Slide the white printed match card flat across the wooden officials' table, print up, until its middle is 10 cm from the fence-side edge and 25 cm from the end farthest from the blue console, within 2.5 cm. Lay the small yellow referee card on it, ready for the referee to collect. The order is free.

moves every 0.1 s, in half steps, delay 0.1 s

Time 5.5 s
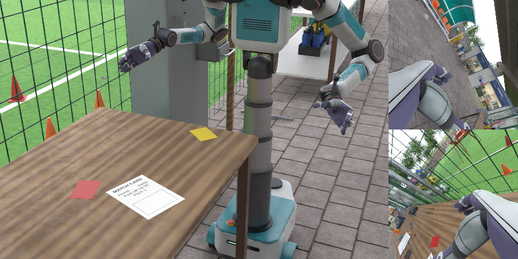C525 R437641704494516401404526510093t515490622i521603619m504605623r487605619l472601598e520637808 L604653602432483429432480570093t515510622i521397619m504395623r487394619l472399598e666639713

hold
Lt507496501i500497499m500499500
Lt534477501i501491496m500490498r500496499
Lt556447489i503477487m500481494r498486493l497496497
Lt550423469i505471479m500466482r497476485l494491493
Lt513415455i504475479m500470481r496471477l491485487
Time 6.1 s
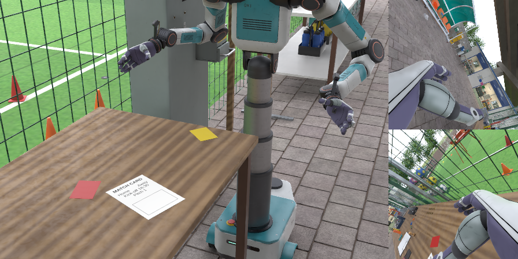C525 R437641704494516401404526510093t515490622i521603619m504605623r487605619l472601598e520637808 L604653602432483429432480570080t564475619i523379611m504380619r486385615l470396597e666639713

Lt485438463r497479481l492486485
Lm501491491
Lt487488493m501494494l498497495
Lt494495497i500499499r499499498l499499499
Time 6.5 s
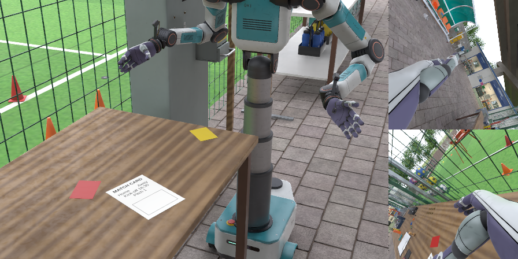C525 R437641704494516401404526510093t515490622i521603619m504605623r487605619l472601598e520637808 L604653602432483429432480570028t561400576i526360593m504354600r483359594l461380582e666639713

Rt507504501i500503499m500501500 Lt496497499m500498498
Rt534523501i501509496m500510498r500504498 Lr500500499
Rt556553489i503523487m500522492r498514493l497504497
Rt550577469i505529479m500531486r497523486l494509493
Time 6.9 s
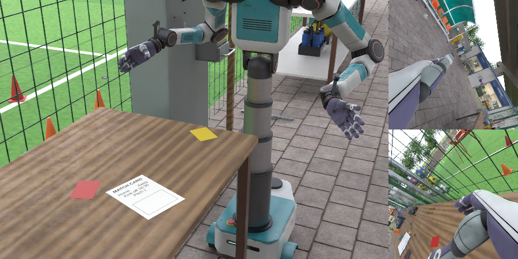C525 R437641704494516401404526510093t538503624i522610616m504612622r487608618l472602598e520637808 L604653602432483429432480570026t556396574i526360593m505351597r482359593l460380581e666639713

Rt513585455i504525479m501533477r496528479l491515487 Lt501500500
Rt486562463l492514485
Rt478533481 Lt499500500
Rt489510495m500503496r499504495l498503495 Lt497499500
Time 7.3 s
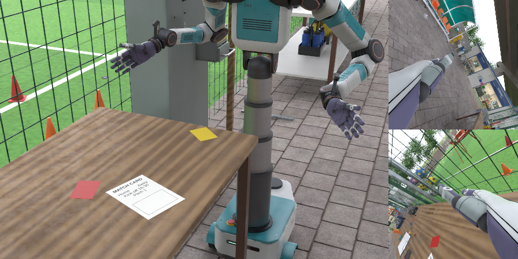C525 R437641704494516401404526510033t567596578i526639594m505648599r483638597l462618584e520637808 L604653602432483429432480570026t557397574i526360593m505351597r483359592l460380581e666639713

Rt492504499i500501499r499503496l499501499
R502500490t495502500 L495502505497504497500t499500500
R505502477503498503500 L487504513492510490500
R507504461505496503500t499501499 L479508522487516485500
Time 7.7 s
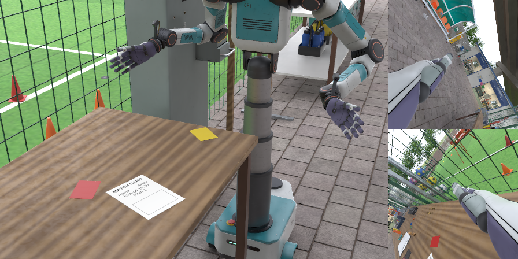C525 R437641702494516402404526510027t556603576i526640593m505649597r482641593l460620581e519639806 L603654602430483431433483572025t555396574i526360593m505351597r483359592l460380581e667638713

R510506447507496504500 L473510529484520480500
R512508439509496506500 L470510532483522477500
R512508433508494508500e477542447 L468510532483524477500
R512508429510494509500e469536450 L466512531483524477500
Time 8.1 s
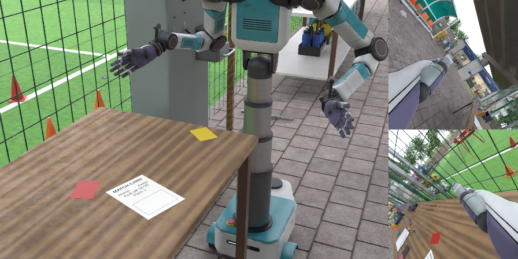C525 R440643690496522402403522508026t556604575i526640593m505649597r482641593l460620581e516648795 L596656609418487444443502582026t555396574i526360593m505351597r483359592l460380581e671634710

R512510429513494507500e470534446 L466510533481524477500
R512510431513494507500e472532442 L468508533481524477500
R510510430512492509500 L468510532481524477500
R510510430514492511500 L466510531481524477500
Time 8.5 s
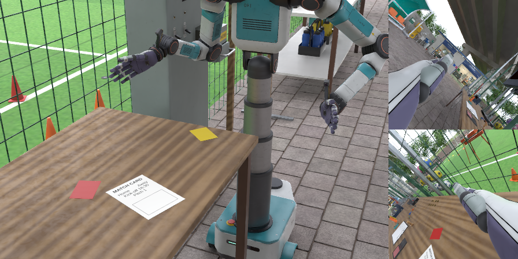C525 R442646675500530405401515505026t556604575i526640593m505649597r482641593l460620581e509656782 L588659617408496461461523589026t555396574i526360593m505351597r483359592l460380581e674630703

R510510430516490512500 L466510531483524477500
R508512430518490510500 L468508532483524477500
R508512432518490512500 L468508532483524477500
R507512436518490512500 L466510533483522477500
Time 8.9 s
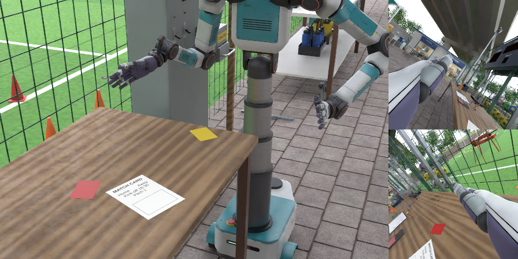C525 R444649659503542409400506499026t555604575i526640593m505649597r482641593l460620581e502660769 L581662625403508478483540590026t555396574i526360593m505351597r483359592l460380581e676626696

R505512442518490512500e458504453 L466508533481524477500
R504510448520490513500 L466508533481524477500
R501510453520490513500 L464508531483524477500
R500510457517488514500 L464508533483524477500
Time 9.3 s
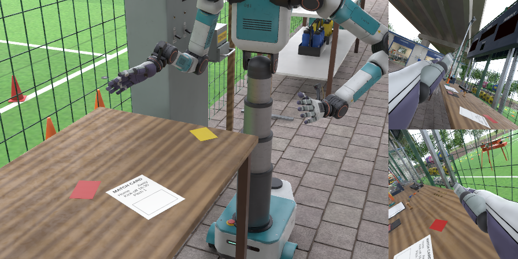C525 R445652646505555417400497492026t555604575i526640593m505649597r482641593l460620581e493660759 L573664633403523493507554584026t555396574i526360593m505351597r483359592l460380581e677624690

R501510461517488514500 L466508533481524477500
R500510465518490512500 L466508533481524477500
R497510469518490512500 L464508533483522477500
R496510472520490513500 L464508533483522477500
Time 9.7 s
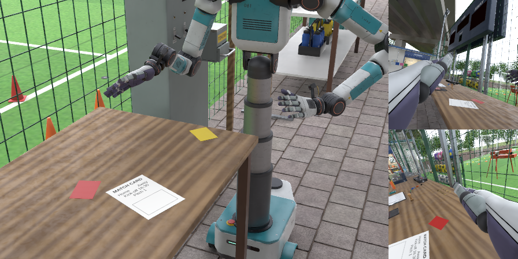C525 R445655638506566425402488482026t555604575i526640593m505649597r482641593l460620581e486659751 L565667640408540506531562572026t555396574i526360593m505351597r483359592l460380581e677622684

R495508476520490513500 L463508535483524477500
R495508478518488512500 L463508535483524477500
R494510482518488512500 L463508535481524477500
R495510486518490512500e466484486 L463508535481524477500
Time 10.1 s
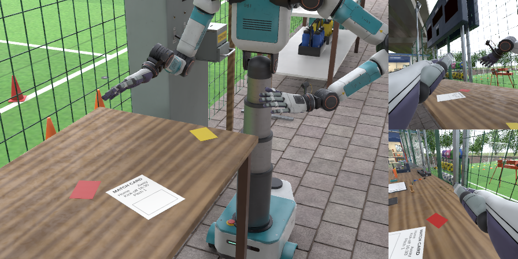C525 R444657633504577436406482472026t555604575i526640593m505649597r482641593l460620581e479656746 L557670648419556514554563556026t555396574i526360593m505351597r483359592l460380581e675621676

R494508488517490514500 L463508535483524477500
R492508490519490515500 L463508535483524477500
R492508492520490513500 L463508535483522477500
R491508494518490512500 L463506535483522477500
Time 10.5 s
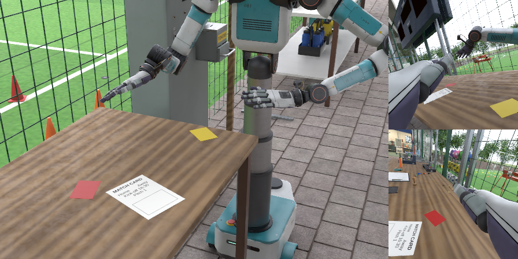C525 R442660631500586448410477462026t555604575i526640593m505649597r482641593l460620581e472653743 L549673656433572519573559536026t555396574i526360593m505351597r483359592l460380581e671620666

R490508498518488512500 L463508536483524477500
R492510500518488512500 L461508536483524477500
R489508502518490512500 L461508536481524477500
R489510504520490513500 L463508536481524475500
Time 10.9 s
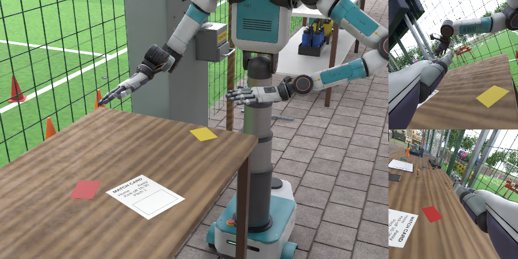C525 R440662631496592460416475451026t555604575i526640593m505649597r482641593l460620581e467649742 L541675664450585518587548514026t555396574i526360593m505351597r483359592l460380581e660618649

R489508504519490515500 L463508536483524476500
R488508506518490512500 L463510536483524477500
R488508509518490512500 L462510538483524477500
R488508509516490512500 L463508536483522477500
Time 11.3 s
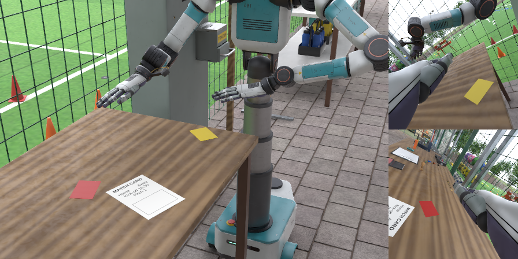C525 R437665633489596473423475442026t555604575i526640593m505649597r482641593l460620581e463646741 L534678672469594512594532492026t555396574i526360593m505351597r483359592l460380581e642616635

R489508510514492509500 L468508532484518480500
R492504508512494509500 L476506525489514485500
R497502505509496506500 L483504519492512490500
R499500504503496503500 L489502510495508495500
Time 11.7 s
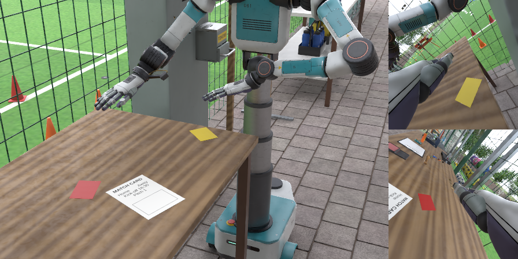C525 R434666635483597482428475435026t555604575i526640593m505649597r482641593l460620581e460644741 L528680678483598505596518477026t555396574i526360593m505351597r483359592l460380581e626616628

R500500502 L495500503
R500498500500500500500 L500498502500500500500
L501498502
hold
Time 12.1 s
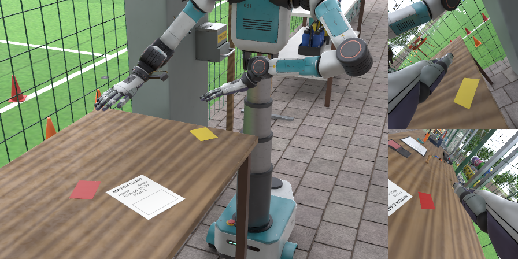C525 R434666635482597483429476434026t555604575i526640593m505649597r482641593l460620581e460644741 L527680679485599504595515474026t555396574i526360593m505351597r483359592l460380581e625616628

hold
R500502502 L500500500e503508505
R502508500e506514499 L500508500e510524511
R502522500e517536496 L500522500e515544516
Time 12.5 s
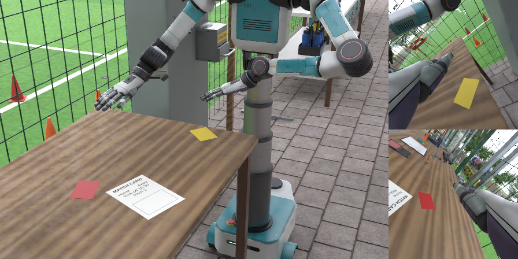C525 R434667635482597483429476434026t555604575i526640593m505649597r482641593l460620581e461645741 L527681679485599504595516474026t555396574i526360593m505351597r483359592l460380581e626618629

R500536500e524554495 L500536500e514560518
R500546500e526560496 L502546500e514568518
R500552502e524560495 L502550500e514568520
R500546502e519556496 L500546500e509562514
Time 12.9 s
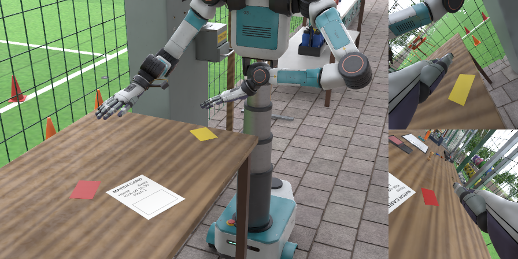C525 R434677635483597483429476433026t555604575i526640593m505649597r482641593l460620581e466658740 L527691679485599504595515474026t555396574i526360593m505351597r483359592l460380581e629632633

R500538500e514552495 L500540502e506556510
R500538500e512550494 L500536500e506554508
R500542500e514552495 L500540500e508556510
R502540500e514550495 L500540502e506556510
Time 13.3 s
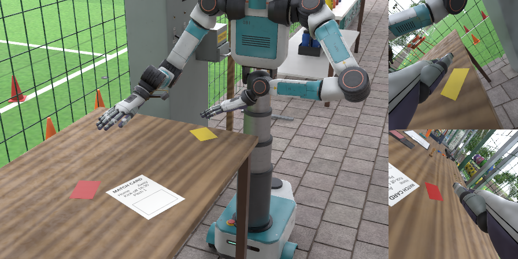C525 R434687635482597483429476434026t555604575i526640593m505649597r482641593l460620581e469669739 L527700679485599504595516474026t555396574i526360593m505351597r483359592l460380581e630645635

R502538500e512550494 L500540502e506556510
R500540500e514552493 L500540500e506556510
R500540502e516552493 L500540500e507558512
R500534502e516552491 L500536500e507558514
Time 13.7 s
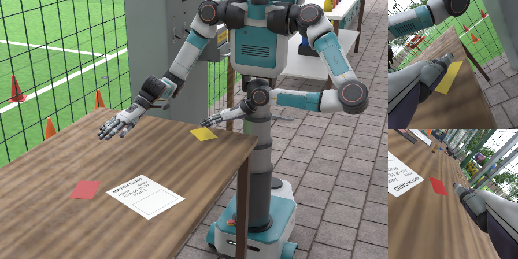C525 R434696635482597483429476434026t555604575i526640593m505649597r482641593l460620581e472680738 L527709679485599504595516474026t555396574i526360593m505351597r483359592l460380581e632657637

R500524500e515550487 L500526500e508556510
Re515534487 Le506538510
hold
hold
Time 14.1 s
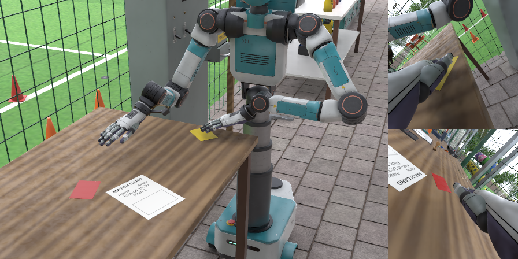C525 R434698635482597483429475434026t555604575i526640593m505649597r482641593l460620581e475688736 L527712679485599504595516474026t555396574i526360593m505351597r483359592l460380581e633665639

hold
hold
L502502500
L500510502
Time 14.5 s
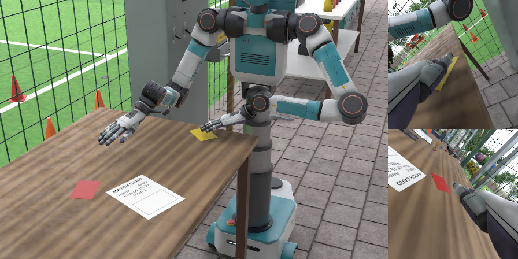C525 R434699635482597483429476434026t555604575i526640593m505649597r482641593l460620581e475688736 L527713679485599504595516474026t555396574i526360593m505351597r483359592l460380581e633665639

L500520500
L500518500
L500512502
L500506502
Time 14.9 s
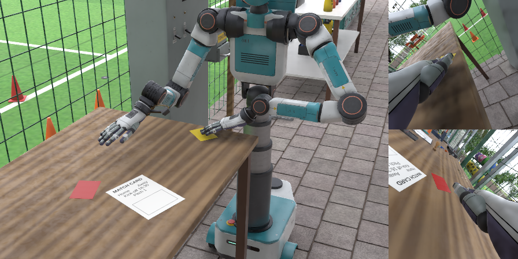C525 R434699635482597483429476434026t555604575i526640593m505649597r482641593l460620581e475688736 L527716679485599504595516474026t555396574i526360593m505351597r483359592l460380581e633666640

L500504500
hold
hold
hold
L502498499
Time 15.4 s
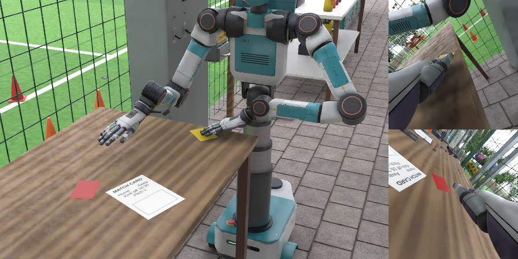C525 R434699635482597483429476434026t555604575i526640593m505649597r482641593l460620581e475688736 L527717679485599504595516474026t555396574i526360593m505350597r483359592l460380581e633667640

L505500497
L505500497
L505500495
L506500493
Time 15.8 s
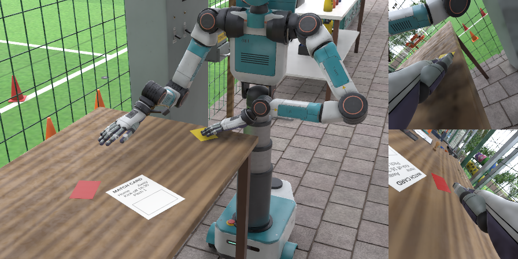C525 R434699635482597483429476434026t555604575i526640593m505649597r482641593l460620581e475688736 L528717678485599504595516474026t555396574i526360593m505350597r483359592l460380581e634666640

L509500490
L513500487
L519500482
L524500477
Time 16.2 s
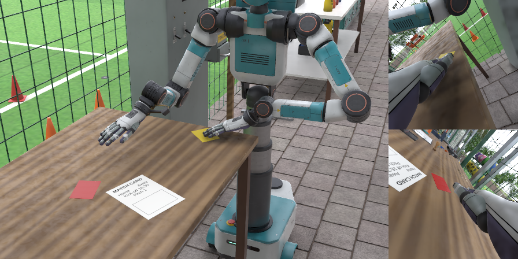C525 R434699635482597483429476434026t555604575i526640593m505649597r482641593l460620581e475688736 L530717675485599504595516474026t555396574i526360593m505350597r483359592l460380581e637663639

L532502467
L541502454
L553502440
L563500431
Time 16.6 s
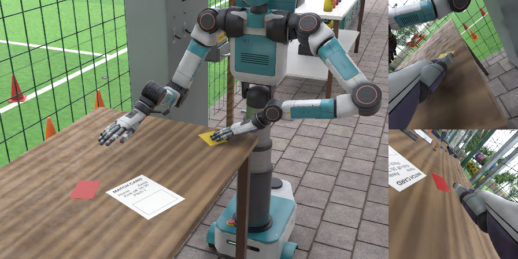C525 R434699635482597483429476434026t555604575i526640593m505649597r482641593l460620581e475688736 L539717665485599504595516474026t555396574i526360593m505350596r483359592l460380581e646653637

L569502426
L569502426
L561502430
L552500442
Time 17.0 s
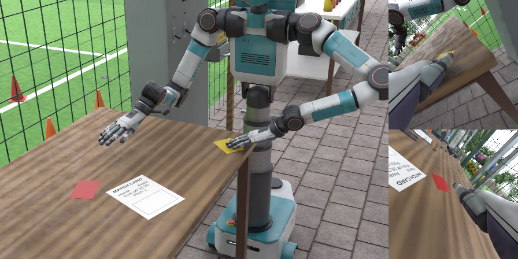C525 R434699635482597483429476434026t555604575i526640593m505649597r482641593l460620581e475688736 L554717649484599504595516474027t555396574i526360593m505350596r483359592l460380581e656638637

L539500458
L527502471m499501502
L517502481
L511500490
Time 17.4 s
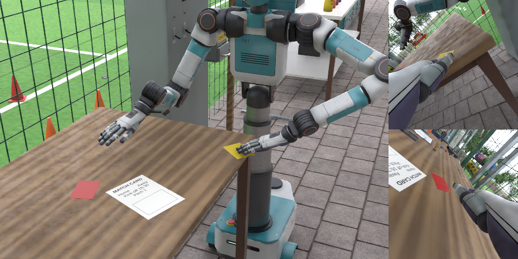C525 R434699635482597483429476434026t555604575i526640593m505649597r482641593l460620581e475688736 L560717641484599504595516474027t555396574i526360593m504349596r483359592l460380581e660634638

L505500495m500503503
Lm500503504
Lm500502502
hold
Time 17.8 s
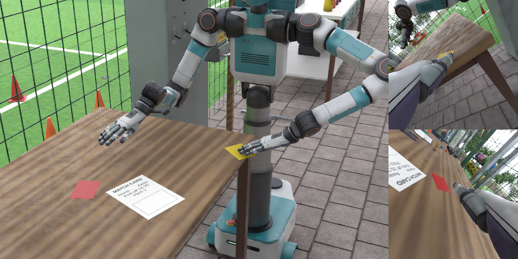C525 R434699635482597483429476434026t555604575i526640593m505649597r482641593l460620581e475688736 L561717641485599504595516474027t555396574i526360593m504349596r483359592l460380581e660633638

L500498500500500500500m500501501
L498492501m500502502
L496484501
L496470501m500501500
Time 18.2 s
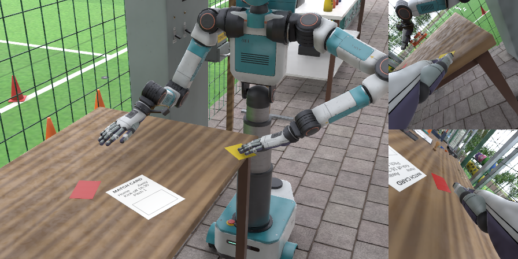C525 R434699635482597483429476434026t555604575i526640593m505649597r482641593l460620581e475688736 L561716641484599504595516474026t555396574i526360593m504351598r483359592l460380581e660633638

L498456501m500499499
L495452503501494502500
L490456506503486507500
L488460507502482511500
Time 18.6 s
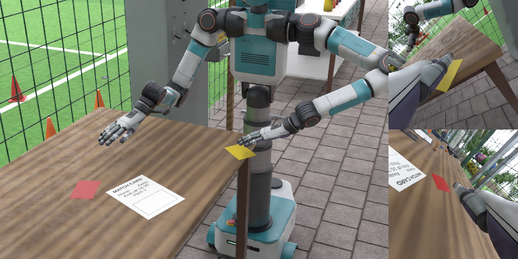C525 R434699635482597483429476434026t555604575i526640593m505649597r482641593l460620581e475688736 L559706641482598504596518479026t555396574i526360593m504350597r483359592l460380581e663629640

L488464507502482511500
L492476506503488507500
hold
L500498500500500502500
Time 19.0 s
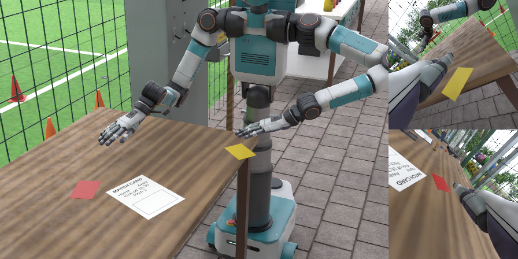C525 R434699635482597483429476434026t555604575i526640593m505649597r482641593l460620581e475688736 L557701642477597503596524488026t555396574i526360593m504350597r483359592l460380581e666628642

L500500500
hold
hold
Lt506503502i500502503m500501501
Lt520523515i498511512m500508508r500503504
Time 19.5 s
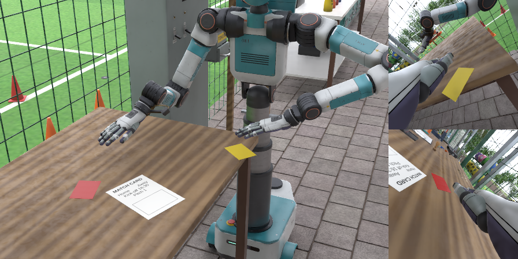C525 R434699635482597483429476434026t555604575i526640593m505649597r482641593l460620581e475688736 L557701642476597503596524488027t557397574i526360593m504350597r483359592l460380581e666628642

Lt518552533i496523520m500520517r502511513l502504505
Lt492577543i496531521m500530519r503520519l506509511
Lt449586534i497522513m500528515r504529521l510515514
Lt442563515i498514507m500524509r503521513l508511510
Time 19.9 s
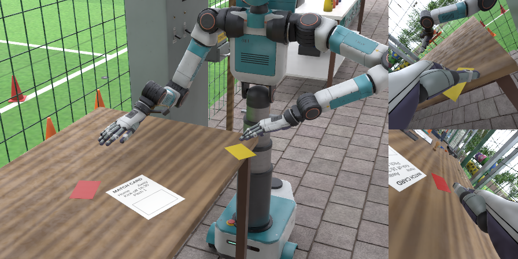C525 R434699635482597483429476434026t555604575i526640593m505649597r482641593l460620581e475688736 L557701642476597503596524488074t556475621i522391617m504380618r486380612l467389592e666628642

Lt464533501m500515504r502514507
Lt486514497l502505503
Lt494506497r500504501
L502500500500496502500t496499498i500504501m500505500r500506500l501505503
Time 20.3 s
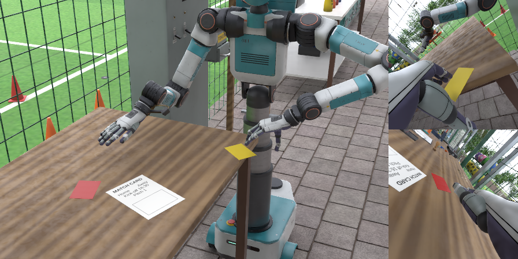C525 R434699635482597483429476434026t555604575i526640593m505649597r482641593l460620581e475688736 L557701642476597503596524488093t517509623i521397619m504395622r487394619l471398598e666628642

L506502501499490504500m500507500
L508502502498484508500t499495500i500503501m500507501r500505500
L510502502499480512500t499495500m500507501r500506500
L509504504499480514500t500495500m500506500r500506500
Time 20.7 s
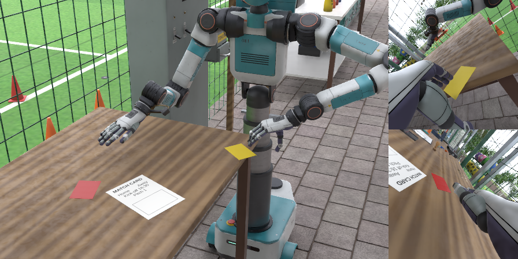C525 R434699635482597483429476433026t555604575i526640593m505649597r482641593l460620581e475688736 L559702642470596500595530499086t515503622i521400620m504403623r487401619l471401600e669629646

L507504504499480514500t500496500i500503501r500505500l500498499
L505504503499484514500t500495500i500504501m500504500r500506500l500497499
L503506503499488514500i500504501m500505500r500506500
L502506500499488514500t500496500i500503501m500505500r500506500
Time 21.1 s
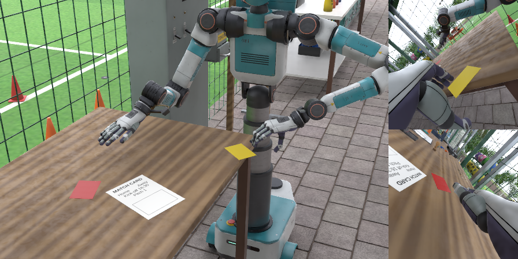C525 R434699635482597483429476433026t555604575i526640593m505649597r482641593l460620581e475688736 L559703643461592495591540510076t515498622i521404621m505409623r488409619l471399599e673633654

L500506502498490516500t500497500m499505500r500506500
L500508502498490516500t500497500i500503501m499505500r500506500
L498508500498492518500t500497500i500504501m500505500r500505500
L496510499497494520500i500505501m500505500r500505500
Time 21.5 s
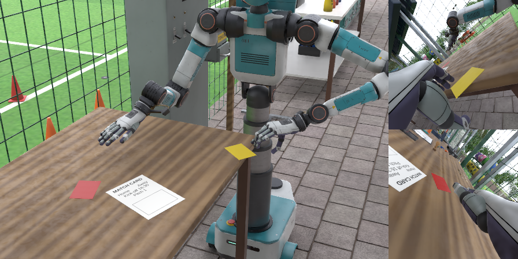C525 R434699635482597483429476433026t555604575i526640593m505649597r482641593l460620581e475688736 L559704643450586491585551516067t515494622i521408622m504416623r488416619l471399599e676642664

L494512499495496521500t500498500i500505501m500505500r500505500
L490512500495498523500t500498500i500505500m500505500r500505500e493558556
L486510499494500525500t500498500i500505500m500505500r500505500e486560552
L486512499496502526500t500497500i500504500m500505500r500505500
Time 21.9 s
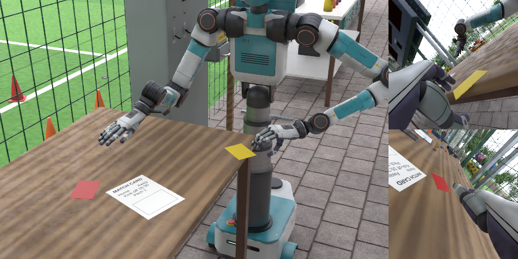C525 R434699635482597483429476433026t555604575i526640593m505649597r482641593l460620581e475688736 L556706642435575487574566515058t515491622i521415623m504422623r488423619l471399599e674654676

L484510498494502525500t500497500i500506500m500505500r500505500
L482510498495502523500t500497500i500506500m500505500r500505500
L480510497495502523500t500497500i500505500m500505500r500505500
L481508495497500522500t500497500i500505500m500505500r500505500
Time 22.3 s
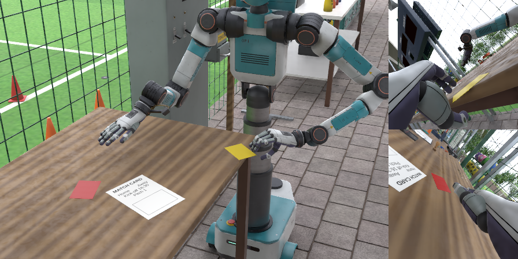C525 R434699635482597483429476434026t555604575i526640593m505649597r482641593l460620581e475688736 L552708642422561486560579511048t515487622i521421623m504428623r488429619l471399599e669665682

L481506495498500518500t500497500i500505500m500505500r500505500
L484502498497502514500t500496500i500505500m500505500r500505500
L486502499498502510500i500505500m500505500r500505500
L488500497499500506500t499497500i500505500m500505500r500505500
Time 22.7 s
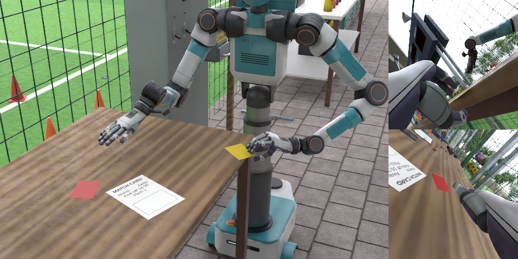C525 R434699635482597483429476434026t555604575i526640593m505649597r482641593l460620581e475688736 L548709641416552485551586509037t516483622i521428623m504435623r488435619l471399599e664671684

L492500498499500504500t499497500i500505500m500505500r500505500
Lt500496500i500505500m500505500r500505500
Lt500495500i500505500m500505500r500505500
Lt500495500i500505500m500505500r500505500
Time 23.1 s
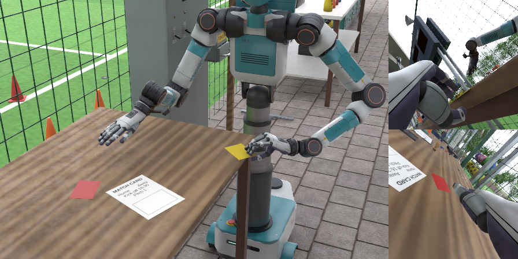C525 R434699635482597483429476434026t555604575i526640593m505649597r482641593l460620581e475688736 L547709641415550485549586508026t515479622i521434623m504441623r488442619l471399599e662672684

Lt500495500i500506499m500505500r500505500
L500498500t500495500i501505499m500505500r500505500
L500496500t500495500m500504500
L500494500t500495500i500501500m500503500
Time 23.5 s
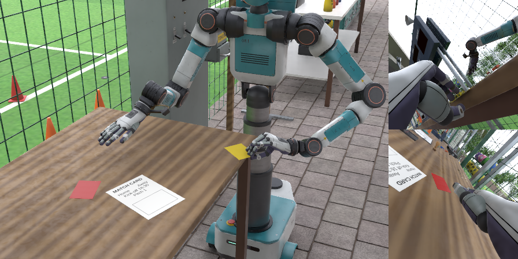C525 R434699635482597483429476434026t555604575i526640593m505649597r482641593l460620581e475688736 L547708641415550485550586508014t515473622i521440622m504447623r488448619l471399599e662672684

L501494502t500495500
L501494502t500494500
L500494500t500494500i500502500
Lt500495500i500504499
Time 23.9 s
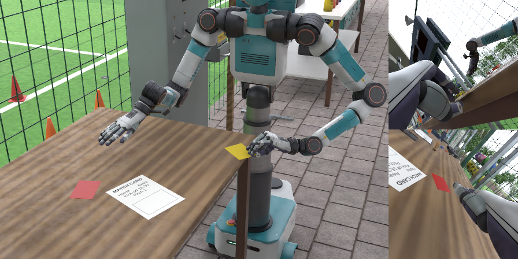C525 R434699635482597483429476434026t555604575i526640593m505649597r482641593l460620581e475688736 L547707641415550485550586509007t515467622i521441622m504449623r488448619l471399599e663672684

L500496500t500495500i500504499
L500494500t500497500i500504499
Lt500500499
Li500503499
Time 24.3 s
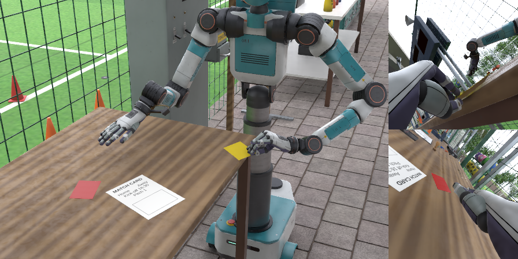C525 R434699635482597483429476434026t555604575i526640593m505649597r482641593l460620581e475688736 L547706641415550485550586509002t515464623i521446621m504448623r488448619l471399599e663671684

L502498500t500494498i500501500m500502499r500503500
Lt501487496i500503499m500504498r500504500
L500498502t502482493i500506498m501506497l500501500
Li499507497m501508496
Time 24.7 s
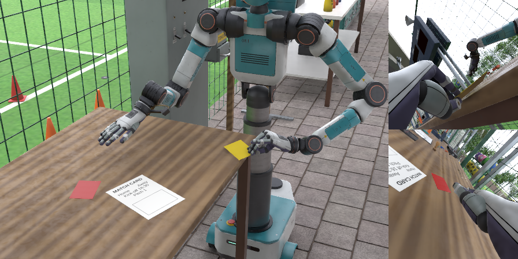C525 R434699635482597483429476434026t555604575i526640593m505649597r482641593l460620581e475688736 L547706641415550485550586508000t516460621i521447620m504448623r488452619l471399599e663671684

Li499507497
hold
hold
L500488500
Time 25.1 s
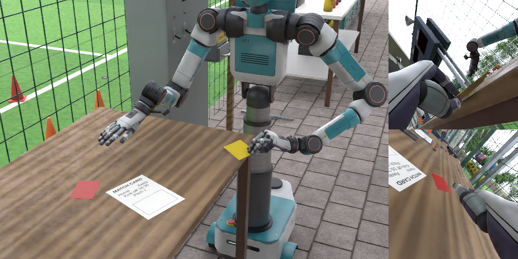C525 R434699635482597483429476434026t555604575i526640593m505649597r482641593l460620581e475688736 L547706641415550485549586508000t516460621i520448620m504448623r488452619l471400599e663671684

L500476500500500498500
L496464499501500496500
L492454500501500496500
L484446498501500494500
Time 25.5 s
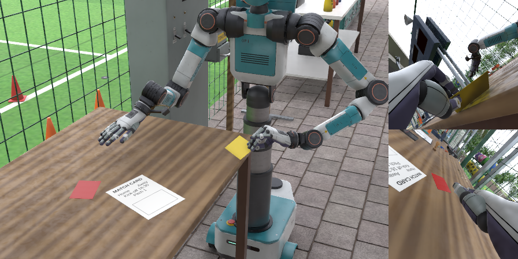C525 R434699635482597483429476434026t555604575i526640593m505649597r482641593l460620581e475688736 L546699641416552485551585509000t516459621i521447620m504449623r488452619l471400599e666668682

L480444497501500494500t501487495i500509497
L486464497
hold
hold
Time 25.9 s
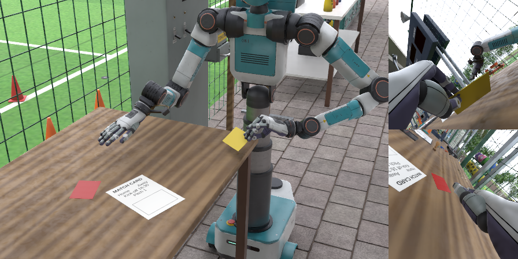C525 R434699635482597483429476434026t555604575i526640593m505649597r482641593l460620581e475688736 L543691640417555486554584509000t516459621i521447621m504449623r488452619l471400599e667665678

hold
L481496483500496500500
L461494464500490498500
L442492448501486496500
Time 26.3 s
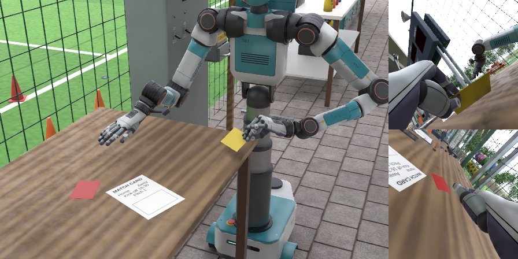C525 R434699635482597483429476434026t555604575i526640593m505649597r482641593l460620581e475688736 L539691636418555483554583511000t516459621i521447621m504449623r488452619l471400599e664668676

L432492441501484496500
L429490436500484498500
L429490434501484496500
L427490434501484496500
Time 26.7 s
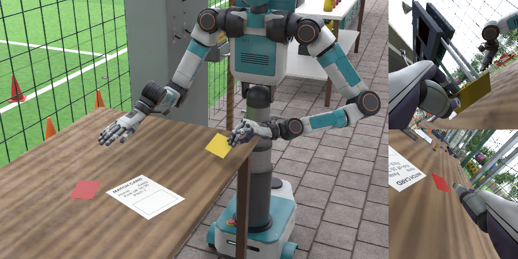C525 R434699635482597483429476434026t555604575i526640593m505649597r482641593l460620581e475688736 L523689622422557474554582519000t516459621i521447621m504449623r488452619l471400599e649677667

L427490436500484498500
L427492436500484498500
L427494434501484496500
L427494434501486496500
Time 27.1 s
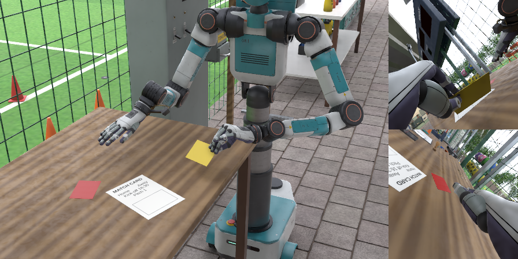C525 R434699635482597483429476434026t555604575i526640593m505649597r482641593l460620581e475688736 L507688607427559466553581526000t516459621i521447621m504449623r488452619l471400599e630683659

L427494434501486496500
L427496434500486498500
L429498434500486498500
L429502434500486498500
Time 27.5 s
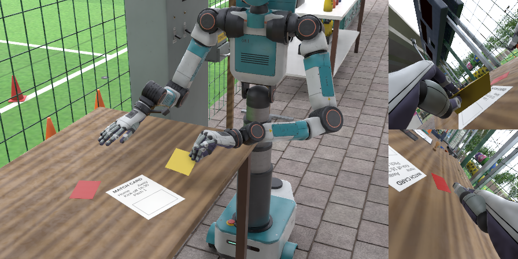C525 R434699635482597483429476434026t555604575i526640593m505649597r482641593l460620581e475688736 L491687592432561459552579532000t516459621i521447621m504449623r488452619l471400599e610684653

L427504434500488498500
L427508434500488498500
L431512435500488498500
L439522443500490498500
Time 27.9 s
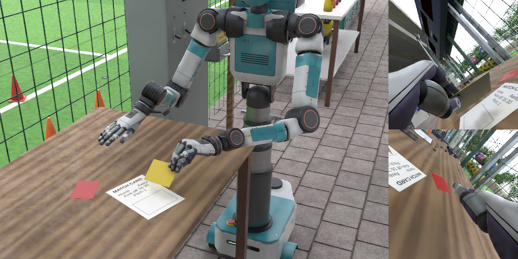C525 R434699635482597483429476434026t555604575i526640593m505649597r482641593l460620581e475688736 L475689577437562454550578537000t516459621i521447621m504449623r488452619l471400599e587680650

L449528453500492498500t500488495
L463534467
L478534480
L495532495503498497500
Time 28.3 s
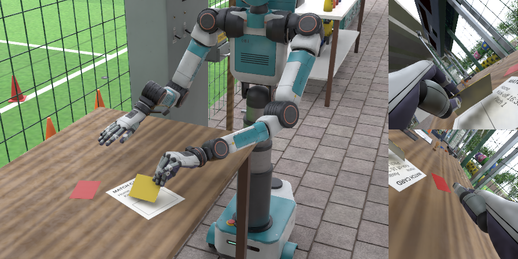C525 R434699635482597483429476434026t555604575i526640593m505649597r482641593l460620581e475688736 L466696569439563452550578538000t516460621i521447620m504450623r488452619l471400599e571674650

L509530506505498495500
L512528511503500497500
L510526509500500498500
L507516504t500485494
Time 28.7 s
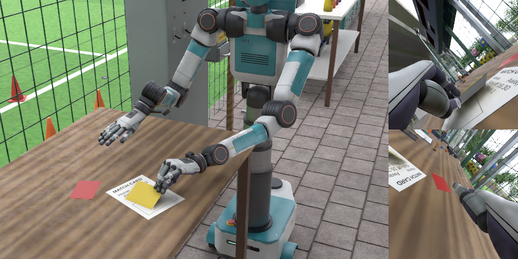C525 R434699635482597483429476433026t555604575i526640593m505649597r482641593l460620581e475688736 L468702571441565453551576540000t515461622i521449620m504450623r488452619l471400599e572676652

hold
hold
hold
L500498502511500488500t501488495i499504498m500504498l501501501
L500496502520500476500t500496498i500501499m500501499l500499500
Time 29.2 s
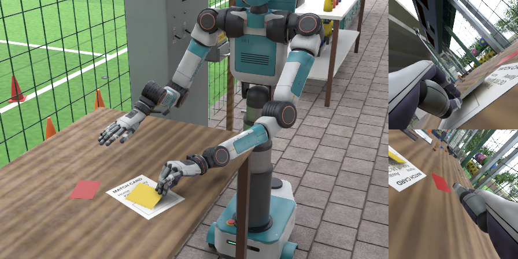C525 R434699635482597483429476434026t555604575i526640593m505649597r482641593l460620581e475688736 L468703571441567454552575541000t515461622i521450620m504450622r488452619l471400599e573675650

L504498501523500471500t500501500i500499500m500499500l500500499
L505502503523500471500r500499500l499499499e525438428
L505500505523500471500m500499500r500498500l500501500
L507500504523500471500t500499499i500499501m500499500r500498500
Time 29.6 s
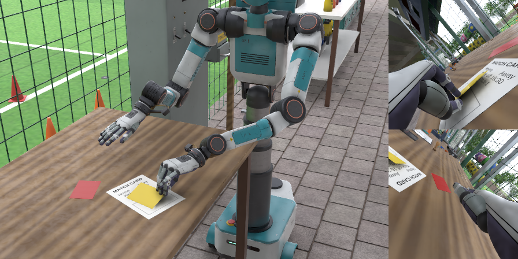C525 R434699635482597483429476434026t555604575i526640593m505649597r482641593l460620581e475688736 L469703572458584466566554552002t515465623i521448620m504448623r488452619l471399598e578663636

L507500506523502472500t500501499i500497501m500497500r500496500
L507498506520502474500t500504499i500492502m500494499r500491501l500499500
L507496506517500479500t500508499i500488502m500489499r500486500
R502498499 L508492508514500485500t500510500i500487502m500487500r500485500l501501501
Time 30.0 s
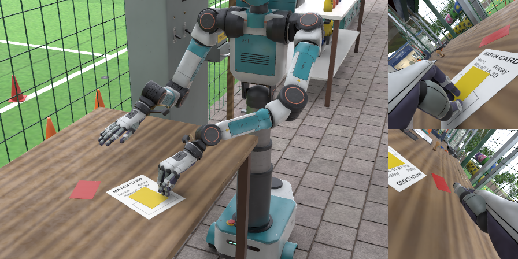C525 R434699635482597483429476434026t555604575i526640593m505649597r482641593l460620581e475688736 L472704573476595481575531559010t515468622i521443622m504443622r488444620l471399599e575653630

R514500483500506500500 L517478508t500511500i500489501m500487501r500486499l501500500
R527500465500510498500 L530460503500500502500t500511500i500489500m500488501l500499500
R539500447503514497500 L549450491494500507500t500511500i500489499m500489500r500490500
R548504437503516497500 L564446482494500507500t500511500i500488499m500489500r500488500
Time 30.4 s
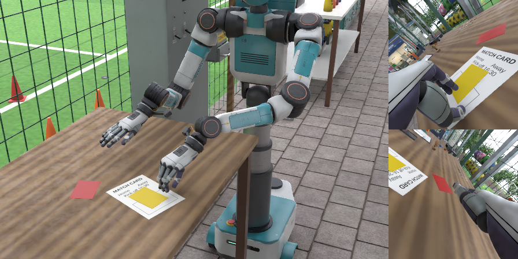C525 R438699630483597485426477437026t555604575i526640593m505649597r482641593l460620581e480689726 L477698574479596484576526560039t515481622i521427624m504426623r488428619l472399599e584652626

R556508427503518497500e538496416 L576446473494500507500t500511500i500489499m500490500r500487500
R561510422503520497500e518482416 L585448462494500507500t500511500i500490500m500490500r500488500
R561514422503520497500e498468419 L588452457496502507500t500511500i500491500m500489500r500489500
R557520423501520496500e494460421 L589454455496502507500t500511500i500489498m500489500r500489500
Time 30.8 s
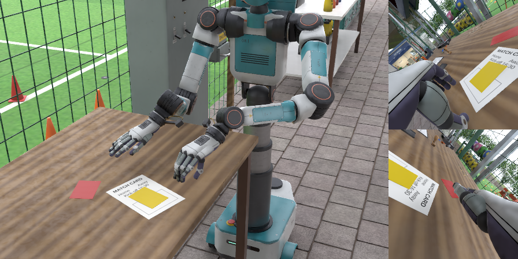C525 R451701613484598490417481448026t555604575i526640593m505649597r482641593l460620581e484685708 L494687567474594479574533558067t515495622i521413623m504413623r488412619l471399598e603649622

R557524425501520496500e501456418 L589458453494500507500t500511500i500489498m500489500r500492500
R556528427503520495500e526460416 L587462453494500507500t500510500i500489497m500489500r500490500
R548528435503516495500e544466424 L578466457497500505500i500492498m500491500r500493501
R541524446501512496500e545470439 L564472464497500505500
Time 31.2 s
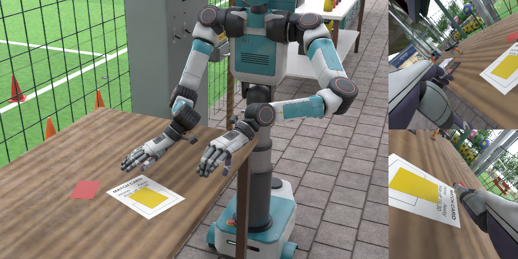C525 R463707597486599494409485461026t555604575i526640593m505649597r482641593l460620581e489676690 L513678556469592475572539557093t515508622i521399620m504398623r487399620l471399598e619644621

R529518462499510498500 L545480474r500498500
R518514475500506498500 L531488483500500502500r500497499
R509506490500502500500 L516494491
R502500499
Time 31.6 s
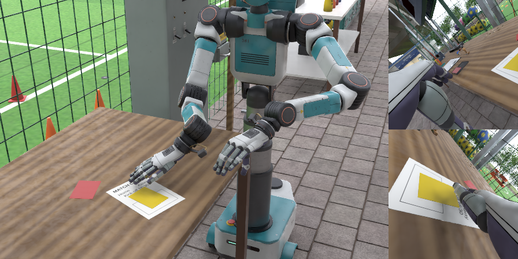C525 R468711589487599496407486467026t555604575i526640593m505649597r482641593l460620581e494672683 L522674551467591474571542556093t515510622i521397619m504395623r487395620l471399598e624641621

hold
hold
R500502502
R494514509
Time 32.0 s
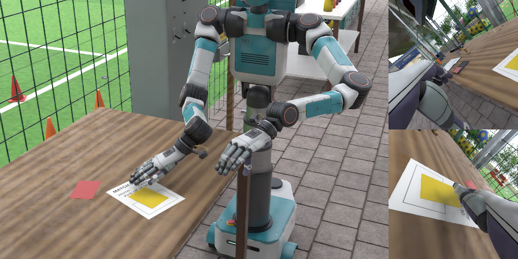C525 R469711589487599495407486467026t555604575i526640593m505649597r482641593l460620581e494672683 L523674551467591474571542556093t515510622i521397619m504395623r487394619l471399598e624641621

R488524516
R488522516
R491516510
R497512505500502498500
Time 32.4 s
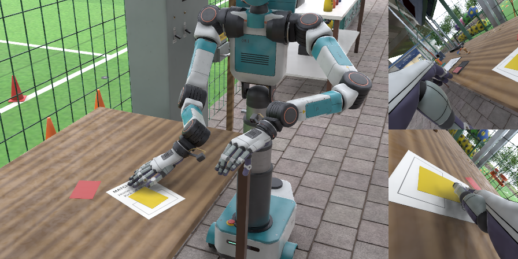C525 R466716592487599495407486467026t555604575i526640593m505649597r482641593l460620581e493674686 L523674551467591474571542556093t515510622i521397619m504395623r487394619l471399598e624641621

R500510502
R500510500500500500500m499501500
R500510502m499501500
Ri500498502m500498502
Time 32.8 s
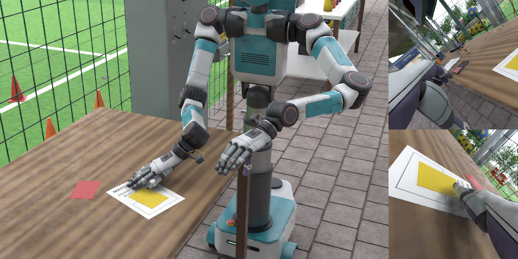C525 R466718592486599495406486468028t555604575i526641592m504652594r482642592l460620581e494674686 L523674551467591474571542556093t515510622i521397619m504395623r487394619l471399598e624641622

R500506502m500498502
R500506502i501499501m500497503
R501508504
R501508506m500495506
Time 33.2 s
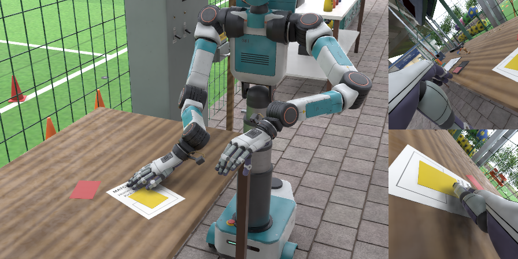C525 R466718592486599495407485468028t555604575i527641591m505652593r482642592l460620581e494675686 L523674551467591474571542556093t515510622i521397619m504395623r487394619l471399598e624641622

R500508508m499494508r500499502
R500510508501502496500
R500510510i499498502r500498503
R501510513r499499501
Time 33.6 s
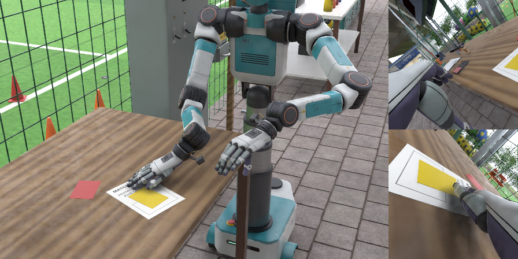C525 R466718593485599495407484468028t555604575i528641591m506652593r483643591l460620581e494676687 L523674551467591474571542556093t515510622i521397619m504395623r487394619l471399598e624641621

R501512515m497493508r499499502
R500512518i499498503m497493509
R498512524503504495500
R499512533503506495500m497492509
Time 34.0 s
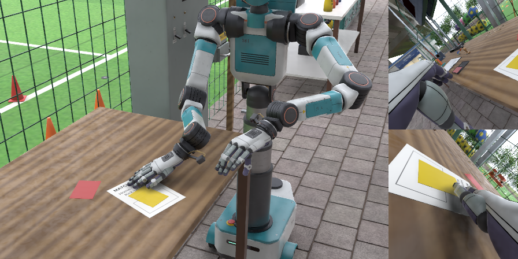C525 R466718595485599494407484468028t555604575i527641591m506652594r483643591l460620581e493677690 L523674551467591474571542556093t515510622i521397619m504395623r487394619l471399598e624641622

R499512541501508494500m496492510r499498502
R498512553501508494500
R497512565504510493500m496491510r499499501
R494512579504512493500i499498502r500497503
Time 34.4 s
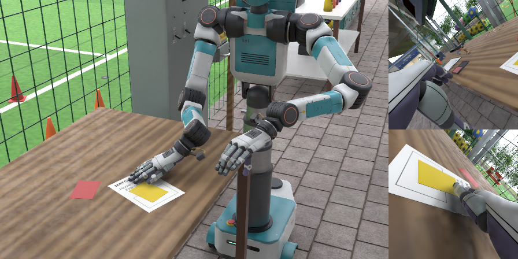C525 R466718604484599495406483471028t555604575i527640592m506652595r482642592l460620581e492683698 L523674551467591474571542556093t515510622i521397619m504395623r487394619l471399598e624641622

R490514588502512492500m495491510r500497503
R485514591502514492500
R481514592504514493500i498498502r500497503
R479514592504514493500r500496504
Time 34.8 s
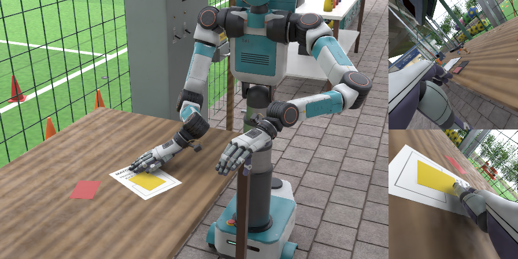C525 R464718621484599495404483478027t555604575i527640592m506651595r482641592l460620581e490689713 L523674551467591474571542556093t515510622i521397619m504395623r487394619l471399598e624641621

R475512591504514493500i498498503m494491510
R469512587502514492500i499497503m494490510
R465512586502516490500i499498502r499498503
R464514584502514490500m497490510
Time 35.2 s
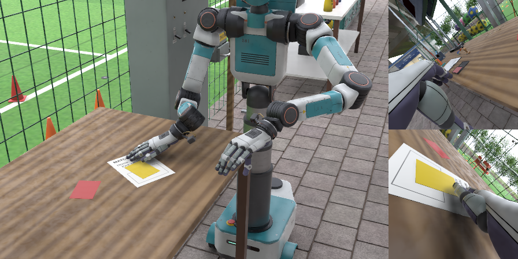C525 R458718640483598497403482486027t555604575i526639593m503651596r483640593l460620581e487692728 L523674551467591474571542556093t515510622i521397619m504395623r487394619l471399598e624641621

R461514581502514492500i499498503m497490511r499497503
R455512580502514492500i500497503m498490511r500498503
R449512576502514490500i500498502r500498503
R446512574502514490500i500499501m498489511r500498502
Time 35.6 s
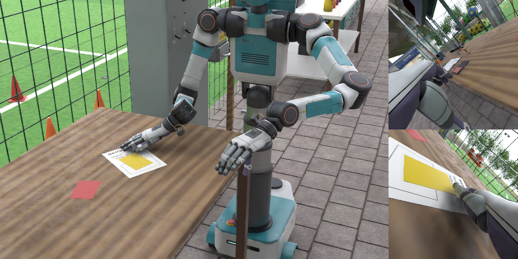C525 R449718656482598498402482495026t555604575i526639593m503650596r482640594l460620581e484692742 L523674551467591474571542556093t515510622i521397619m504395623r487394619l471399598e624641622

R444512573502512490500i499498503m499490511r499499501
R440512570502512490500i500499501
R437512569500514492500
R434512565500514492500i500500501m498491510
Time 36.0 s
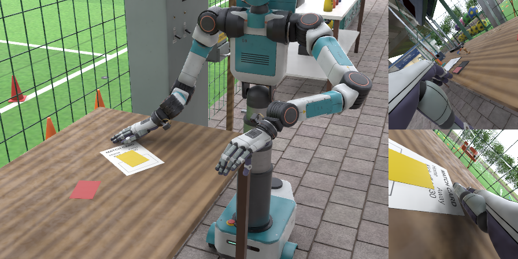C525 R437718671483598500402483502026t555604575i527639593m504650597r482641594l460620581e481690753 L523674551467591474571542556093t515510622i521397619m504395623r487394619l471399598e624641622

R430512562500512492500i500499502m498491509r500500501
R427512559500512492500i500500501
R425512556500512492500i499500500r500500499
R424512554500512492500i500501499m498489511r500499500
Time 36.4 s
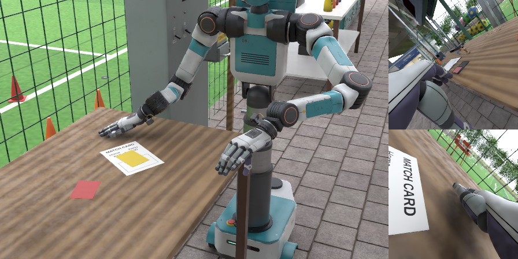C525 R421718683483598501402482510027t555604575i527640593m504650596r482641593l460620581e477687760 L523674551467591474571542556093t515510622i521397619m504395623r487394619l471399598e624641622

R422512552500512492500i500501499r500500499
R428512545500512492500
R440512537498510491500i500501499r501500500
R454512528
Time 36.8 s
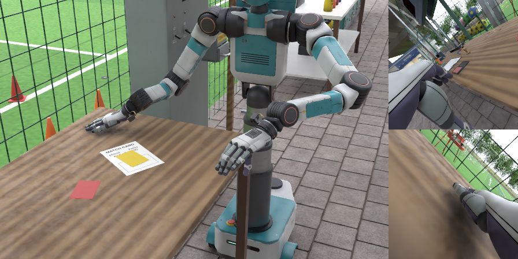C525 R406718693483598503403483518027t555604575i527641592m504650596r482641592l460620581e473684762 L523674551467591474571542556093t515510622i521397619m504395623r487394619l471399598e624641621

R469512519500504492500
R481512512500504492500
R488512507
Rm499489511
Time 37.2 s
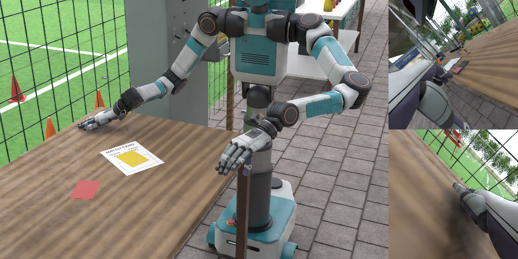C525 R400718696483598504404482520027t555604575i527641591m504650597r483641593l460620581e472683762 L523674551467591474571542556093t515510622i521397619m504395623r487394619l471399598e624641621

hold
Rm499489511
Rm499489511
R501512504
R499500504m500489512
R501488502
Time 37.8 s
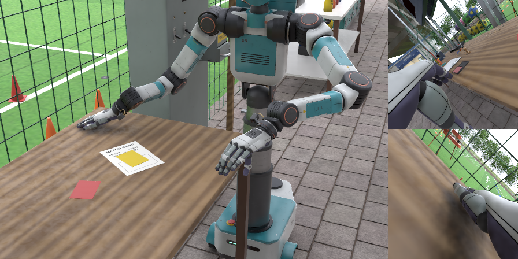C525 R399717696483598504404483520026t555604575i527641591m504648599r483641593l460620581e471683762 L523674551467591474571542556093t515510622i521397619m504395623r487394619l471399598e624641622

R510476494498500491500m499491509
R523466481497498493500
R541460464499494496500m500497503
R556460452499490496500m501505495e495504476
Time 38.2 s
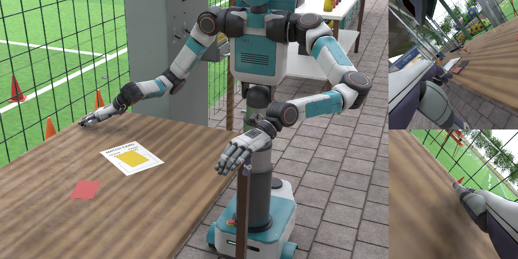C525 R404711692486599503403486518022t555604575i527641591m504640607r483641593l460620581e471683760 L523674551467591474571542556093t515510622i521397619m504395623r487394619l471399598e624641621

R567468442499488496500m501509490e499506471
R575476435499484498500m500508491e506510464
R580484430499482498500m500505495e511514462
R580492430499482498500e514514458
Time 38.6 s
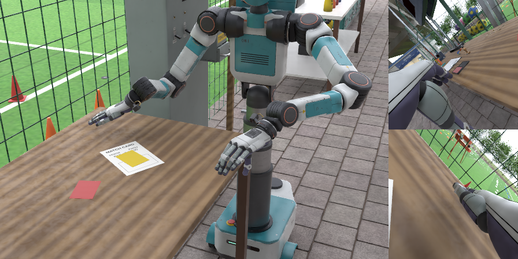C525 R420705678488599500401488507027t555604575i527641591m504649597r483641593l460620581e472685753 L523674551467591474571542556093t515510622i521397619m504395623r487394619l471399598e624641621

R579496432499482498500e516514457
R579500432499484498500e519514453
R581506433500484498500m500501499
R579510434500486498500m501500500
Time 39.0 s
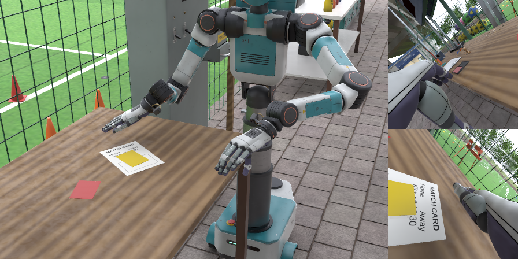C525 R438705662489599499401489494027t555604575i527641591m504650597r483641593l460620581e476688743 L523674551467591474571542556093t515510622i521397619m504395623r487394619l471399598e624641621

R569514442499490498500m500499500
R556516452499492498500m500499500
R541516466
R526512477
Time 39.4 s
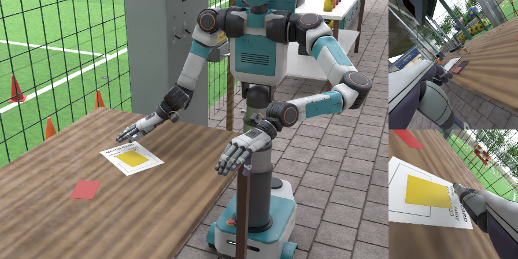C525 R451709652490599498401490488027t555604575i527641591m505649597r483641593l460620581e482691734 L523674551467591474571542556093t515510622i521397619m504395623r487394619l471399598e624641622

R512508491
Rm500500501
hold
Rm500501500
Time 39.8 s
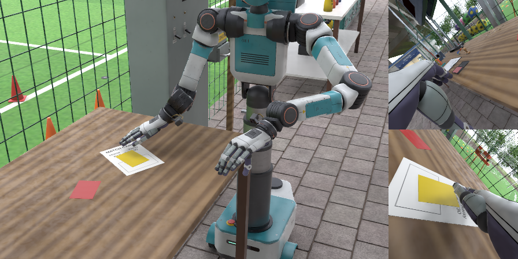C525 R452710650490599498401490488027t555604575i527641591m505649597r483641593l460620581e483691733 L523674551467591474571542556093t515510622i521397619m504395623r487394619l471399598e624641622

hold
hold
R500510500500500502500
R502532499501498504500m500500499
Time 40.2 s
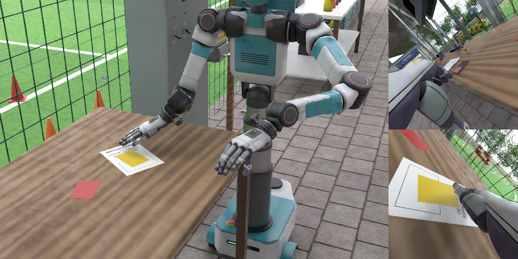C525 R452711650490599498401489488027t555604575i527641591m505650597r483641593l460620581e483691733 L523674551467591474571542556093t515510622i521397619m504395623r487394619l471399598e624641622

R502546499501498506500
R502544500
R502534500500500502500
R502528500m500499501
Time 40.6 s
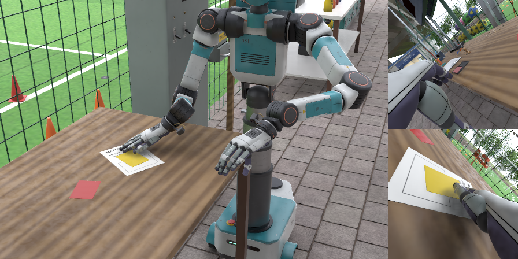C525 R452718650485599497402485488029t555604575i527642590m504653593r483643591l460620581e485692736 L523674551467591474571542556093t515510622i521397619m504395623r487394619l471399598e624641622

R501520502i500499501r500499502 L498500500
R501512502i501498502m500497505r500499502
Rm500496506r500497504
R500512502i501497503m500495507r500496505
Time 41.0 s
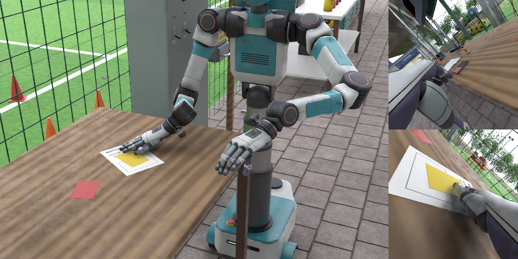C525 R452719650483598497402483488030t555604575i527643588m504654591r483644589l460620581e486692736 L523674551467591474571542556093t515510622i521397619m504395623r487394619l471399598e624641622

Ri501497504m500494507r500495506
R499510504i501496505m500494508r499496505
R499512504i500495505m500493508r499495506
R497512505i500494507m500492509r499495506
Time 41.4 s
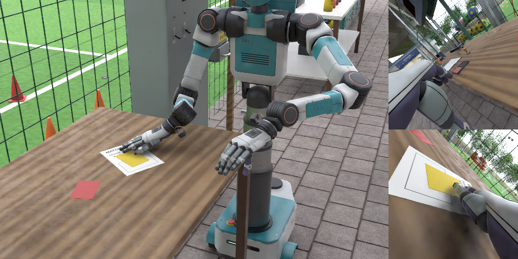C525 R452719650482598497402482488029t555604575i527642589m505653592r483643590l460620581e486692736 L523674551467591474571542556093t515510622i521397619m504395623r487394619l471399598e624641621

R496512507i500495505m500491510r499494507
R496514507502502490500i500495505m500490511
R494514509i500495506m499489511r499495506
R493514511i499495506m498489512
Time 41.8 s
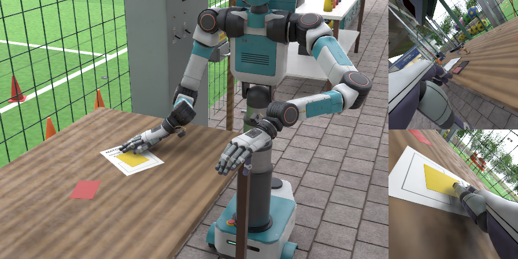C525 R451719650481598497403481488027t555604575i528640592m506651595r483642592l460620581e485692737 L523674551467591474571542556093t515510622i521397619m504395623r487394619l471399598e624641621

R491514514i499495506
R486516517501504488500m496490511
R483514519501506488500i498495505m496491510
R480514522503506488500i499495506r499496504
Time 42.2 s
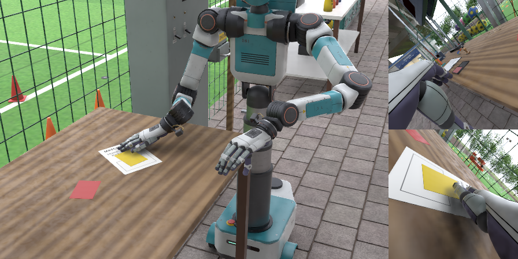C525 R448718653481598497402481489026t555604575i527638594m506650596r482641594l460620581e484692739 L523674551467591474571542556093t515510622i521397619m504395623r487394619l471399598e624641621

R475514527503506488500
R470516532503506488500i499496505m496491510r499497503
R465516537503508488500i499497503
R457514541501510488500i499498502
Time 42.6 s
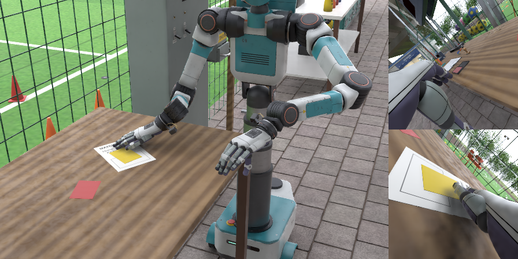C525 R442718658481598498402481493026t555604575i527638594m505650597r482640594l460620581e482691743 L523674551467591474571542556093t515510622i521397619m504395623r487394619l471399598e624641621

R454514547501510488500i499499502r500498503
R452514548501510488500i499498503
R452514546500510490500i499499502r500498502
R450514546500512490500r500496505
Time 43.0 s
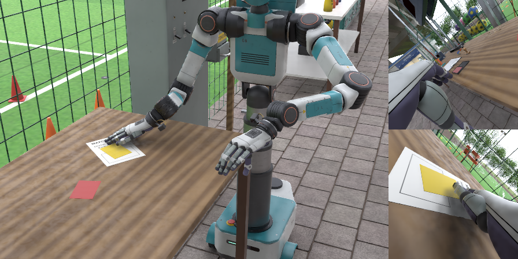C525 R432718667481598499402481498026t555604575i527639594m505650597r482640594l460620581e480690750 L523674551467591474571542556093t515510622i521397619m504395623r487394619l471399598e624641621

R450514548501512488500m496491509r500495505
R452514548501510488500m495491509
R452514546500510490500i500499501r499496503
R452516546500510490500m497492509r499499500
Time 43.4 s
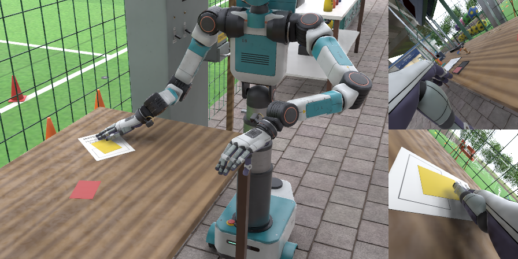C525 R422718676481598500402481504025t555604575i526639594m504649598r483639595l460620581e477688755 L523674551467591474571542556093t515510622i521397619m504395623r487394619l471399598e624641621

R452514546500510490500i500499500r499500499
R452514546500510490500i500500499r499501499
R450514546498512489500m498491509r499501500
R450514546498512489500i500500499r499501500
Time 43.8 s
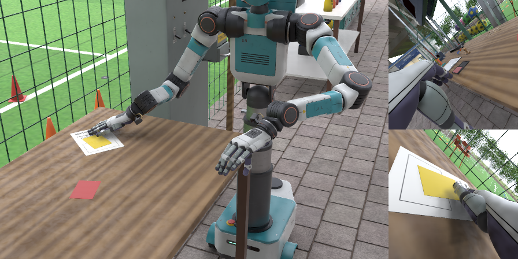C525 R411718685482598501402482510027t555604575i526640593m504650596r482641593l460620581e475685759 L523674551467591474571542556093t515510622i521397619m504395623r487394619l471399598e624641621

R455512543498510489500i500501499r499499501
R460514538500508490500r499498502
R468514533500508492500i500500499
R477514528i500499500r500499501
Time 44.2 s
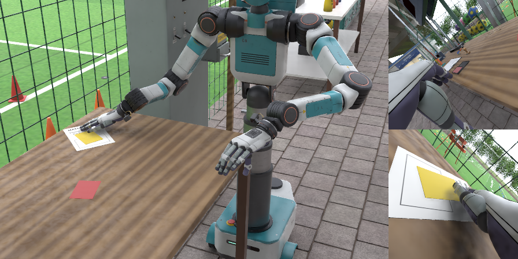C525 R403718692482598502403482514027t555604575i527641592m505650596r482641593l460620581e473684762 L523674551467591474571542556093t515510622i521397619m504395623r487394619l471399598e624641621

R483514519i500500499
R489514514498504489500i500499500
Ri500500501m497490511
hold
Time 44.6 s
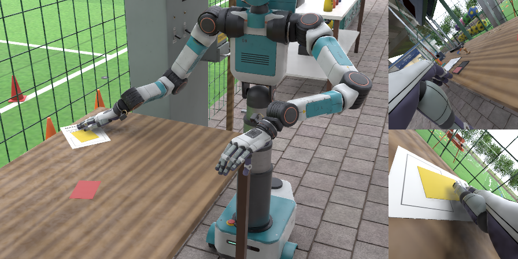C525 R400718695482598503403482516027t555604575i526641591m504651595r482642592l460620581e472683763 L523674551467591474571542556093t515510622i521397619m504395623r487394619l471399598e624641621

Rm498489512
Ri501500499
Ri501500500
Rm498488513r501498502
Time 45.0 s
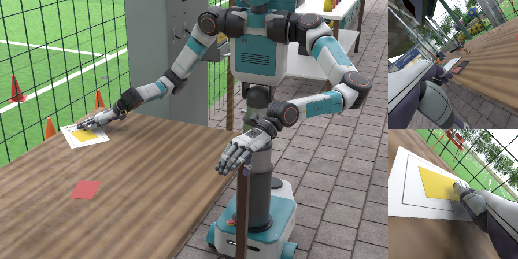C525 R400718695482598503403482516028t555604575i527641591m504651595r482642592l460620581e472683763 L523674551467591474571542556093t515510622i521397619m504395623r487394619l471399598e624641621

hold
hold
R499502504m499487513r501498503
R497488503
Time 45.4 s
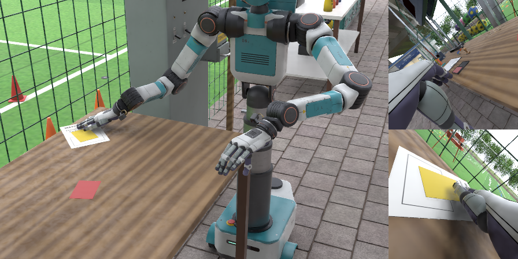C525 R400718695483598503403482516027t555604575i527641591m504650597r482641593l460620581e472683763 L523674551467591474571542556093t515510622i521397619m504395623r487394619l471399598e624641621

R495472503r501499501
R498460500r500501499
R516452483499498496500m499491507r500502498
R536452461498492500500m501505495
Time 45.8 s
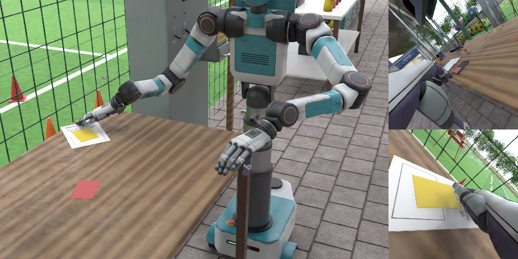C525 R400710694486599502402486516021t555604575i527641591m503638608r483641593l460620581e470682762 L522674551467591474571542556093t515510622i521397619m504395623r487394619l471399598e624641621

R552460442498486500500m502509492e492502473
R561468430500484500500m502509491e494504466
R565472425500484500500m501506494e498508456
R567478425500484500500m500504496e503510451
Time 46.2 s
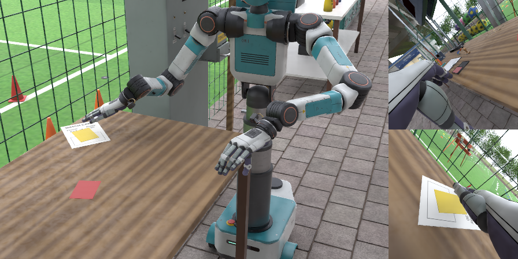C525 R413702679485599500401485505026t555604575i527641591m505647599r483642593l460620581e469683754 L522674551467591474571542556093t515510622i521397619m504395623r487394619l471399598e624641621

R567482425498484501500e506510450
R567482423498484501500
R567484423500482500500
R567486423500482500500
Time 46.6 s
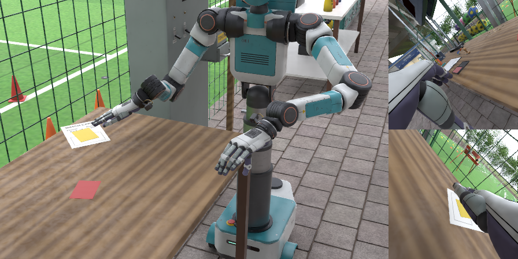C525 R428699662484599498402484492027t555604575i527641591m504650597r483642593l460620581e471685742 L523674551467591474571542556093t515510622i521397619m504395623r487394619l471399598e624641621

R567488425498482501500
R564488427498484501500
R558490436498486500500e510500447
R548492445500486500500
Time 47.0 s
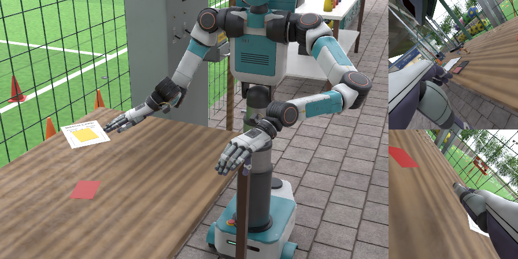C525 R442696646484599495403483480027t555604575i527641591m504650597r483642593l460620581e474687730 L523674551467591474571542556093t515510622i521397619m504395623r487394619l471399598e624641621

R536494461500490500500
R525494473498494500500
R511496486
hold
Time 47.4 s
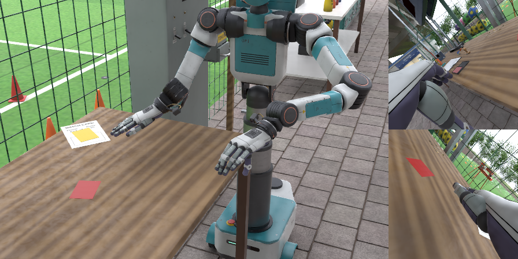C525 R447695639484598494405483475027t555604575i527641591m504650597r483642593l460620581e476686724 L523674551467591474571542556093t515510622i521397619m504395623r487394619l471399598e624641621

hold
hold
hold
hold
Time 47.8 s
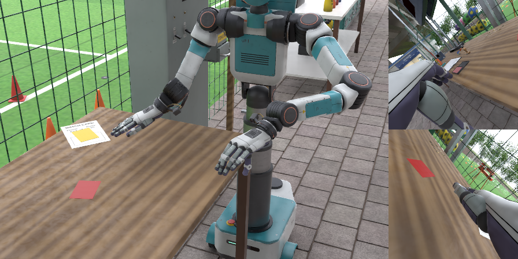C525 R447695639484598494405483475027t555604575i527641591m504650597r483642593l460620581e476686725 L523674551467591474571542556093t515510622i521397619m504395623r487394619l471399598e624641621

hold
hold
hold
hold
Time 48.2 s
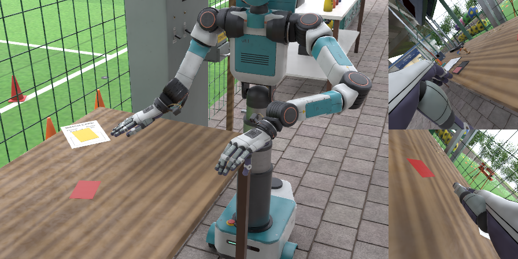C525 R447695639484598494405483475027t555604575i527641591m504650597r483642593l460620581e476686725 L523674551467591474571542556093t515510622i521397619m504395623r487394619l471399598e624641621

done
